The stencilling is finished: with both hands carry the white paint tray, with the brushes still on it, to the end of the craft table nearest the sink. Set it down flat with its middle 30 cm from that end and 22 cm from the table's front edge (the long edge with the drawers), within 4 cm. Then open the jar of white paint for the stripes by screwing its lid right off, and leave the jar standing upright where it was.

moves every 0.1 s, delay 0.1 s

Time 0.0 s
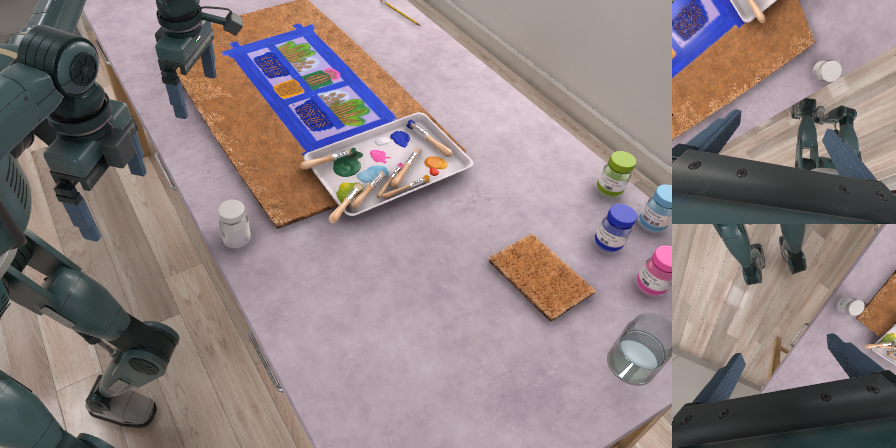C548 R428645388499600500528500596110e392603324 L439663469501600500473501404110e390618526

hold
L501500500
L504499502498498499500
L509498504496496498500e497504503
L514498507494494497500e495506505
L520498510492492495500e495511507
L525498514490489494500e494515509
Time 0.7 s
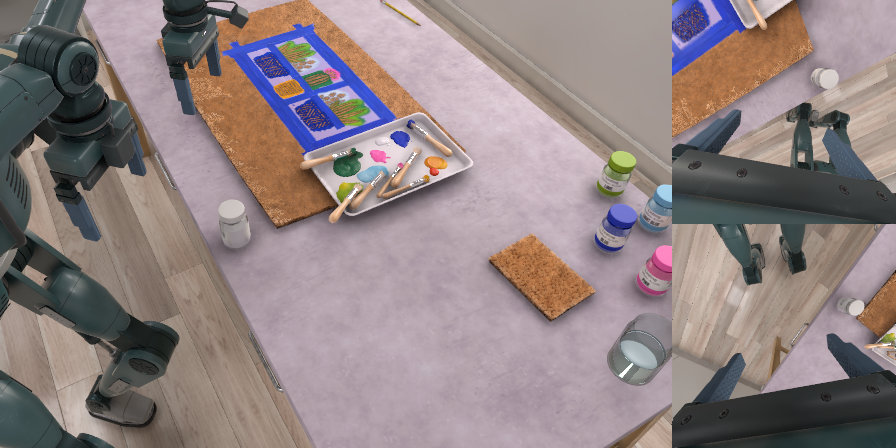C548 R428645388499600500528500596110e392603324 L442662471503600495478496403110e389619527

L530497519488487493500e494518509
L535498524487486493500e494521510
L538501528486485493500e497523509
L540505532486484492500e498525509
L541509535487483492500e500527508
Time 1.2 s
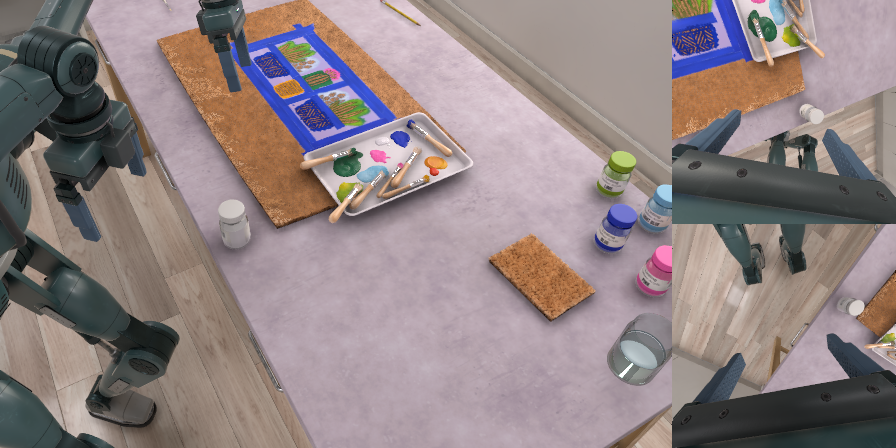C548 R428645387499600500528500596110e392603324 L462662483521594472502471404110e387633533

L542513536488483492500e503528506
L544518536489484493500e506529504
L543521535490485494500e512525501
L542524534492485494500e513523500
L540526531494486495500e514521499
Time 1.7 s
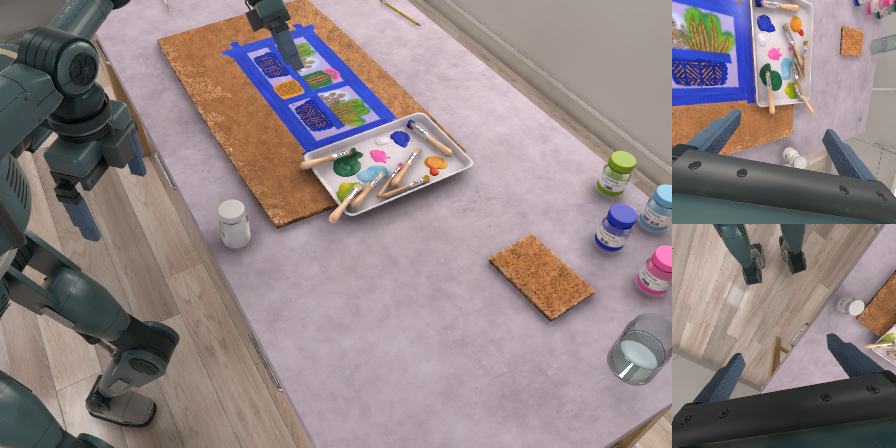C548 R428645388499600500528500596110e392603324 L485671502542582462524449417110e391647535

L538527527496487495500e517518496
L536526524498489496500e518516495
Re500499500 L533524520500491497500e518512493
L530520518502492497500e518508493
L530517517503492496500e518507493
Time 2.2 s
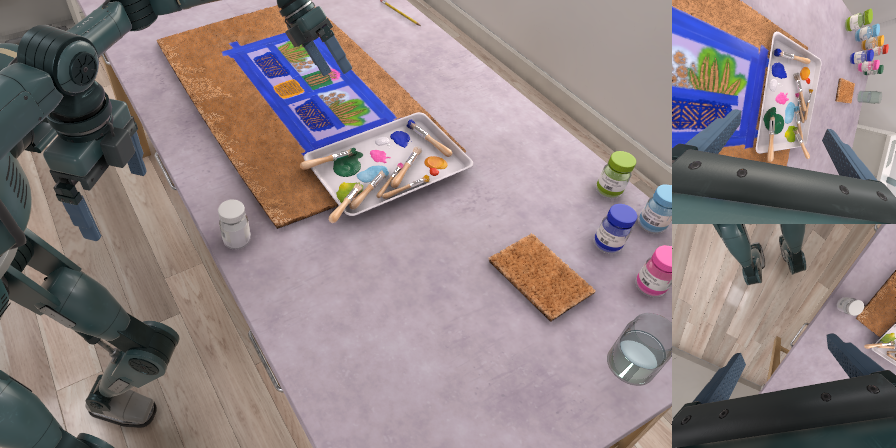C548 R428645388499600500528500596110e392603324 L503683513553577466535443426110e399655532

L525515513503493497500e515504494
L519510511504495498500e512501495
L514506509504496498500e510501495
L510504506502497498500e507500498
L507503504501498499500
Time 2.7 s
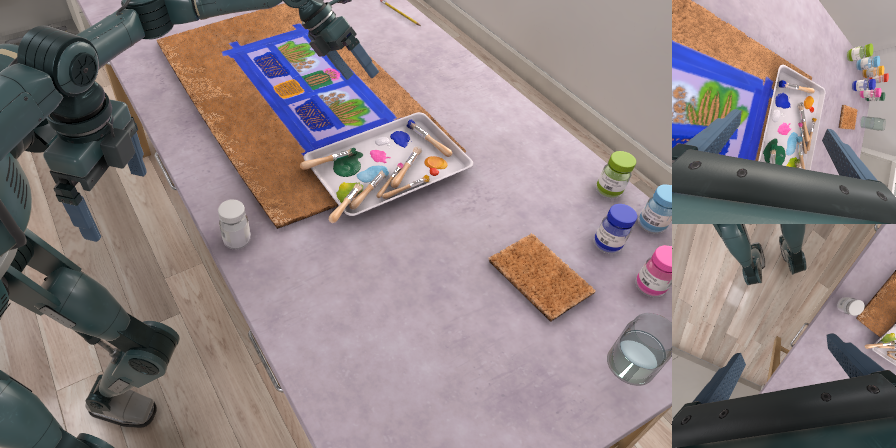C548 R428645387499600500528500596110e392603324 L516689520561576476540445427110e407657529

hold
hold
L500500500501500500482
L501502500
L501505499500500500469
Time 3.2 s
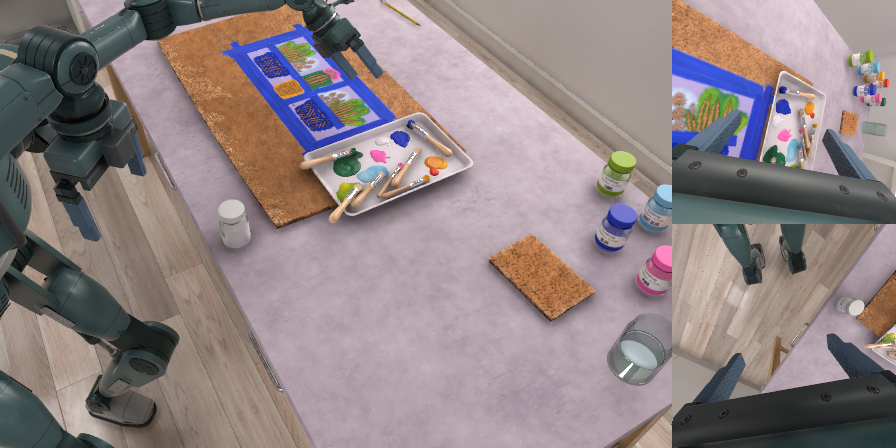C548 R428645388499600500528500596110e392603324 L518690521562575479541446426101e409657528

L502510499
L504513499500500500469
L505517499
L505520499500500500470
L506520498
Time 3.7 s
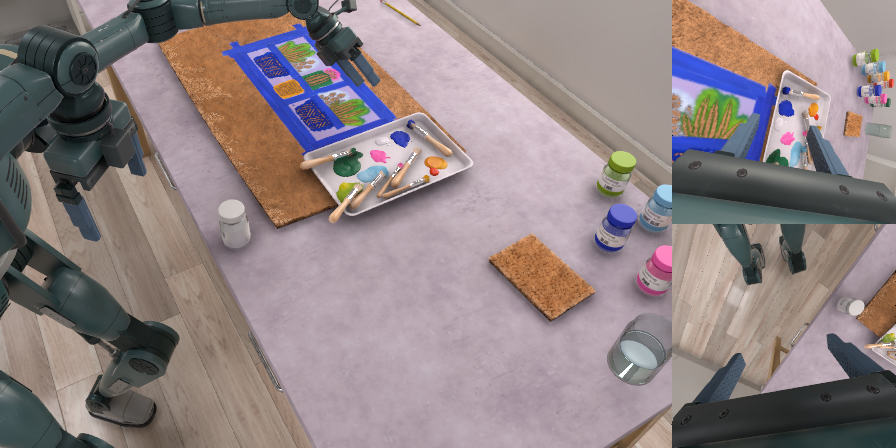C548 R428645388499600500528500596110e392603324 L520697520562575478541446427055e410659527

L506520498500500500471
L505521498
L505520499
L505518499
L504515499
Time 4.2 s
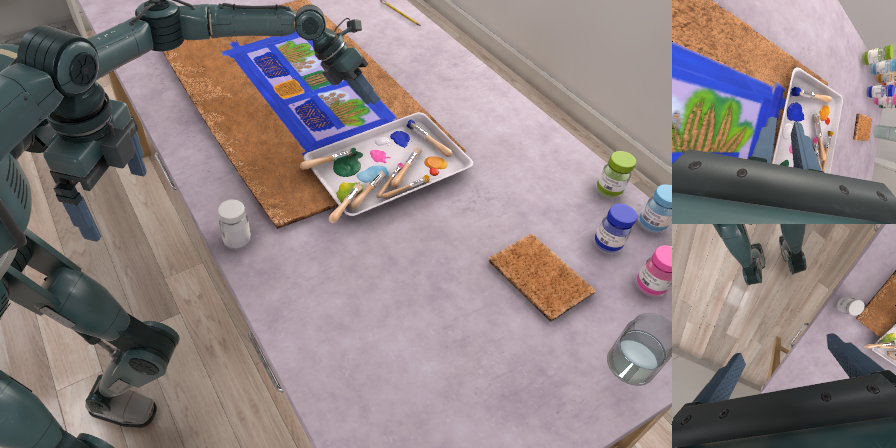C548 R428645388499600500528500596110e392603324 L522707519562575478541445427022e413661525

L503511499
L502507499
hold
hold
hold
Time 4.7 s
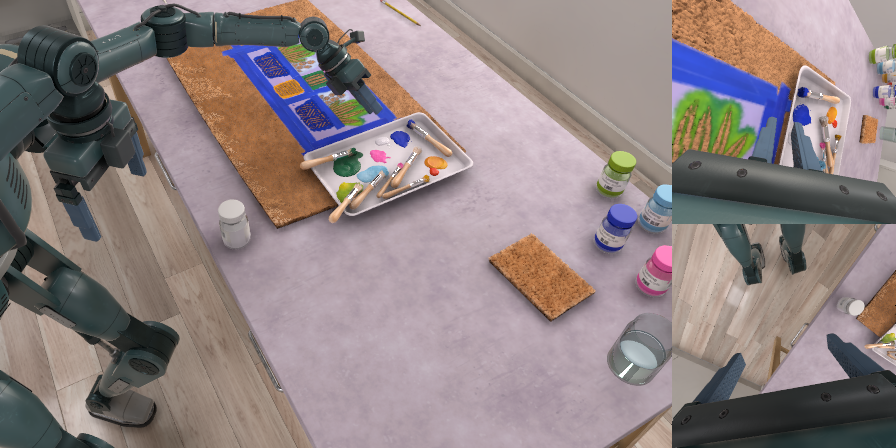C548 R428645388499600500528500596110e392603324 L524712518562575478540445427022e415663523

L501500500
L503501498
L504502497
L505501497
L505501496
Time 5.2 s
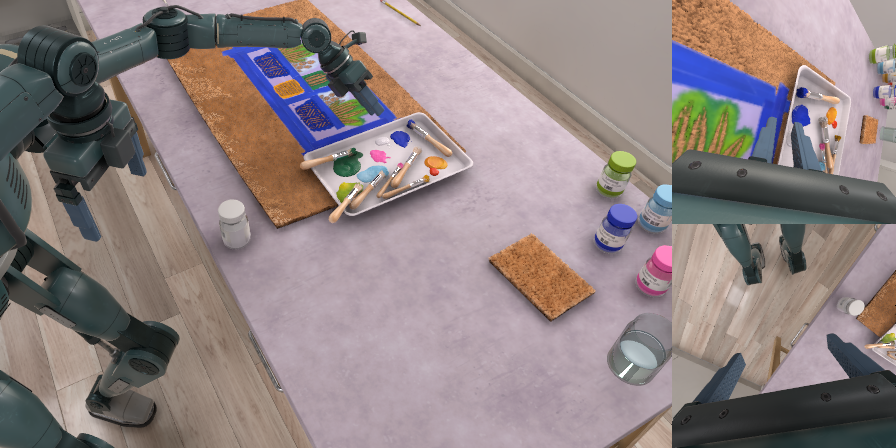C548 R428645388499600500528500596110e392603324 L525713518562575478541445427022e416664522

L504501496
L504502497
L505502497500501500500
L505502496
L504502497
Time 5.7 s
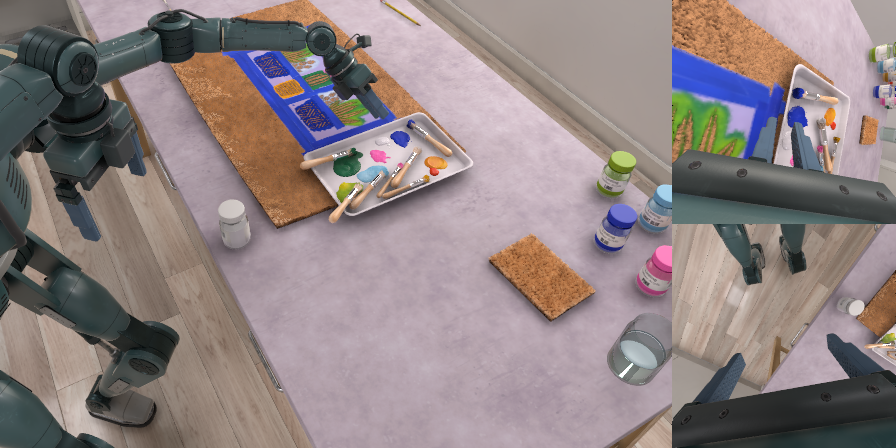C548 R428645388499600500528500596110e392603324 L528713516562575477540445426022e418665520

L504502498
L504503498
L504504498
L503504500
L503504499
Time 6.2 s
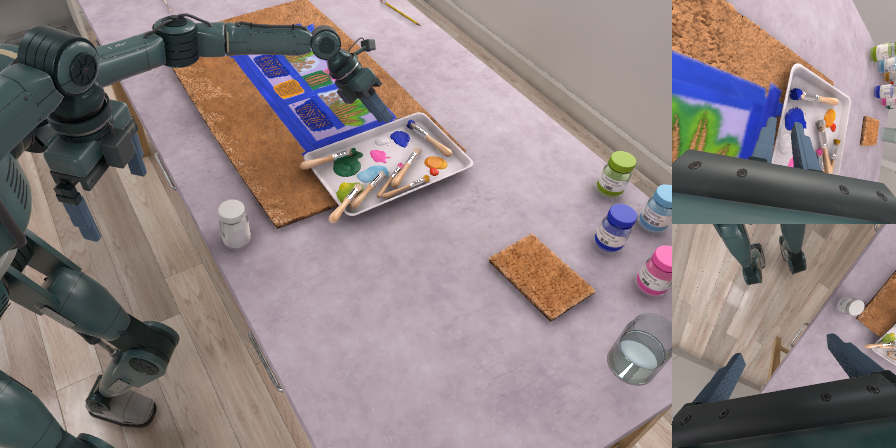C548 R428645388499600500528500596110e392603324 L530715515562575477540445426022e421666518

L503504499
L503504499
L503504499
L503504499
L504504498
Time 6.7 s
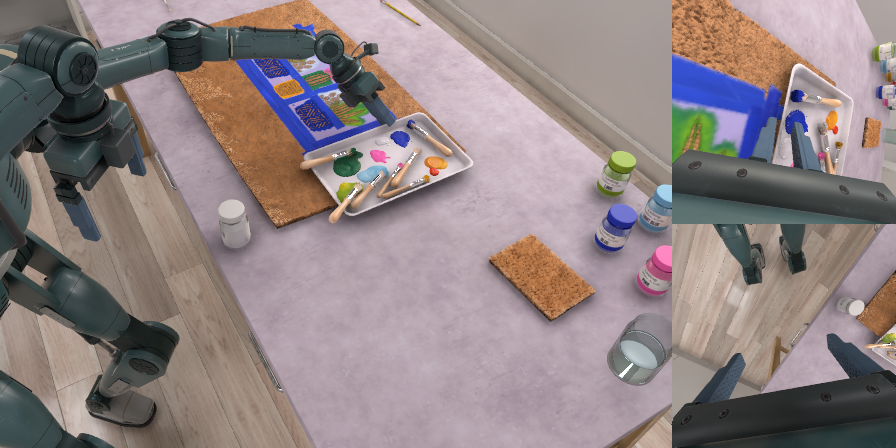C548 R428645388499600500528500596110e392603324 L531717514562575477540445426022e423667516

L504504499
L503504499
L500500500
L499500500
hold
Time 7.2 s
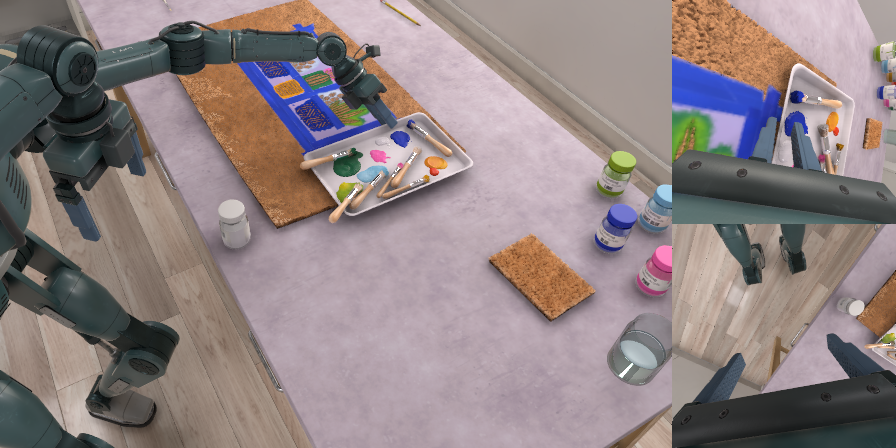C548 R428645388499600500528500596110e392603324 L532718514562575477540445426022e424668514

hold
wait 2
L501502499500500500494
L502504499
L502503499500500500494
hold
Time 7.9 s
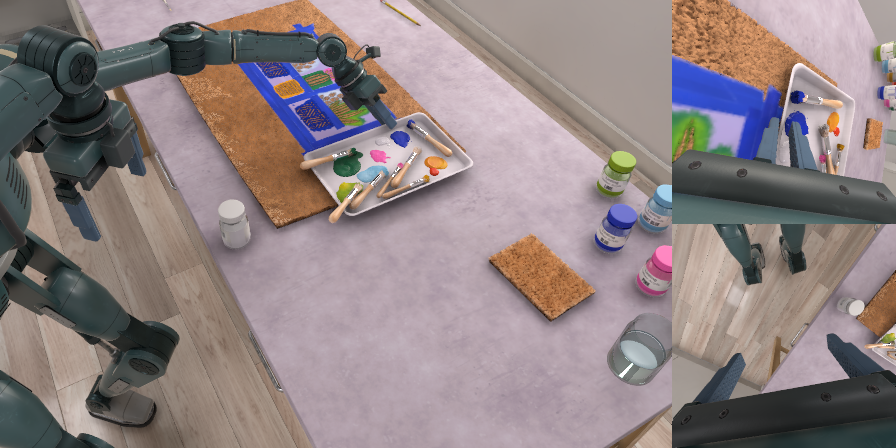C548 R428645387499600500528500596110e392603324 L533718513562575477540445426016e425668514

L501501500500500500497
hold
L500501500500500500497
hold
hold
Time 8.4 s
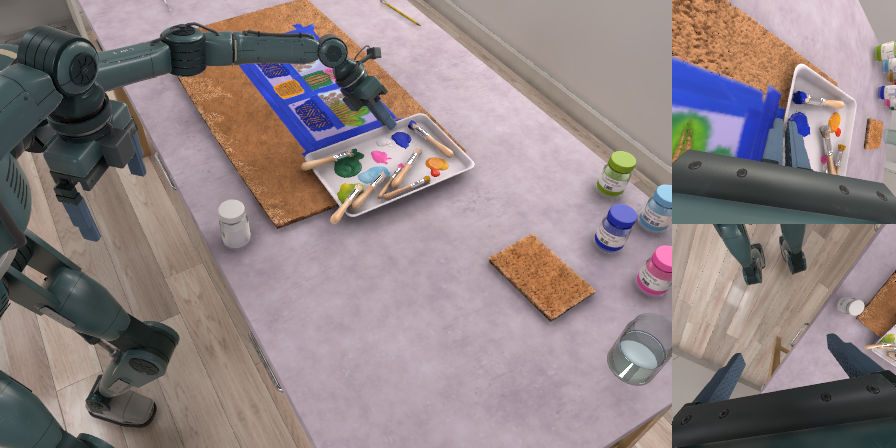C548 R428645387499600500528500596110e392603324 L533719513562575477540445426005e425668514

R504504504501501499488 L497501499500499500504
R508509508502502499477 L493501497500497500500
R513516514504503498500 L488501495501496500500
R519521519506505497481 L482501492501495501500
R525527524508506496500 L476501489501494501500
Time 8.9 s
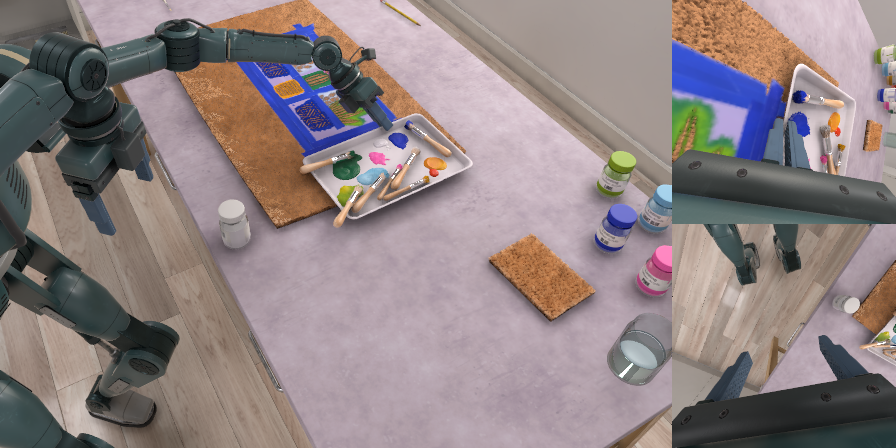C548 R432649391501600504530496595087e394605325 L530719512563575480543445428005e420667518

R528531527509507495486 L470502487501492501500
R529533529509508494500e515514512 L465502484500490501500
R529533530509508494486e514514514 L463502481500490500500
R529532529509507495500e515517514 L465502481500491500500
R531533529509507495486e515519515 L468502483500491501500
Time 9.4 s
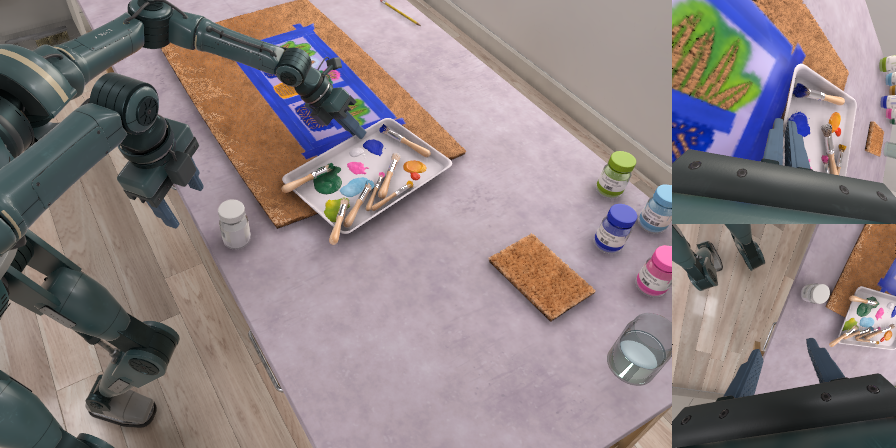C548 R448667407512597519543477588052e404615333 L511719504566575492555445437005e403659530

R531532529510507494500 L473502486501492501500
R530532529510508494487 L479502488501494501500
R530532529509508494500 L486502492500496501500
R530532529509508495492 L491502495500498501500
R529531528509507495500 L495502498
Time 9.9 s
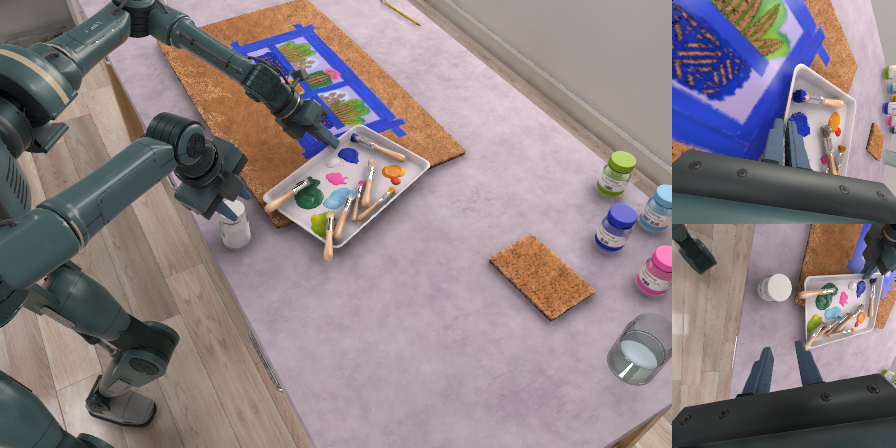C548 R464685423525591533551459576025e412627343 L499719497566575500562445445005e399657532

R528531526508507495500
R523530522507506495500 L500502500501500501500
R519528518506504496500
R513524512
R507519507501501499500
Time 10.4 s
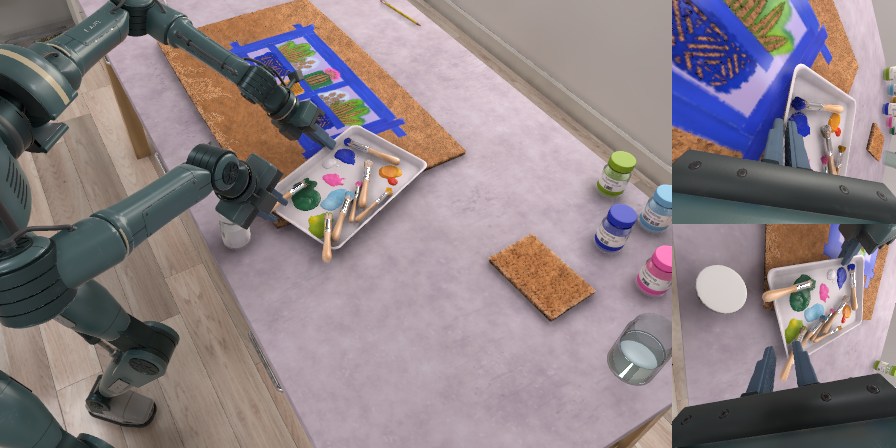C548 R475700434535585540555447565023e415637351 L498719497566575501563445445005e398657533

R504513503
R502508502
R501504501
R500502500
hold
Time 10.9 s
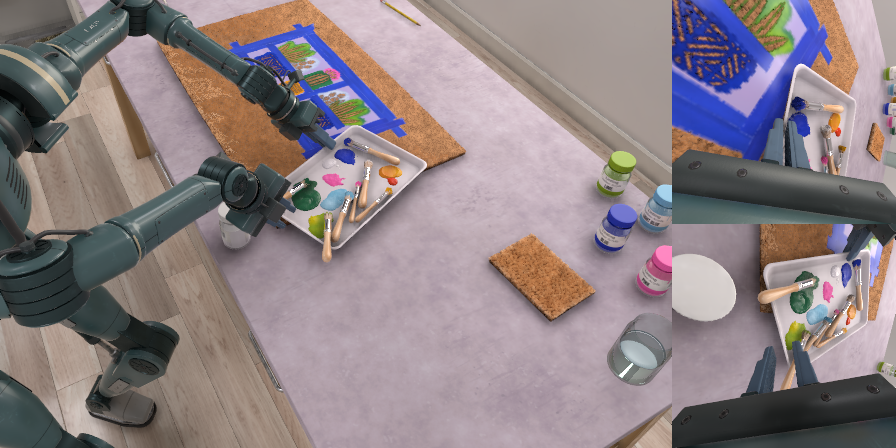C548 R478706436536584541555446564023e416642354 L498719497566575501563445445005e398657533

hold
R501503502
R501506504
R501512508
R501516510
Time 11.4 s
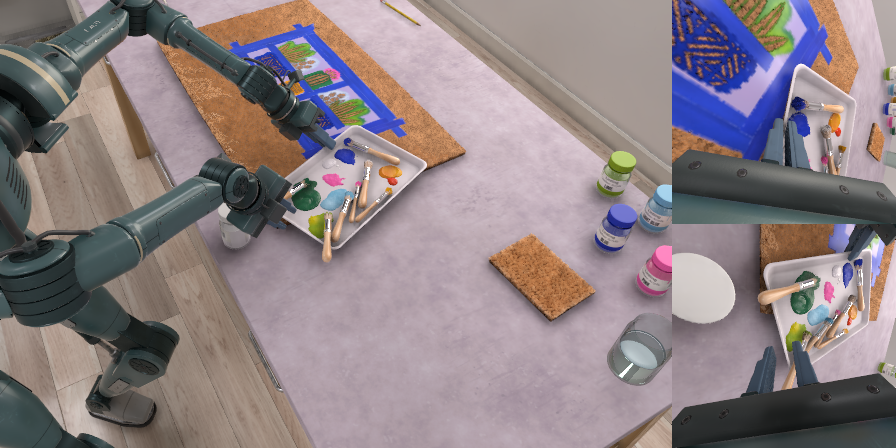C548 R478708437536584541555446564023e416643355 L498719497566575501563445445005e398657533

R501518511
R503517511
R504515509
R504513507
R505511506500499500500
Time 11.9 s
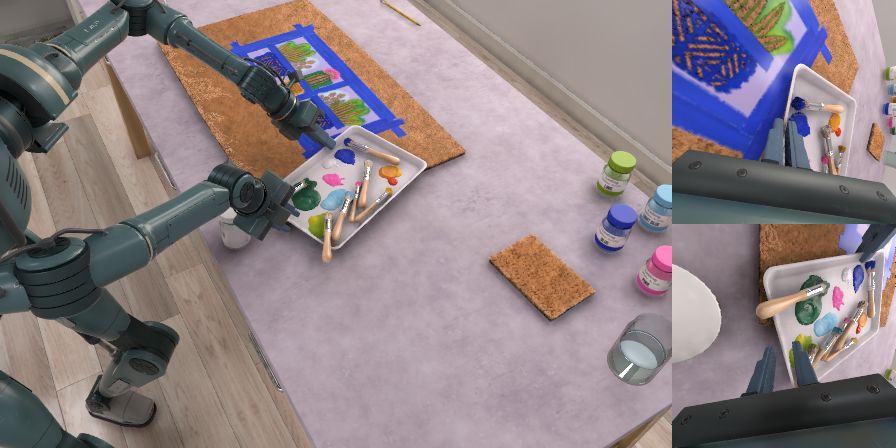C548 R479717443536584541555446564023e416652363 L498719497566575501563445445005e398657533

R504510505e499518506 Le502501499
R503508504e498518502
R502506502e499516501
Re500509501
R501501500
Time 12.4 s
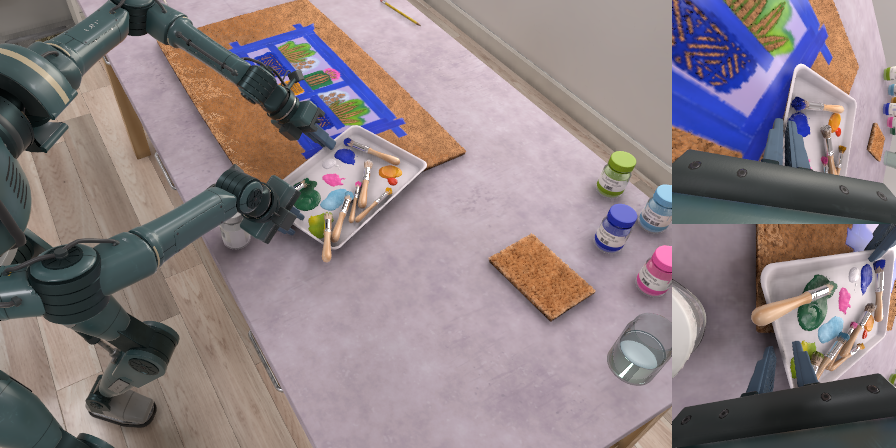C548 R481721445535584541554446564023e415660365 L498719497566575501563445445005e398657533

hold
R500500500500500500494
R500500500
R501500500500501500494
hold
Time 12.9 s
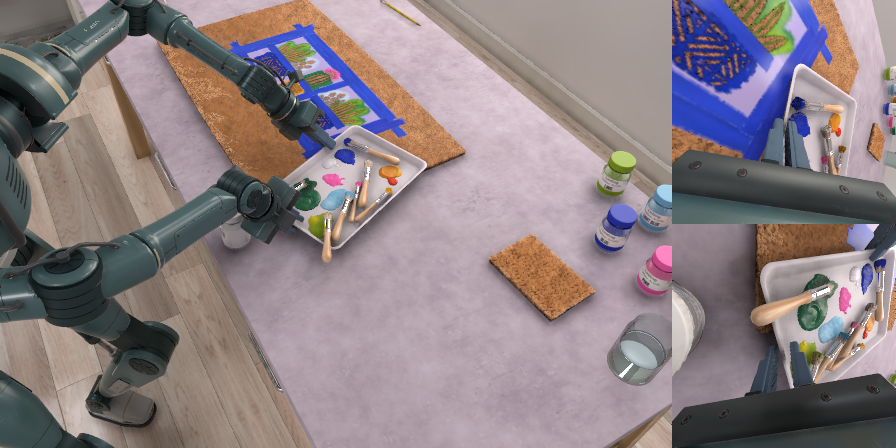C548 R481721445535584541555446564013e415660366 L498719497566575501563445445005e398657533

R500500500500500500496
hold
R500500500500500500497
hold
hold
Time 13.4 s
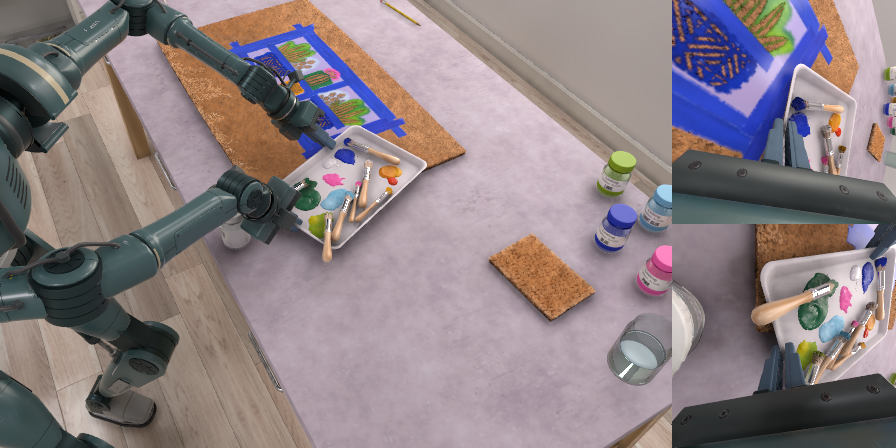C548 R481721445535584541555446564005e415660365 L498719497566575501563445445005e398657533

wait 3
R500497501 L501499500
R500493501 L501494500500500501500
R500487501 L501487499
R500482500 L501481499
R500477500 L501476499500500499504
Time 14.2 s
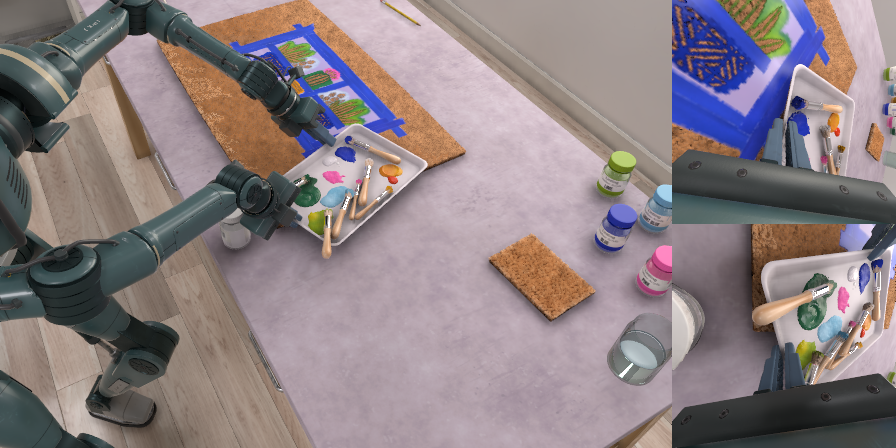C548 R481716445535584541556446563005e415657365 L498714497565576501564446445008e398656533

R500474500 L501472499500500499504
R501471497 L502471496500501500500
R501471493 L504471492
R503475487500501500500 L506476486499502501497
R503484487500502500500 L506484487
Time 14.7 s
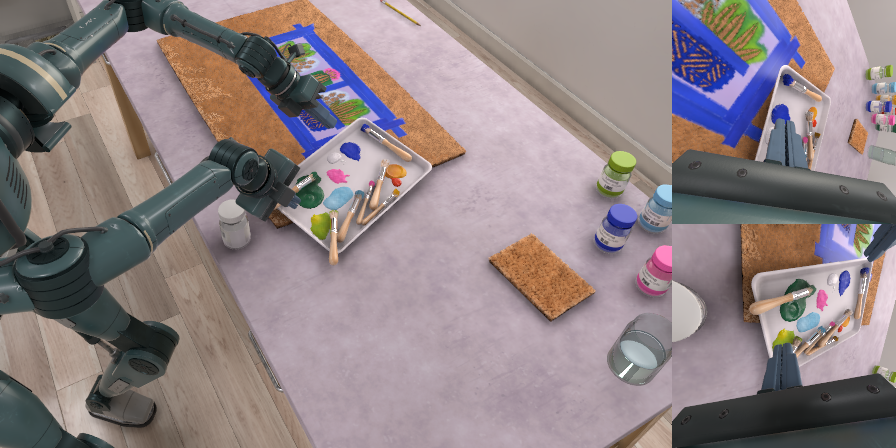C548 R481702442536584541555446563000e416648361 L500699493566575500562446444000e399655533

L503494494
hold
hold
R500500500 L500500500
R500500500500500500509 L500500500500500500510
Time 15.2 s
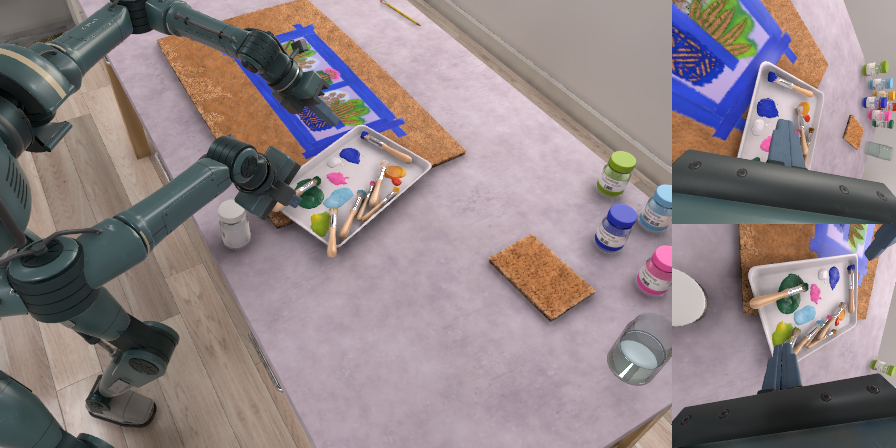C548 R482700440536584540556446563000e416647359 L500698492565576499562446444000e400655532

R500502500 L499502501500500500509
R500505500501500500512 L498505502500500500512
R499509499501500499500 L496509504
R499512499501500499508 L495513506500500500508
R498515500502500499500 L493516508
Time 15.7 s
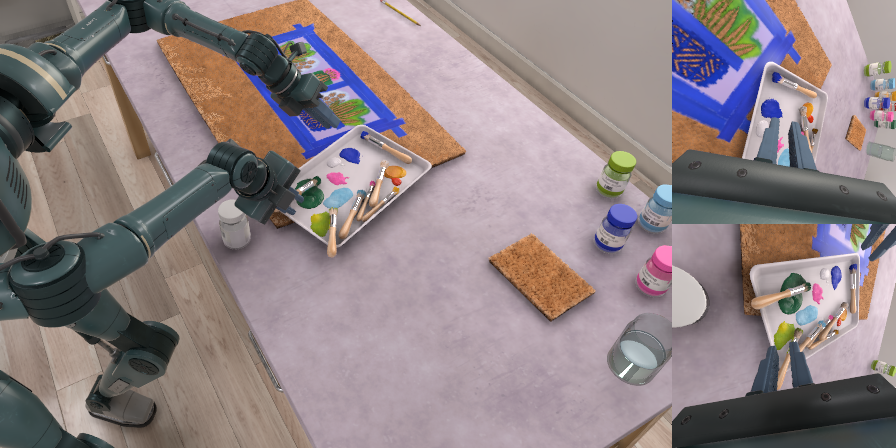C548 R482703440537583541555445562021e416648359 L499700493565576499562446444019e399655532

R498517500502500498500 L492518509500501500500
R498516499 L493516508
R499514499501501499500 L493514506
R500510500 L495510505501500499500
R499507500501500499500 L497507503
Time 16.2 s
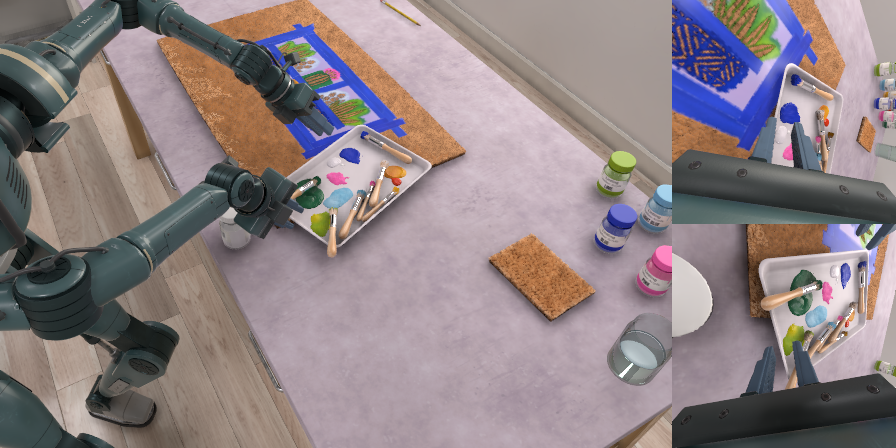C548 R481711440539581543555442560024e417653356 L495709497566575499561445443022e394653534

hold
L500501501
R500500500
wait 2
R501501501 L501501500
R501503501 L502503500
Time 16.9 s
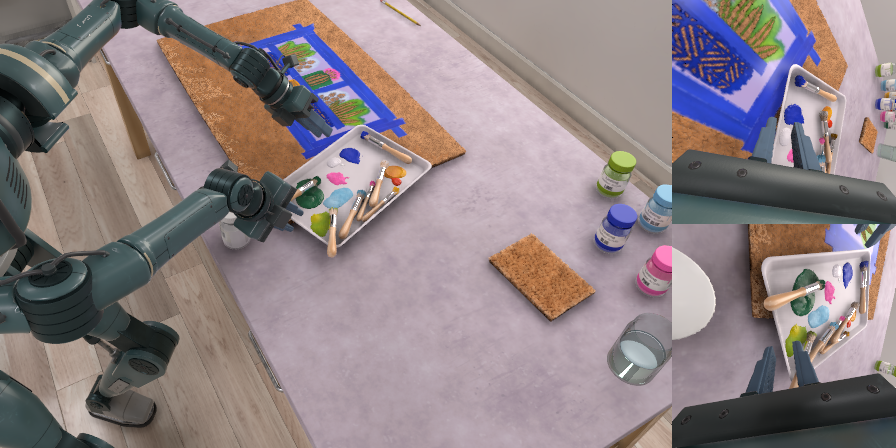C548 R481712440540581544554441560024e417653356 L495710498566575499561445443022e394653534

R502506503 L503506500
R504509503 L505508499500501500500
R504511505 L507509499
R505512506 L508510500
R506512506 L508510500
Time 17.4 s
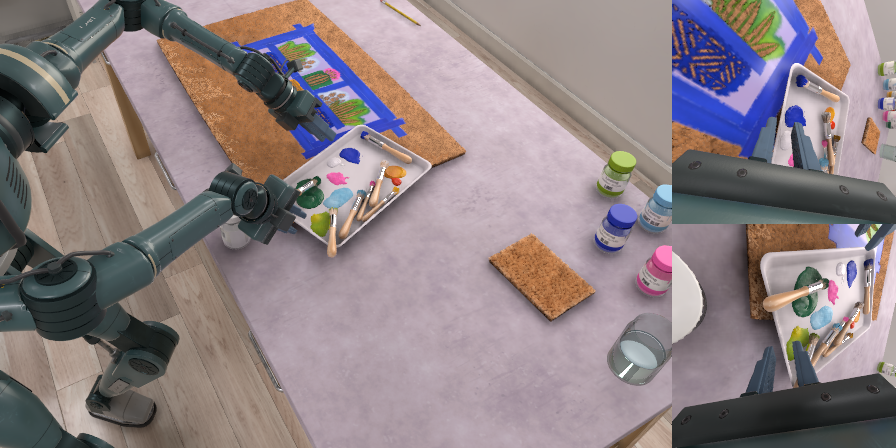C548 R482717442540581544554441560024e416657360 L498714497566575498561445442022e397655533

R506511506 L508510500
R504508504 L506507500
R502505503500500500494 L504505500500500500494
L503503500
R500501501500500500494 L503503500
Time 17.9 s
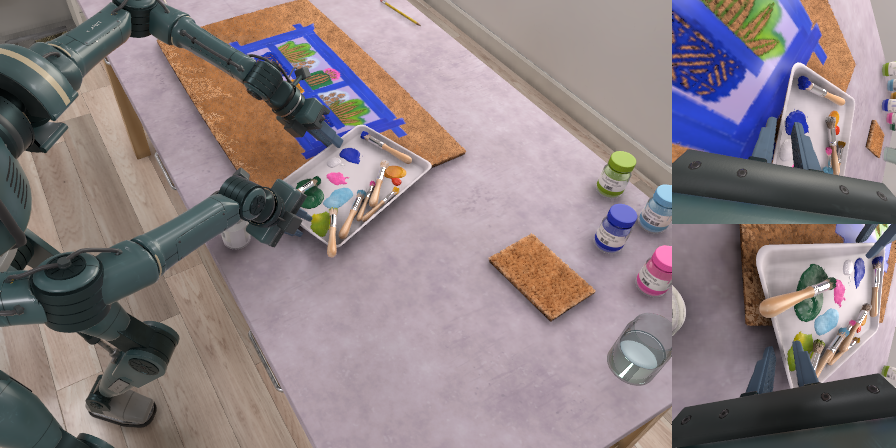C548 R485721444540581544554441560020e415661364 L501718497566575498561445443020e400657532

L502502500500500500495
R500501500500500500495
L500501500500500500497
R500500500500500500497
L500500500500500500497
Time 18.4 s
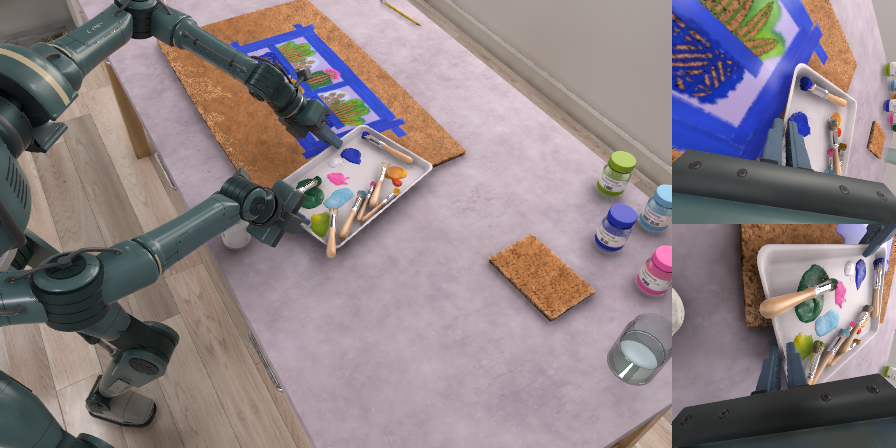C548 R485721444540581544554441560006e415661364 L502719497566575498561445442006e400658532

hold
R500500500500500500497
L500500499500500500504
hold
R500499500500499500504
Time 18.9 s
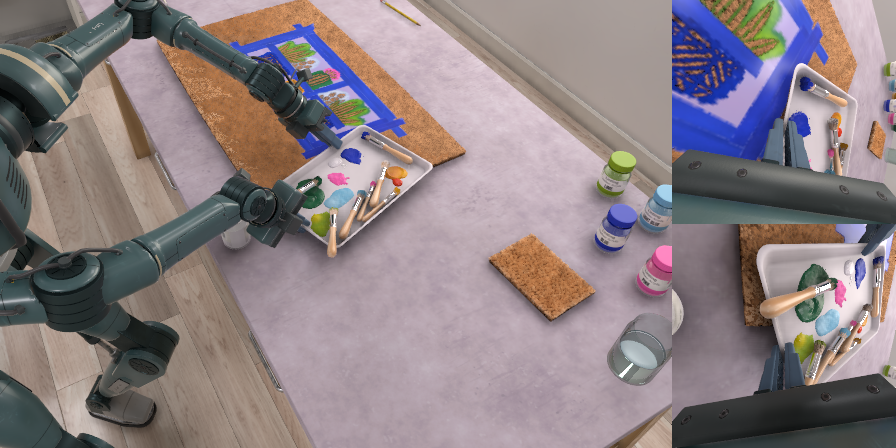C548 R485721444540581544555441559005e415661364 L502719497566575499561445442005e400658532

hold
hold
L500500500
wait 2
R500499498500500500500 L501499497
R501497495 L502497494
R502495490500501500500 L504495488500501500500
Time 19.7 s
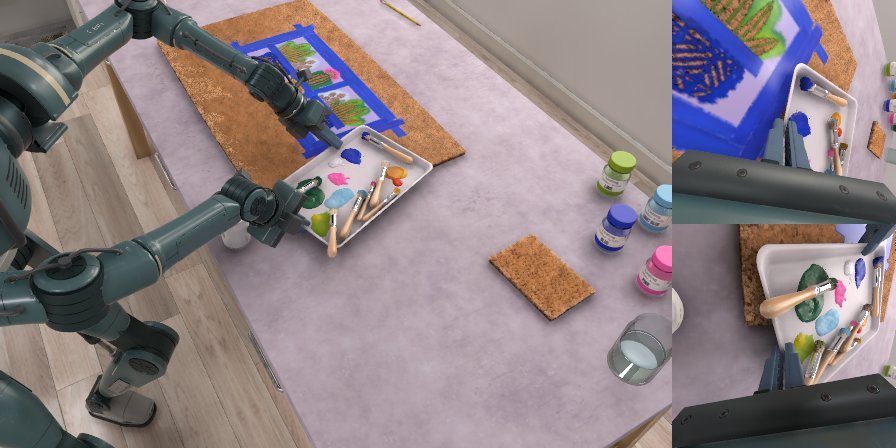C548 R485721444539581544555441559005e415661363 L502719497566575498561446442005e401658531

R502493487 L506493484500502500500
R503491482500502499500 L508491479500502500500
R504490479500502499500 L509490475500503499500
R505489474500502500500 L511489470500503499500
R506489471500503500500 L512489467499503500500
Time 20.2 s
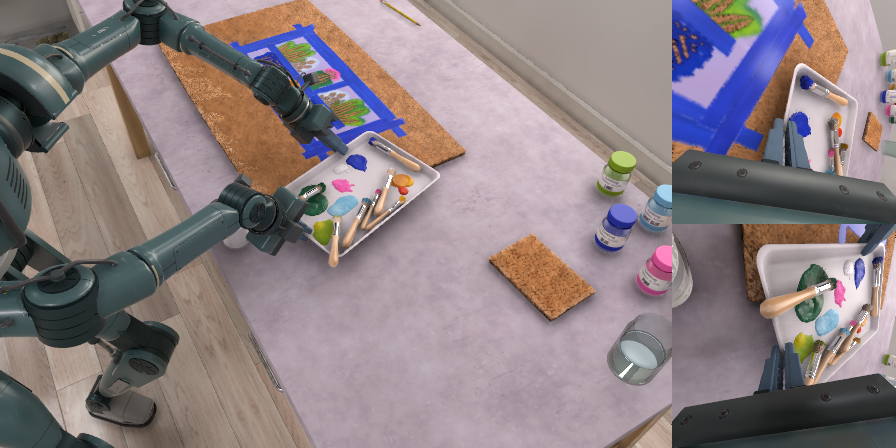C548 R486717434541581542557441557005e417656353 L506715487565575496559446440005e407661528

R506490468500503500500 L513491464500504500500
R506492467499503499500 L514493462500504500500
R507494466499503499500 L514494461500504500500e524506482
R507496464500503500500 L515496459500504499500
R507497462500504500500 L515498457499505499500
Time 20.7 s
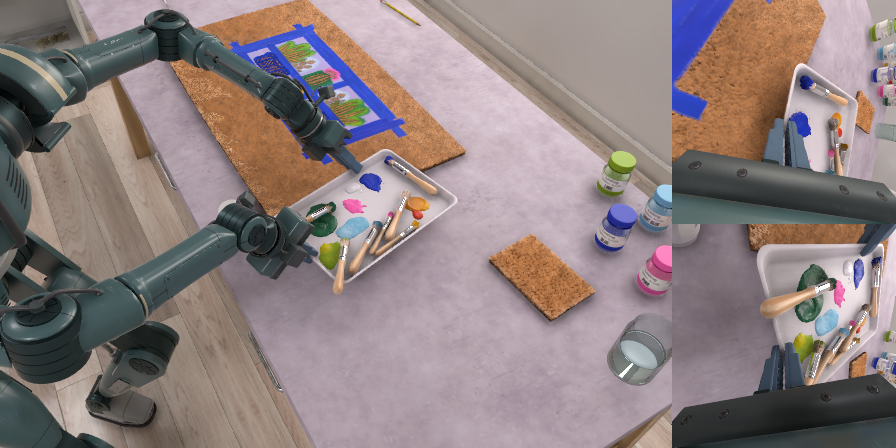C548 R490713416544581539561441553005e416653338 L513711467565576492555446436005e420666519

R507498462500504500500 L516499456499505500500
R508499462500504499500 L516499456500505500500
R508500462500504499500 L516500456500505499500
R508501463499503499500 L515501457500504499500
R508502464499503500500 L514502458500504500500e520503469
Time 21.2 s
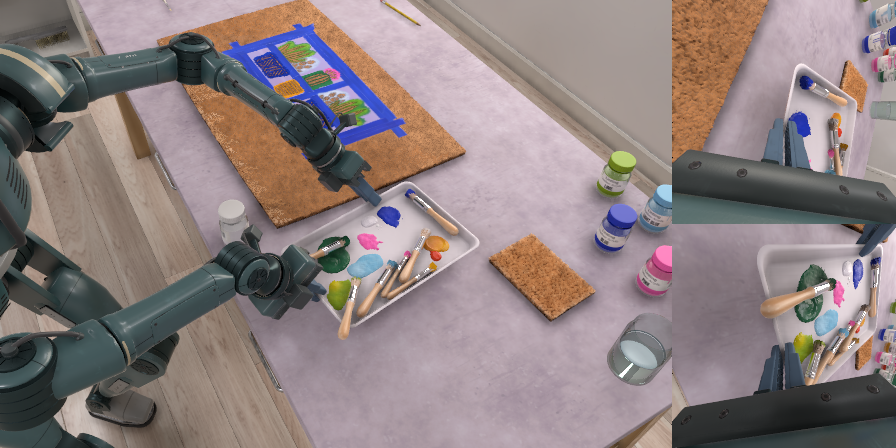C548 R494713394547581535565441548005e413653325 L521710444564576486550446432005e433670503

R508503465500503500500 L514503459500505500500e519502468
R507504466500504499500 L514504460500505499500e516502469
R507505467499503499500 L513505462499504499500
R507505469499503499500 L513506464500504499500
R506508473500503500500 L511508468500504500500
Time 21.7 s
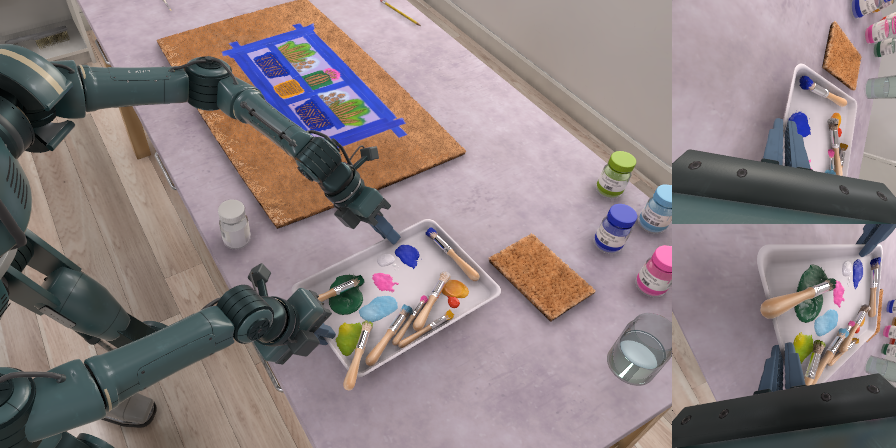C548 R498715375549581532568441544005e409655317 L528713423563576482545446429005e442672486

R505510477500502500500 L509510474500503500500
R505510482499501499500 L507510479500502499500
R504510487499501499500 L505510485500502499500
R502509492 L503510491
R501508496 L501508495
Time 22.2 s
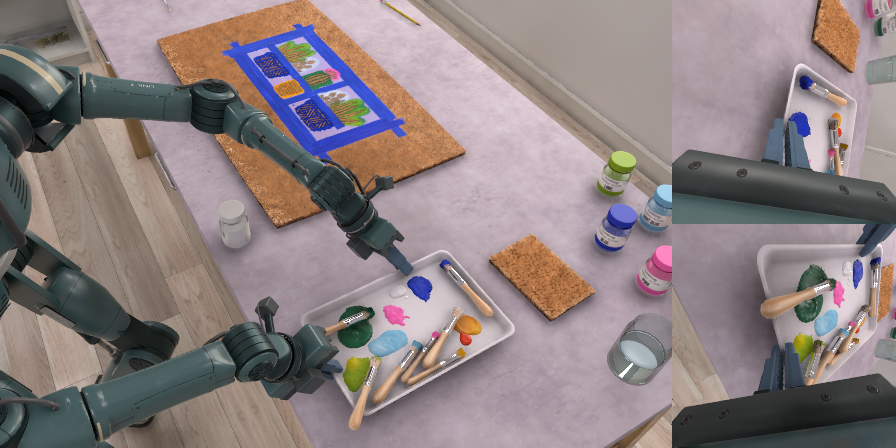C548 R500720366550581530570441541005e408658314 L532717411562575479542445427005e444674476

R501505499 L500506498
R500504500 L500504499
hold
hold
hold
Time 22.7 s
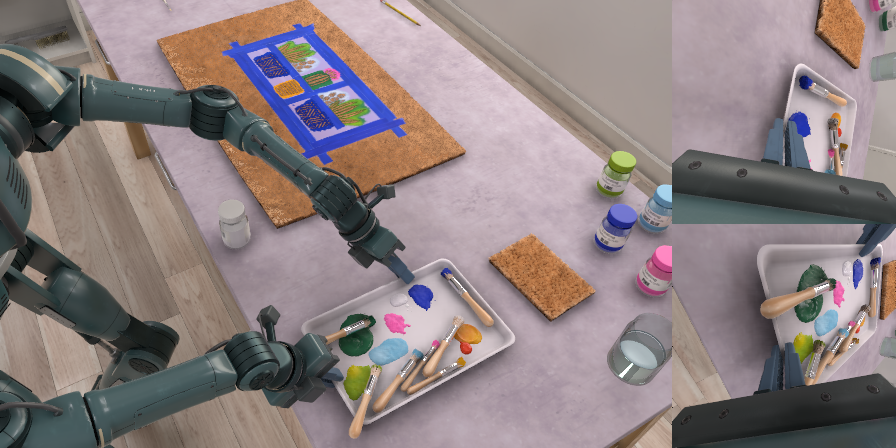C548 R500723364550581530570441541005e408660314 L533720410562575479541445427005e444675474

R500501501 L499501500
R501503500 L500503500
R501505500 L500505500
R500505501 L499506500
R499505501 L499506500
R500505501 L499508500
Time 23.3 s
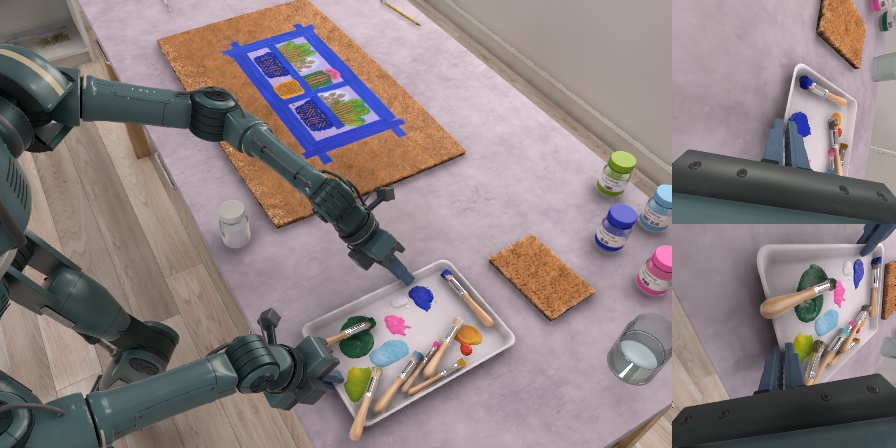C548 R500725364551581530570441541005e408661315 L533721410563575479541445427005e444676474

R500500500500500500500 L500501500500500500500
L500500500500500501500
hold
hold
hold
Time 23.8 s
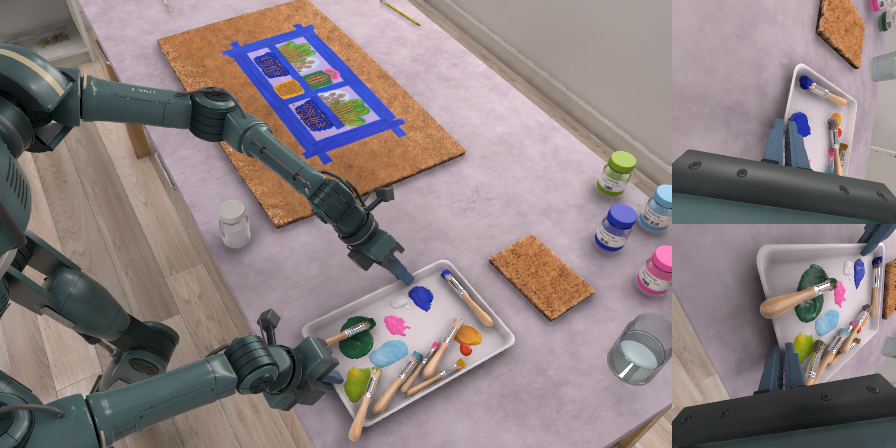C548 R500725364551581530570441540005e408661315 L533721410563574479541445427005e444676474

hold
R500501500 L499501500500500502500
L499502500
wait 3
R500501500499499500510 L499502500499501501510
R500501500499499500504 L499502500499501501504
R500501500500499500512 L499501500500500501509
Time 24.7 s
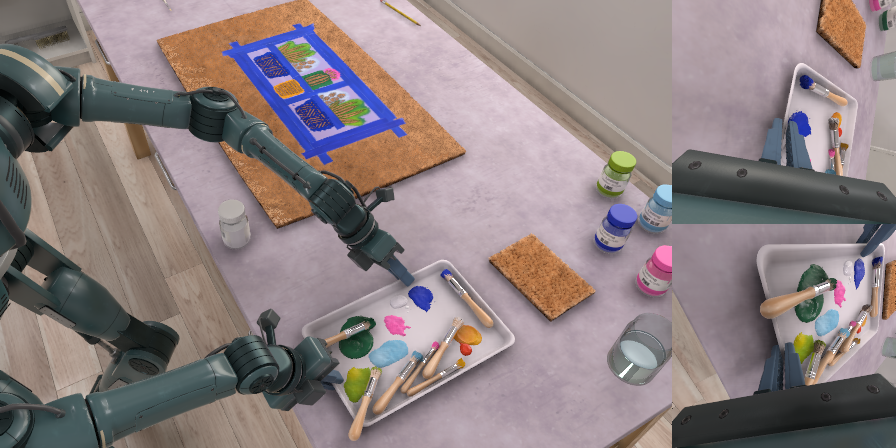C548 R501725365551581530569441541008e408661315 L533721410563574478540445427012e444676474

R499501500 L498502502
R498502499500500501510 L499500500500500501513
R497502498 L498501502
R496502497 L498500503
R495498497 L496496503
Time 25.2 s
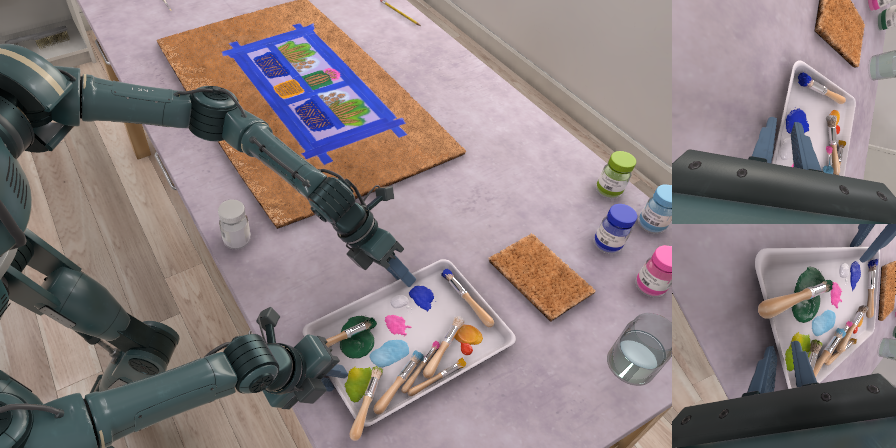C548 R500724365551580531569440541022e408661315 L532721410563575478541445427022e444676474

R494492496 L495490503501500501505
R493482495 L494481502502503500500
R491475496500501501510 L492475502504507500505
R487473500503501502500 L488474503509513500500
R482475507506502503518 L484476504514521501506
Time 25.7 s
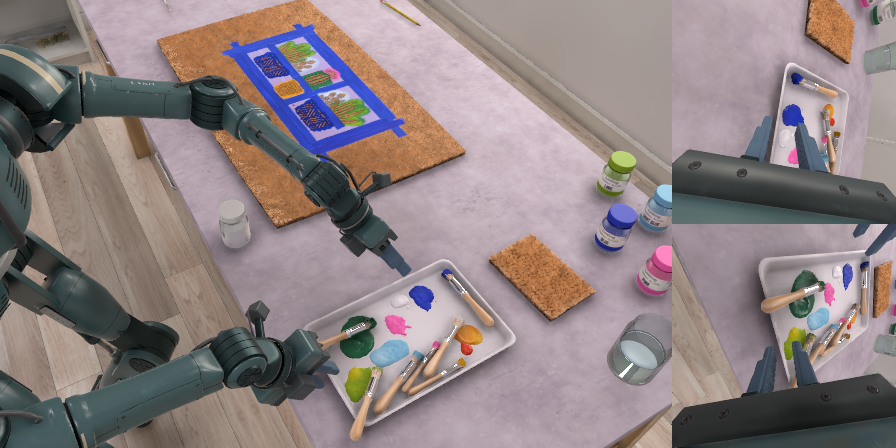C548 R495714363550581531571441539032e405654308 L528711411560577478532451419032e444672480

R477481517511504505500 L479481506520530501500e500481514
R474487527515505508509 L475486508524536501505e500480513
R471494534519506510500 L473489509527539501500e499480512
R469498539522507511509 L473490509527540502506
R468498541523508511500 L472490509525542502500
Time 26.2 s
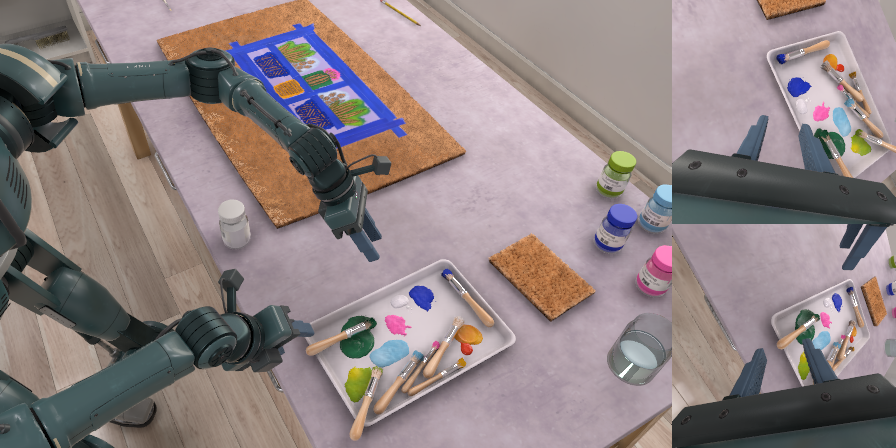C548 R482708376543577547581444518054e402653304 L516704415548586480479489403047e443663486

R468497541522508511509 L472490509523543502505
R468498541522507511500e497510497 L472490509520544502500
R468498540523507511509e497510497 L472489509519545503506
R469497540522508511500 L472490509518545504500
R469497540522508511509 L472490509517546504503
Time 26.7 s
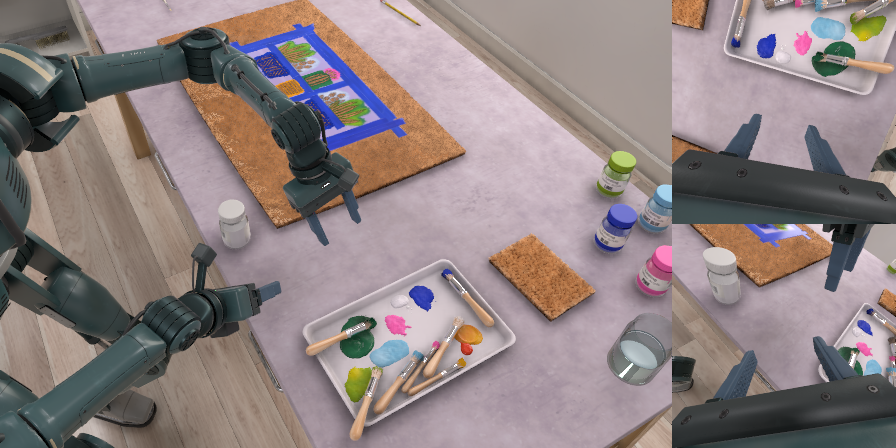C548 R465706398538560570591462484076e399658301 L500698421531594486415521452060e442656491

R469497540522507511500 L473491509515546503500e497489506
R469498539522507511500 L473493509513546504504e496490508
R473500538520506511500 L472495509511547504500e496493508
R480503533517506509500 L472498509510548505504
R489506526512505506500 L472499510508548505500
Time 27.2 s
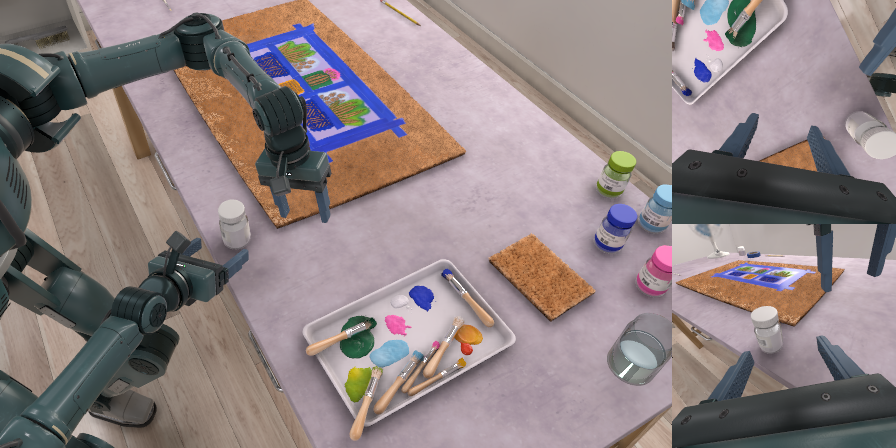C548 R448706421539536585592494461085e397681306 L484695427513599493414515549071e439651496

R495509519508503503500 L472500509507547505500
R499509513 L472500510506548505500
R501507508 L473500509505549504500e495497508
R502504503500500500500 L473500510504549503500e493496511
L473500510502548502500
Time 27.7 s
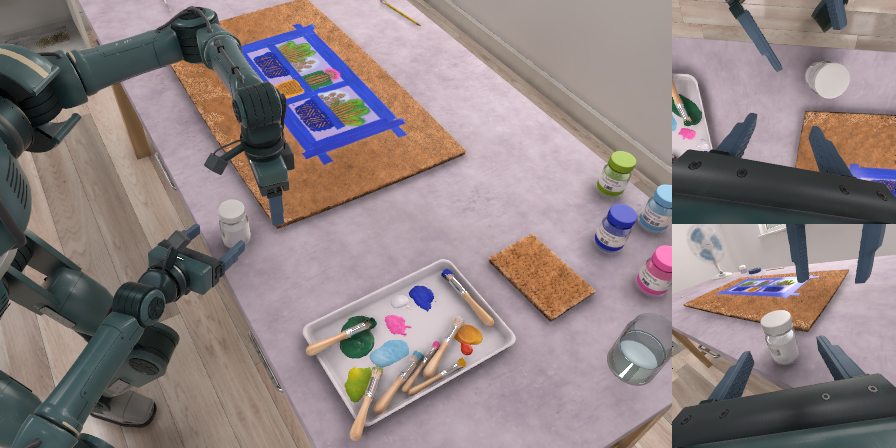C548 R448709427540531586591499458085e395692311 L469695433502600499485501599071e436651502

L473499509500549501500
L473499509500548500500
L476500508500543500500
L480500506499536500500
L485500505499526500500e493499508
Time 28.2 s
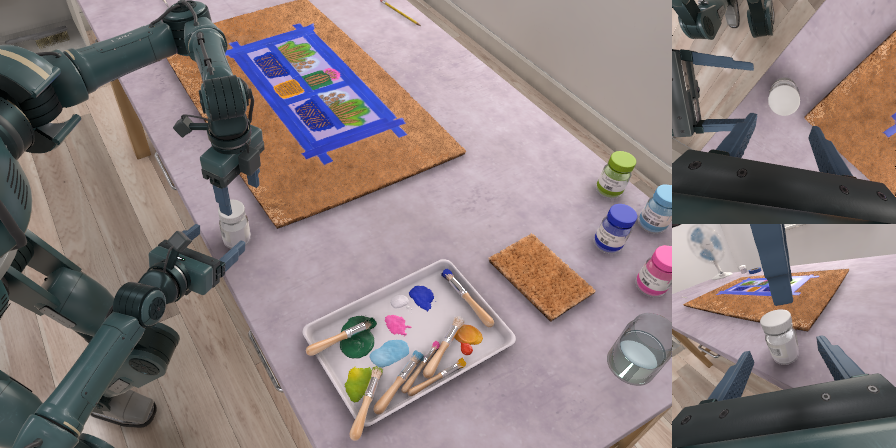C548 R448709427540531586591499458085e395692311 L456695437501600499558500581071e432652508

L491500503500517500500e496498505
L496500501500509501500e498499503
hold
L500500500
hold
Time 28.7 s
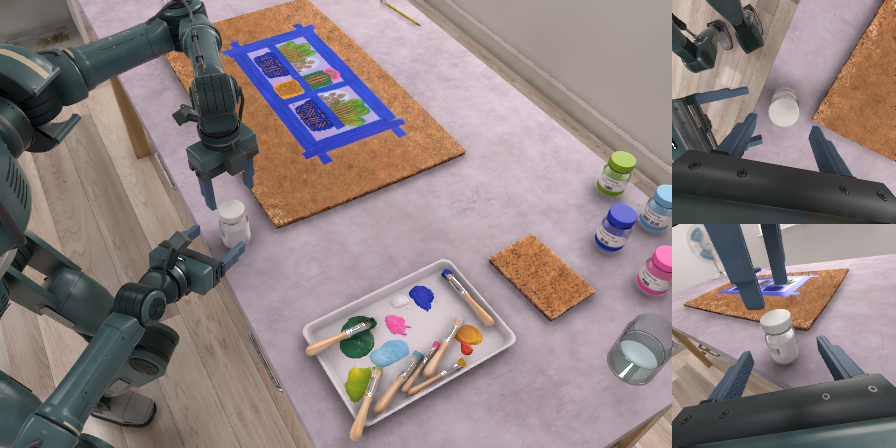C548 R448709427540531586591499458085e395692311 L453695438500600499575501567071e430652510

R500500501 L500501500500500500495
R501503504 L500503501
R503506508500500500497 L500507501500499500494
R505509515 L499512502
R507512520500500500493 L499516502
R507512521 L499516502
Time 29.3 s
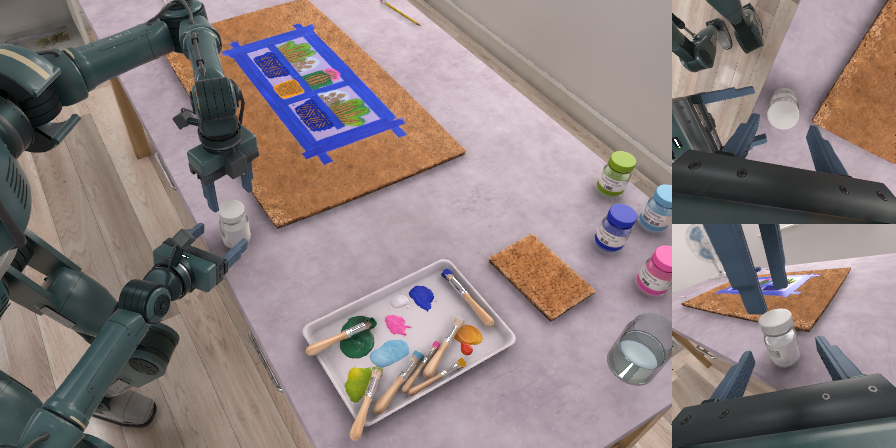C548 R449712431540531586591499458082e396694315 L453698439500600499574500567064e429653511

R507511519500501500497 L499515501
R508508517e507502518 L499513501
R507506515e508498515 L500511501
R505503511e505499511 L500508500
R503502507e502501508 L500505500
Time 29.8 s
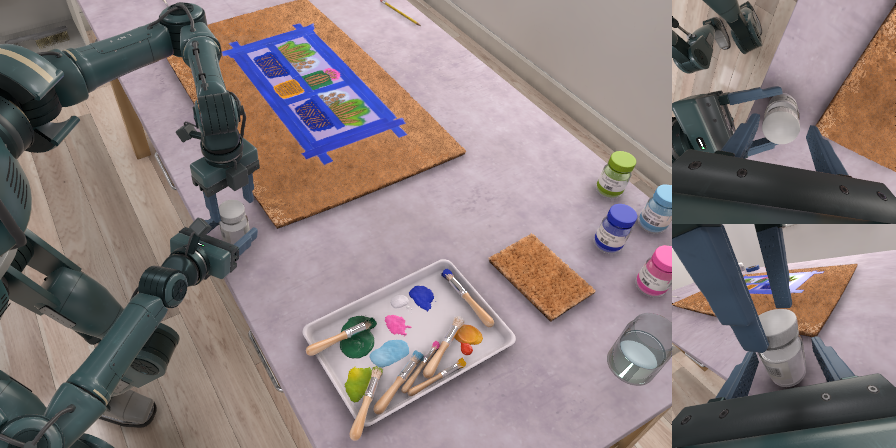C548 R453717442540531586591499458072e400696327 L452706439500600499574501567064e428656512

R502501503e501500504 L500503500
Re501500501 L500501500
R500500500
R500500500500500500460 L500499500500500499460
R500500500500500500460 L500500500501500499460
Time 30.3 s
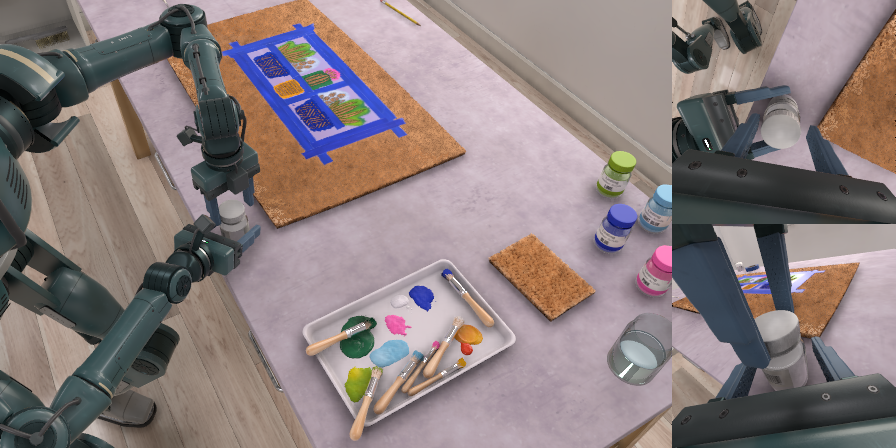C548 R454718443541531586591499458072e400696328 L452707439500600498574501567063e428657512

R500500500500500500460 L500500500500500500460
R500500500500500500460 L501500500500500500460
R500500500500500500460 L500500500500500500490
R500500500500500500490 L500500500500500500490
R500500500500500500490 L500500500500500500490
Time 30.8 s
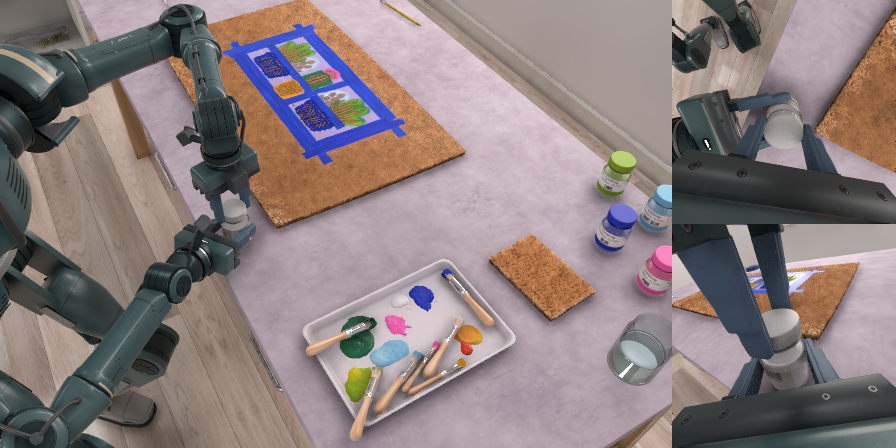C548 R454718443540530586591499458052e400696328 L452707439501600499574500567047e428657512

R500500500500500500490
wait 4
L500500500500492500500
L500500500500483500500
R501500499499501500500 L501500500500471500500
R502500500 L501500500501460500500e501498499
Re491516504 L502500501501450500500
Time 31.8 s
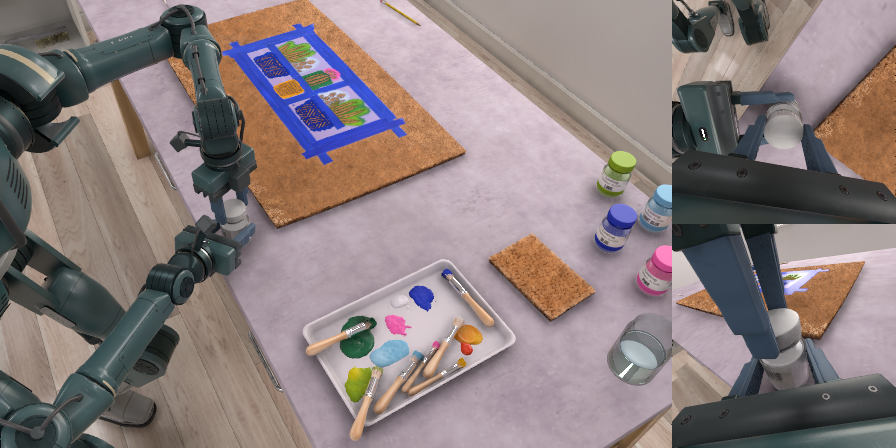C548 R453718443538531587592500461052e403692327 L452707439501600499554501584047e428657512

R501500500 L501500501501446500500
L500500501502446500500
L500500501502446500500e502496498
L500500501502446500500
L500500501502445500500
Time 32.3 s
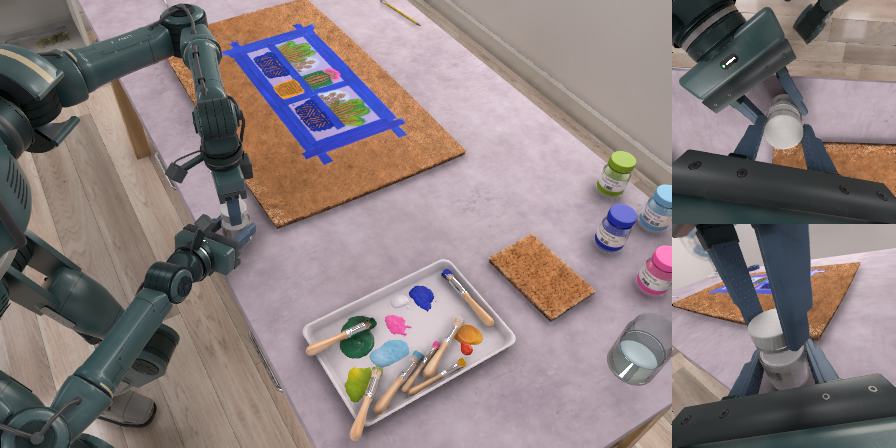C548 R454718443540530586591500458051e400697328 L452706439501600499449501586047e429656512

L500499502502446500500
L500499502503447501500
L500500502503446501500
L500500501503446501500e502497499
L499500502503446501500
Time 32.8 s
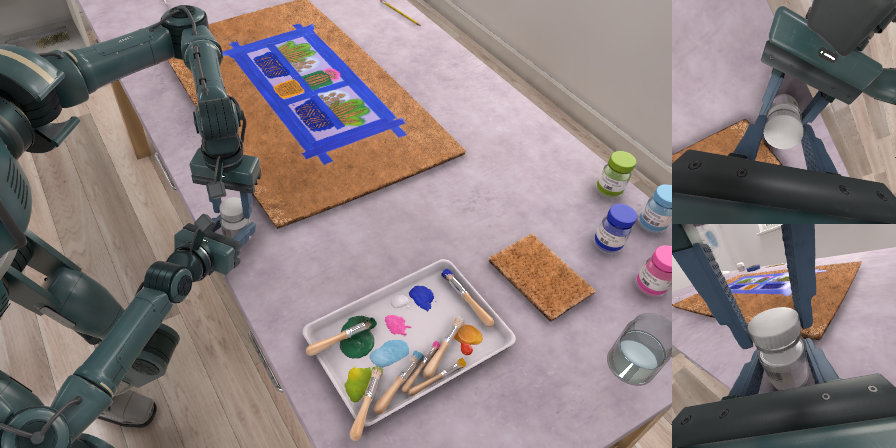C548 R454718444540530587591500458051e401697328 L452706439500600500400500503047e429656511

L499499502502446501500
L499500501502446501500
L499500501503447501500
L498500501502447502500
L498499501502446502500e500497501
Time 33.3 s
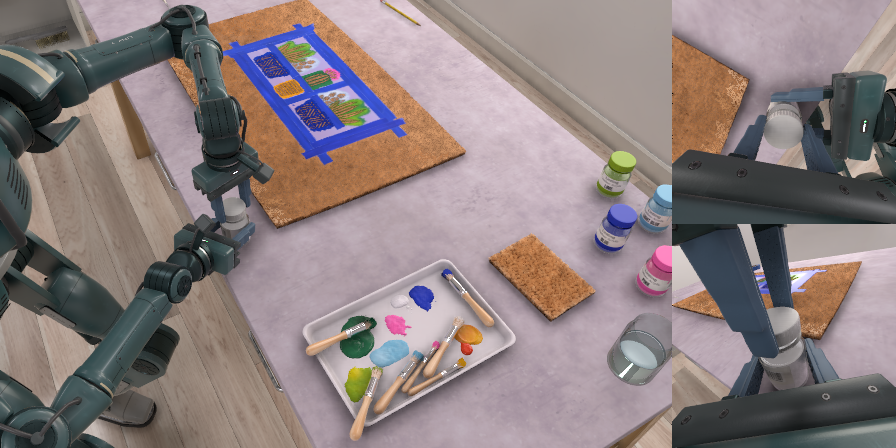C548 R453718444539531587591500458051e401696328 L453706439500600500444500417047e429657511

L498499501502446502500
L498500500502446502500
L498500500501447502500
L498499500501446502500
L498499500501447501500
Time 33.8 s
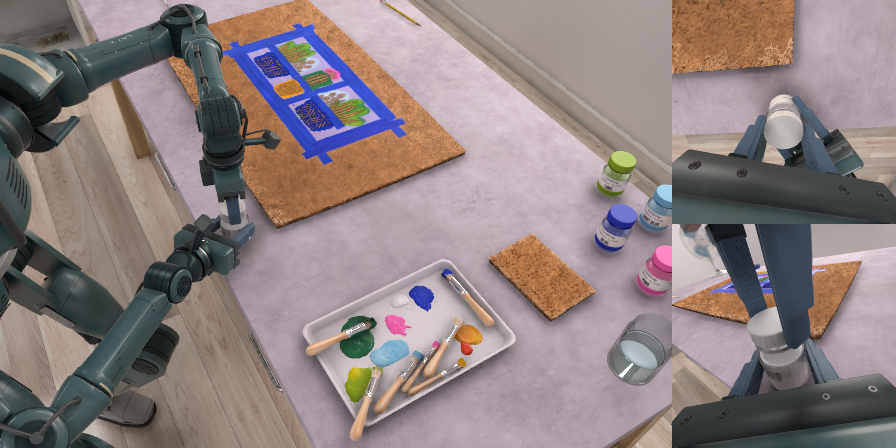C548 R453718443540531586591500458051e401696328 L453706439500600499541499409047e429656512

L498499500501447501500e500497500
L498499499501446502500
L499499499501448501500
L499500499501457500500
L499500500500467500500
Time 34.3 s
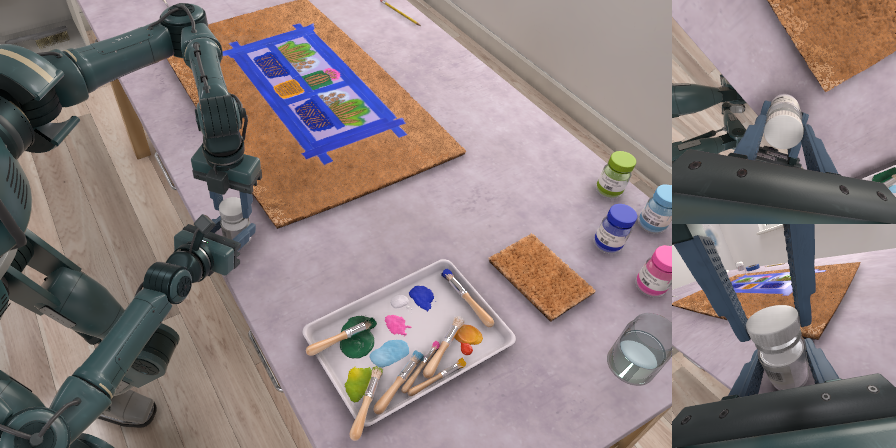C548 R454718443540531586591499458051e400696328 L452706439500600499596500473047e429656512

L499500500500482500500
L499500500500494500500
hold
hold
hold
L499498499
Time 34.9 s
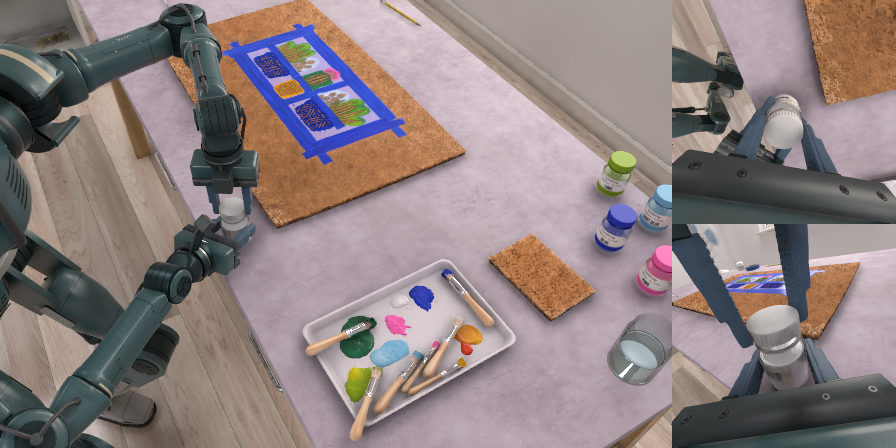C548 R454718443540531586591499458051e400696328 L452706439500600499600500497047e428656512

L499496499
L500495499
L500494500
L499494500
L499495500
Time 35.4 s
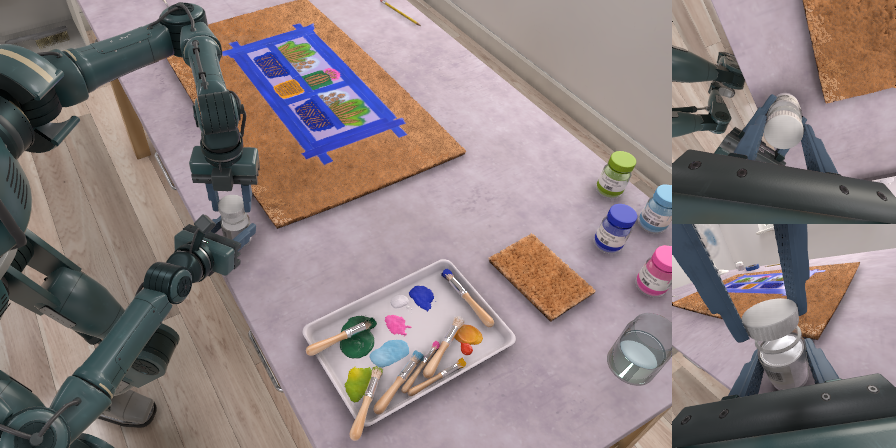C548 R454718443540531586591499458051e400696328 L452703439500600499600500496047e429655512

hold
L501499500
hold
hold
R500500500500500500528 L499498501500501500500
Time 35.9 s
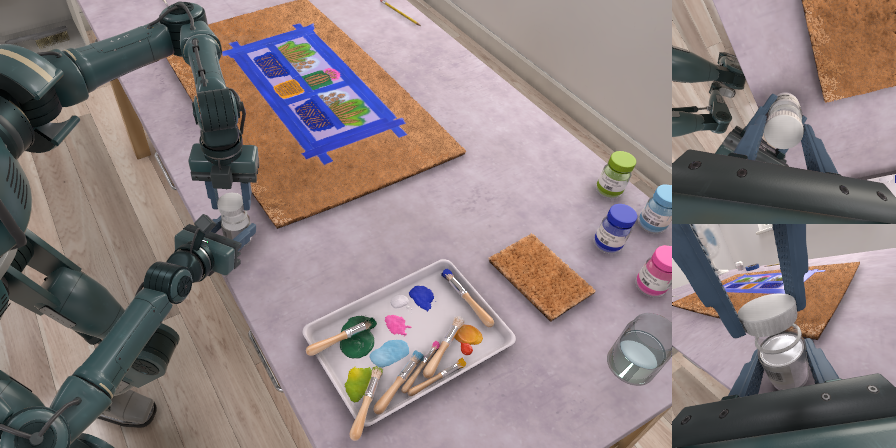C548 R454718443540531586591499458051e400696328 L452702439500600499600500496047e429655512

R500500500500500500530 L498495502500502500500
L496494506499504500500
L492494512499507500500
L487496518500511500500
L484497523500515501500
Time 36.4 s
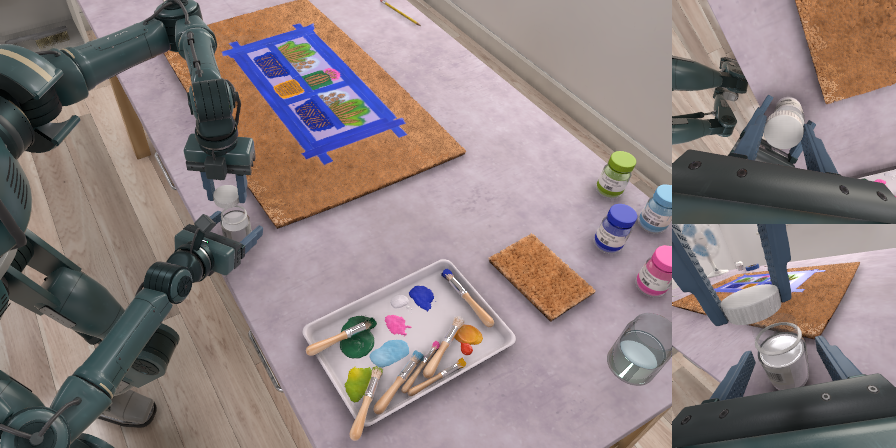C548 R454718443540531586591499458081e400696328 L449700444500600498599499485047e424654516

R499499498 L483499525500516501500
R498498496 L482501526500516500500
R495496490 L483507524500515500500
R492495484 L485514521500512500500
R490492477 L488524517500508500500
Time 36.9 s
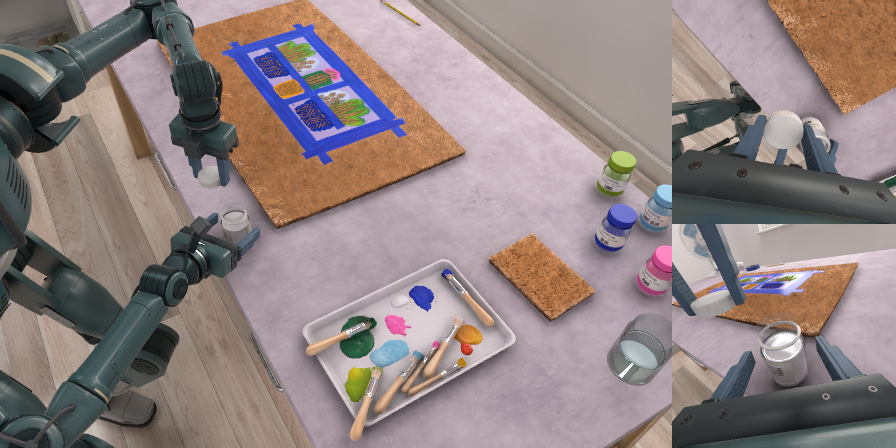C548 R452716439540531586591499458081e399696323 L440703457500600498591500458047e410655527

R487489473 L491532514501505500500
R486484470 L494535509
R485479469e489484467 L496535506
R487477472 L498528504
R488478475 L499521503
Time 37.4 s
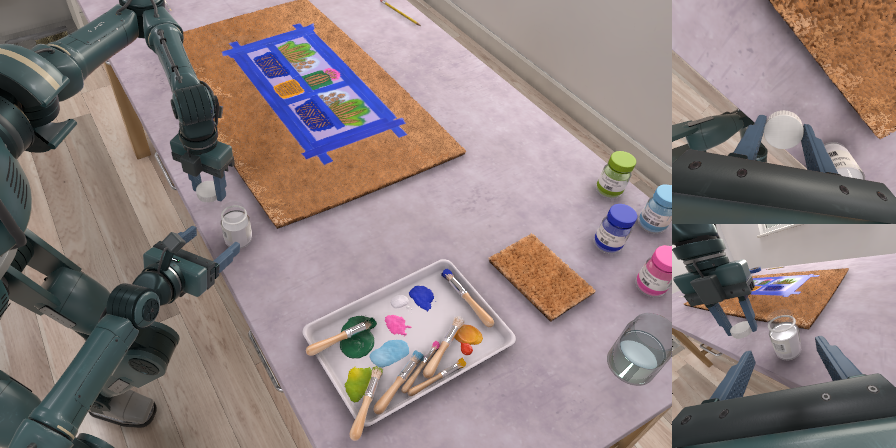C548 R445708425540531586591499458081e393693310 L437719462499600499589500454047e404656530

R491482481 L500514501
R495488489 L500508500
R498493495
hold
hold
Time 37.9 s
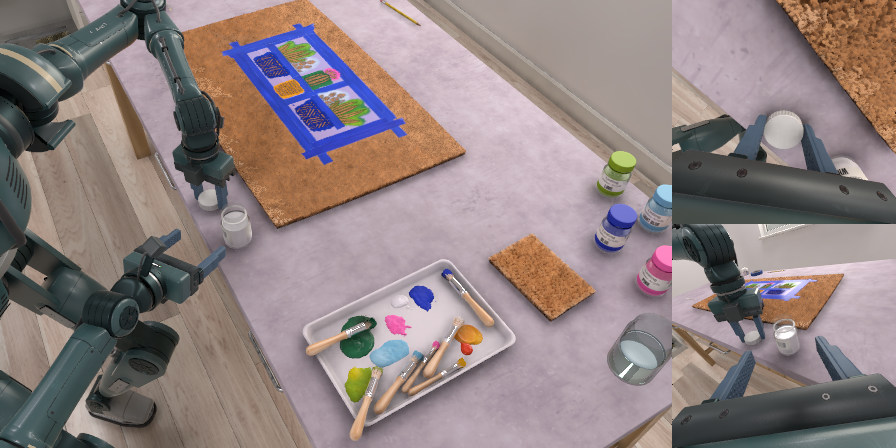C548 R442701417540531586591499458081e390686301 L436724462499600499589500454047e404657530

hold
L501501500
L500504500
L500506500
L500505500
L500505500
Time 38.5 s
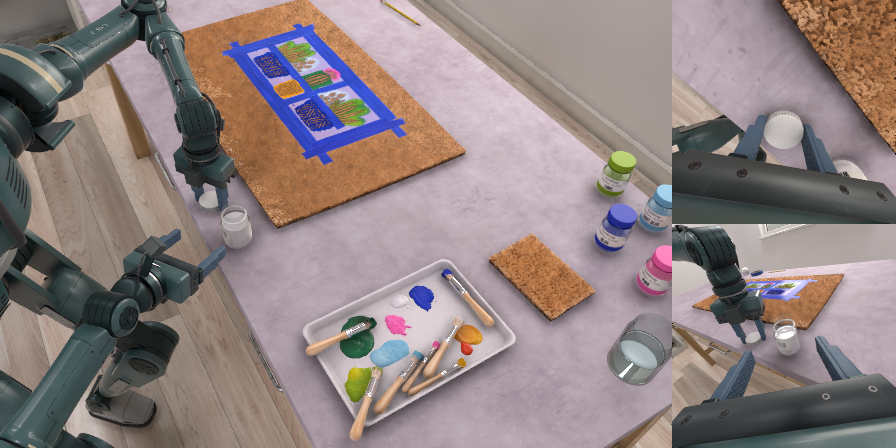C548 R442701417540531586591499458081e390686301 L437725462500600499589500454047e404658530

L500500500
hold
hold
hold
hold
hold
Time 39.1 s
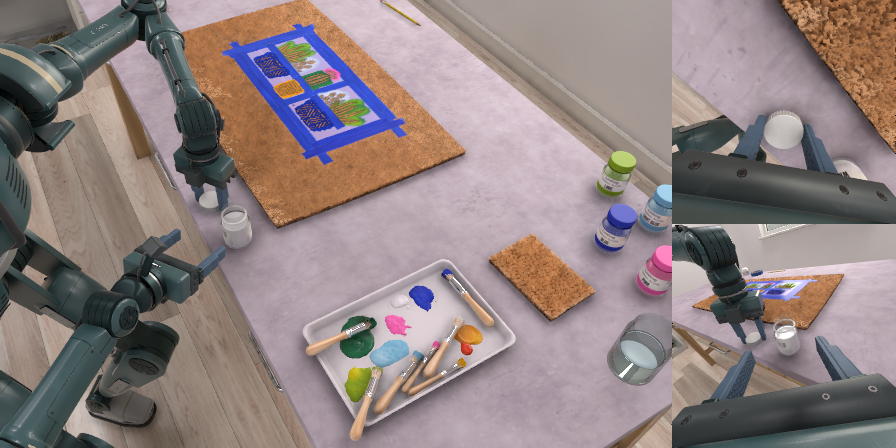C548 R442701417540531586591499458081e390686301 L437725462499600499589500454047e404658530

L500500500500500500514
hold
hold
hold
L500500500500500500505
hold
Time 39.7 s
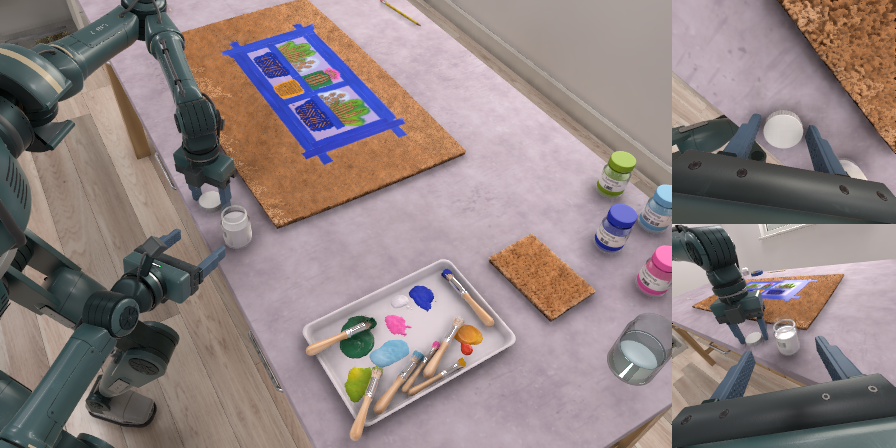C548 R442701417540531586591499458081e390686301 L437725462499600499589500454061e404658530

hold
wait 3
L500498500
L500495500
L500488500
L500481500
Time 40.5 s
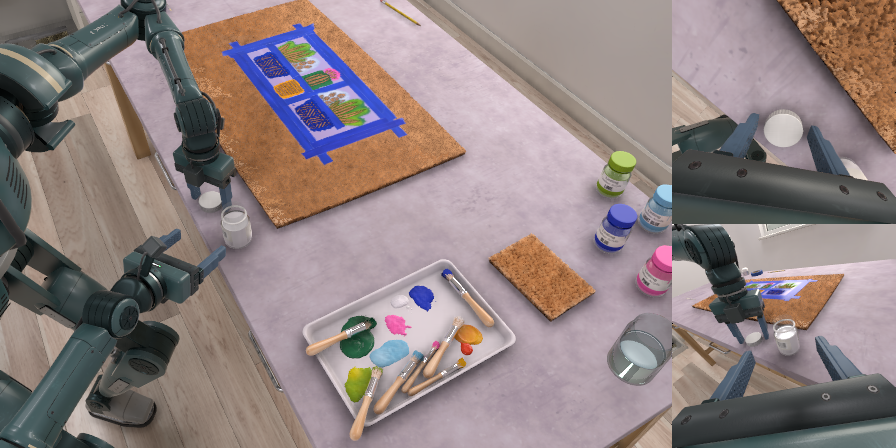C548 R442701417540531586591499458081e390686301 L437724462499600499589500454066e404657530

L500472499
L500463499
L499457500
L498453501499500501500
L495453504
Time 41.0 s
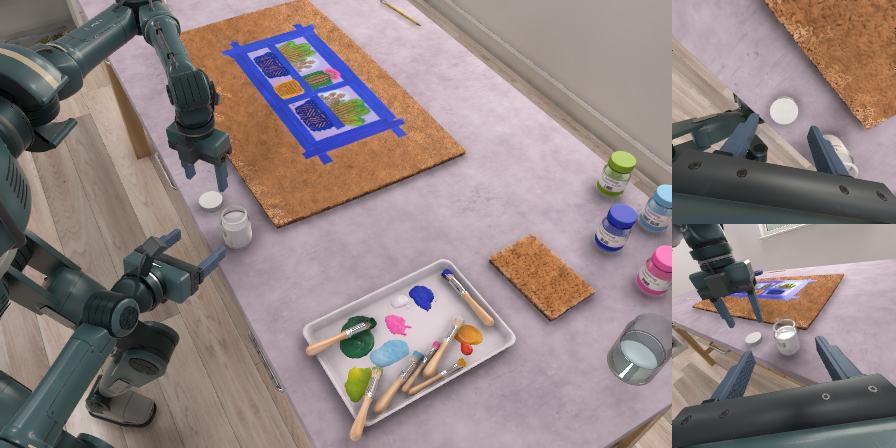C548 R442701417540531586591499458081e390686301 L436705462500600499589500454066e403654531

L491455510
L488461514
L486468517500501500500
L487477515
L490485511
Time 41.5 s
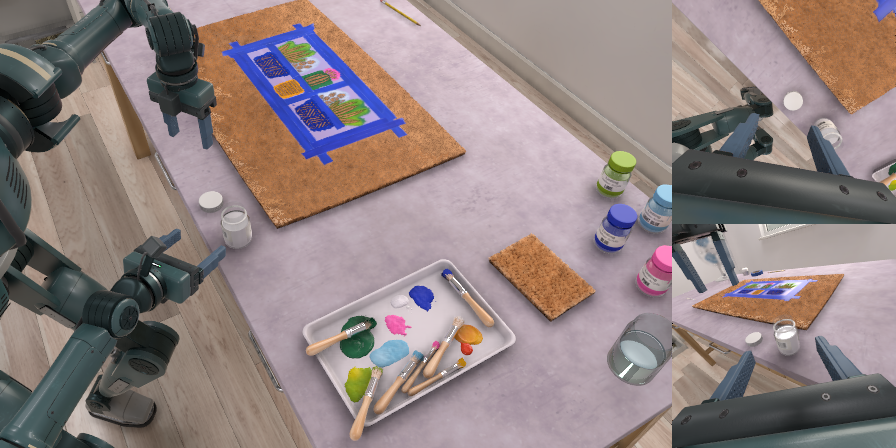C548 R442701417540531586591499458081e390686301 L432685468500600499589500454066e397652533

L494491507
hold
hold
hold
hold
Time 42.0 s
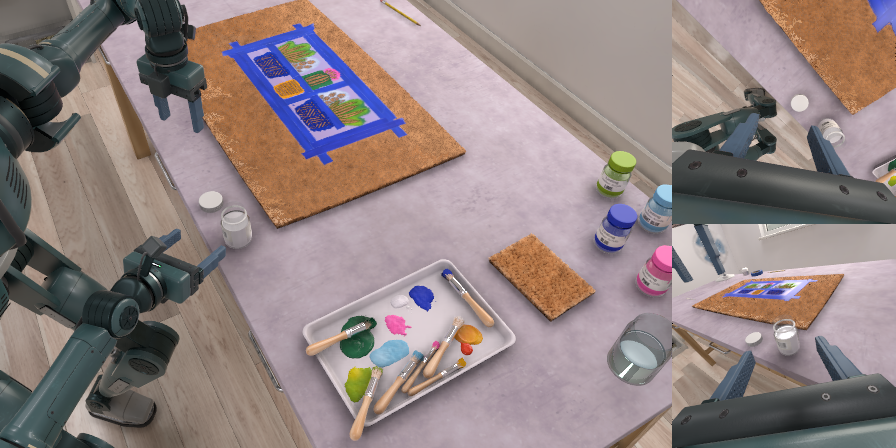C548 R442701417540531586591499458081e390686301 L429681472499600499589500454066e394652534

hold
hold
hold
hold
hold
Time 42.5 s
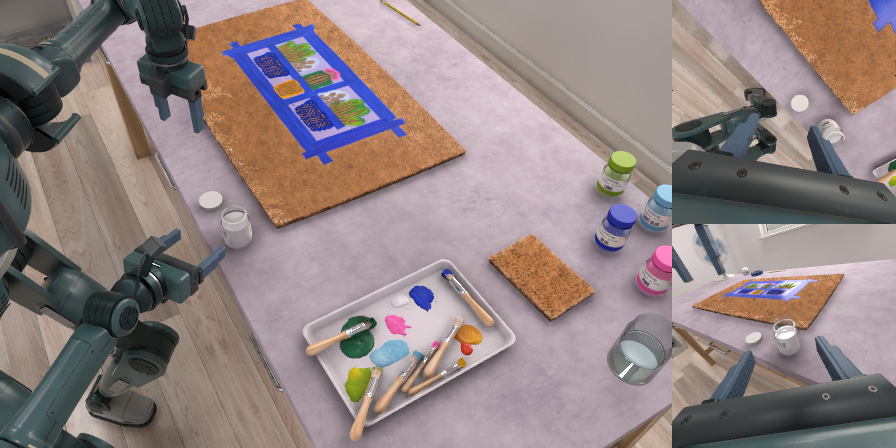C548 R442701417540531586591499458081e390686301 L429681472499600499589500454066e394652534

hold
hold
hold
hold
hold
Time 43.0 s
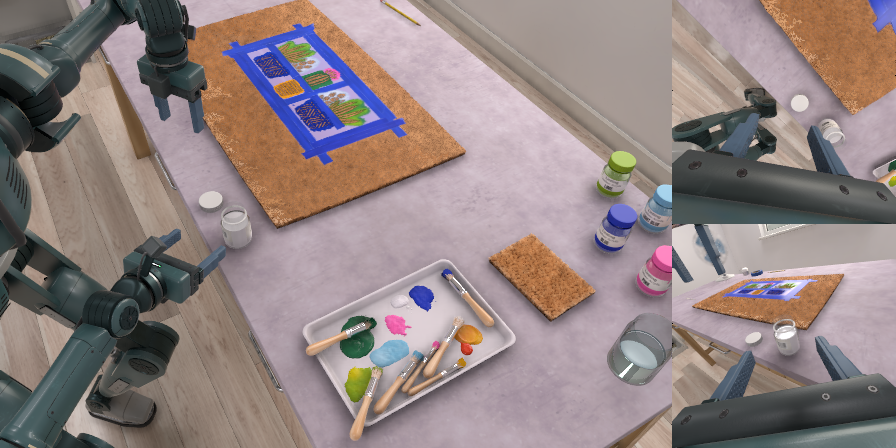C548 R442701417540531586591499458081e390686301 L429681472499600499589500454066e394652534

done
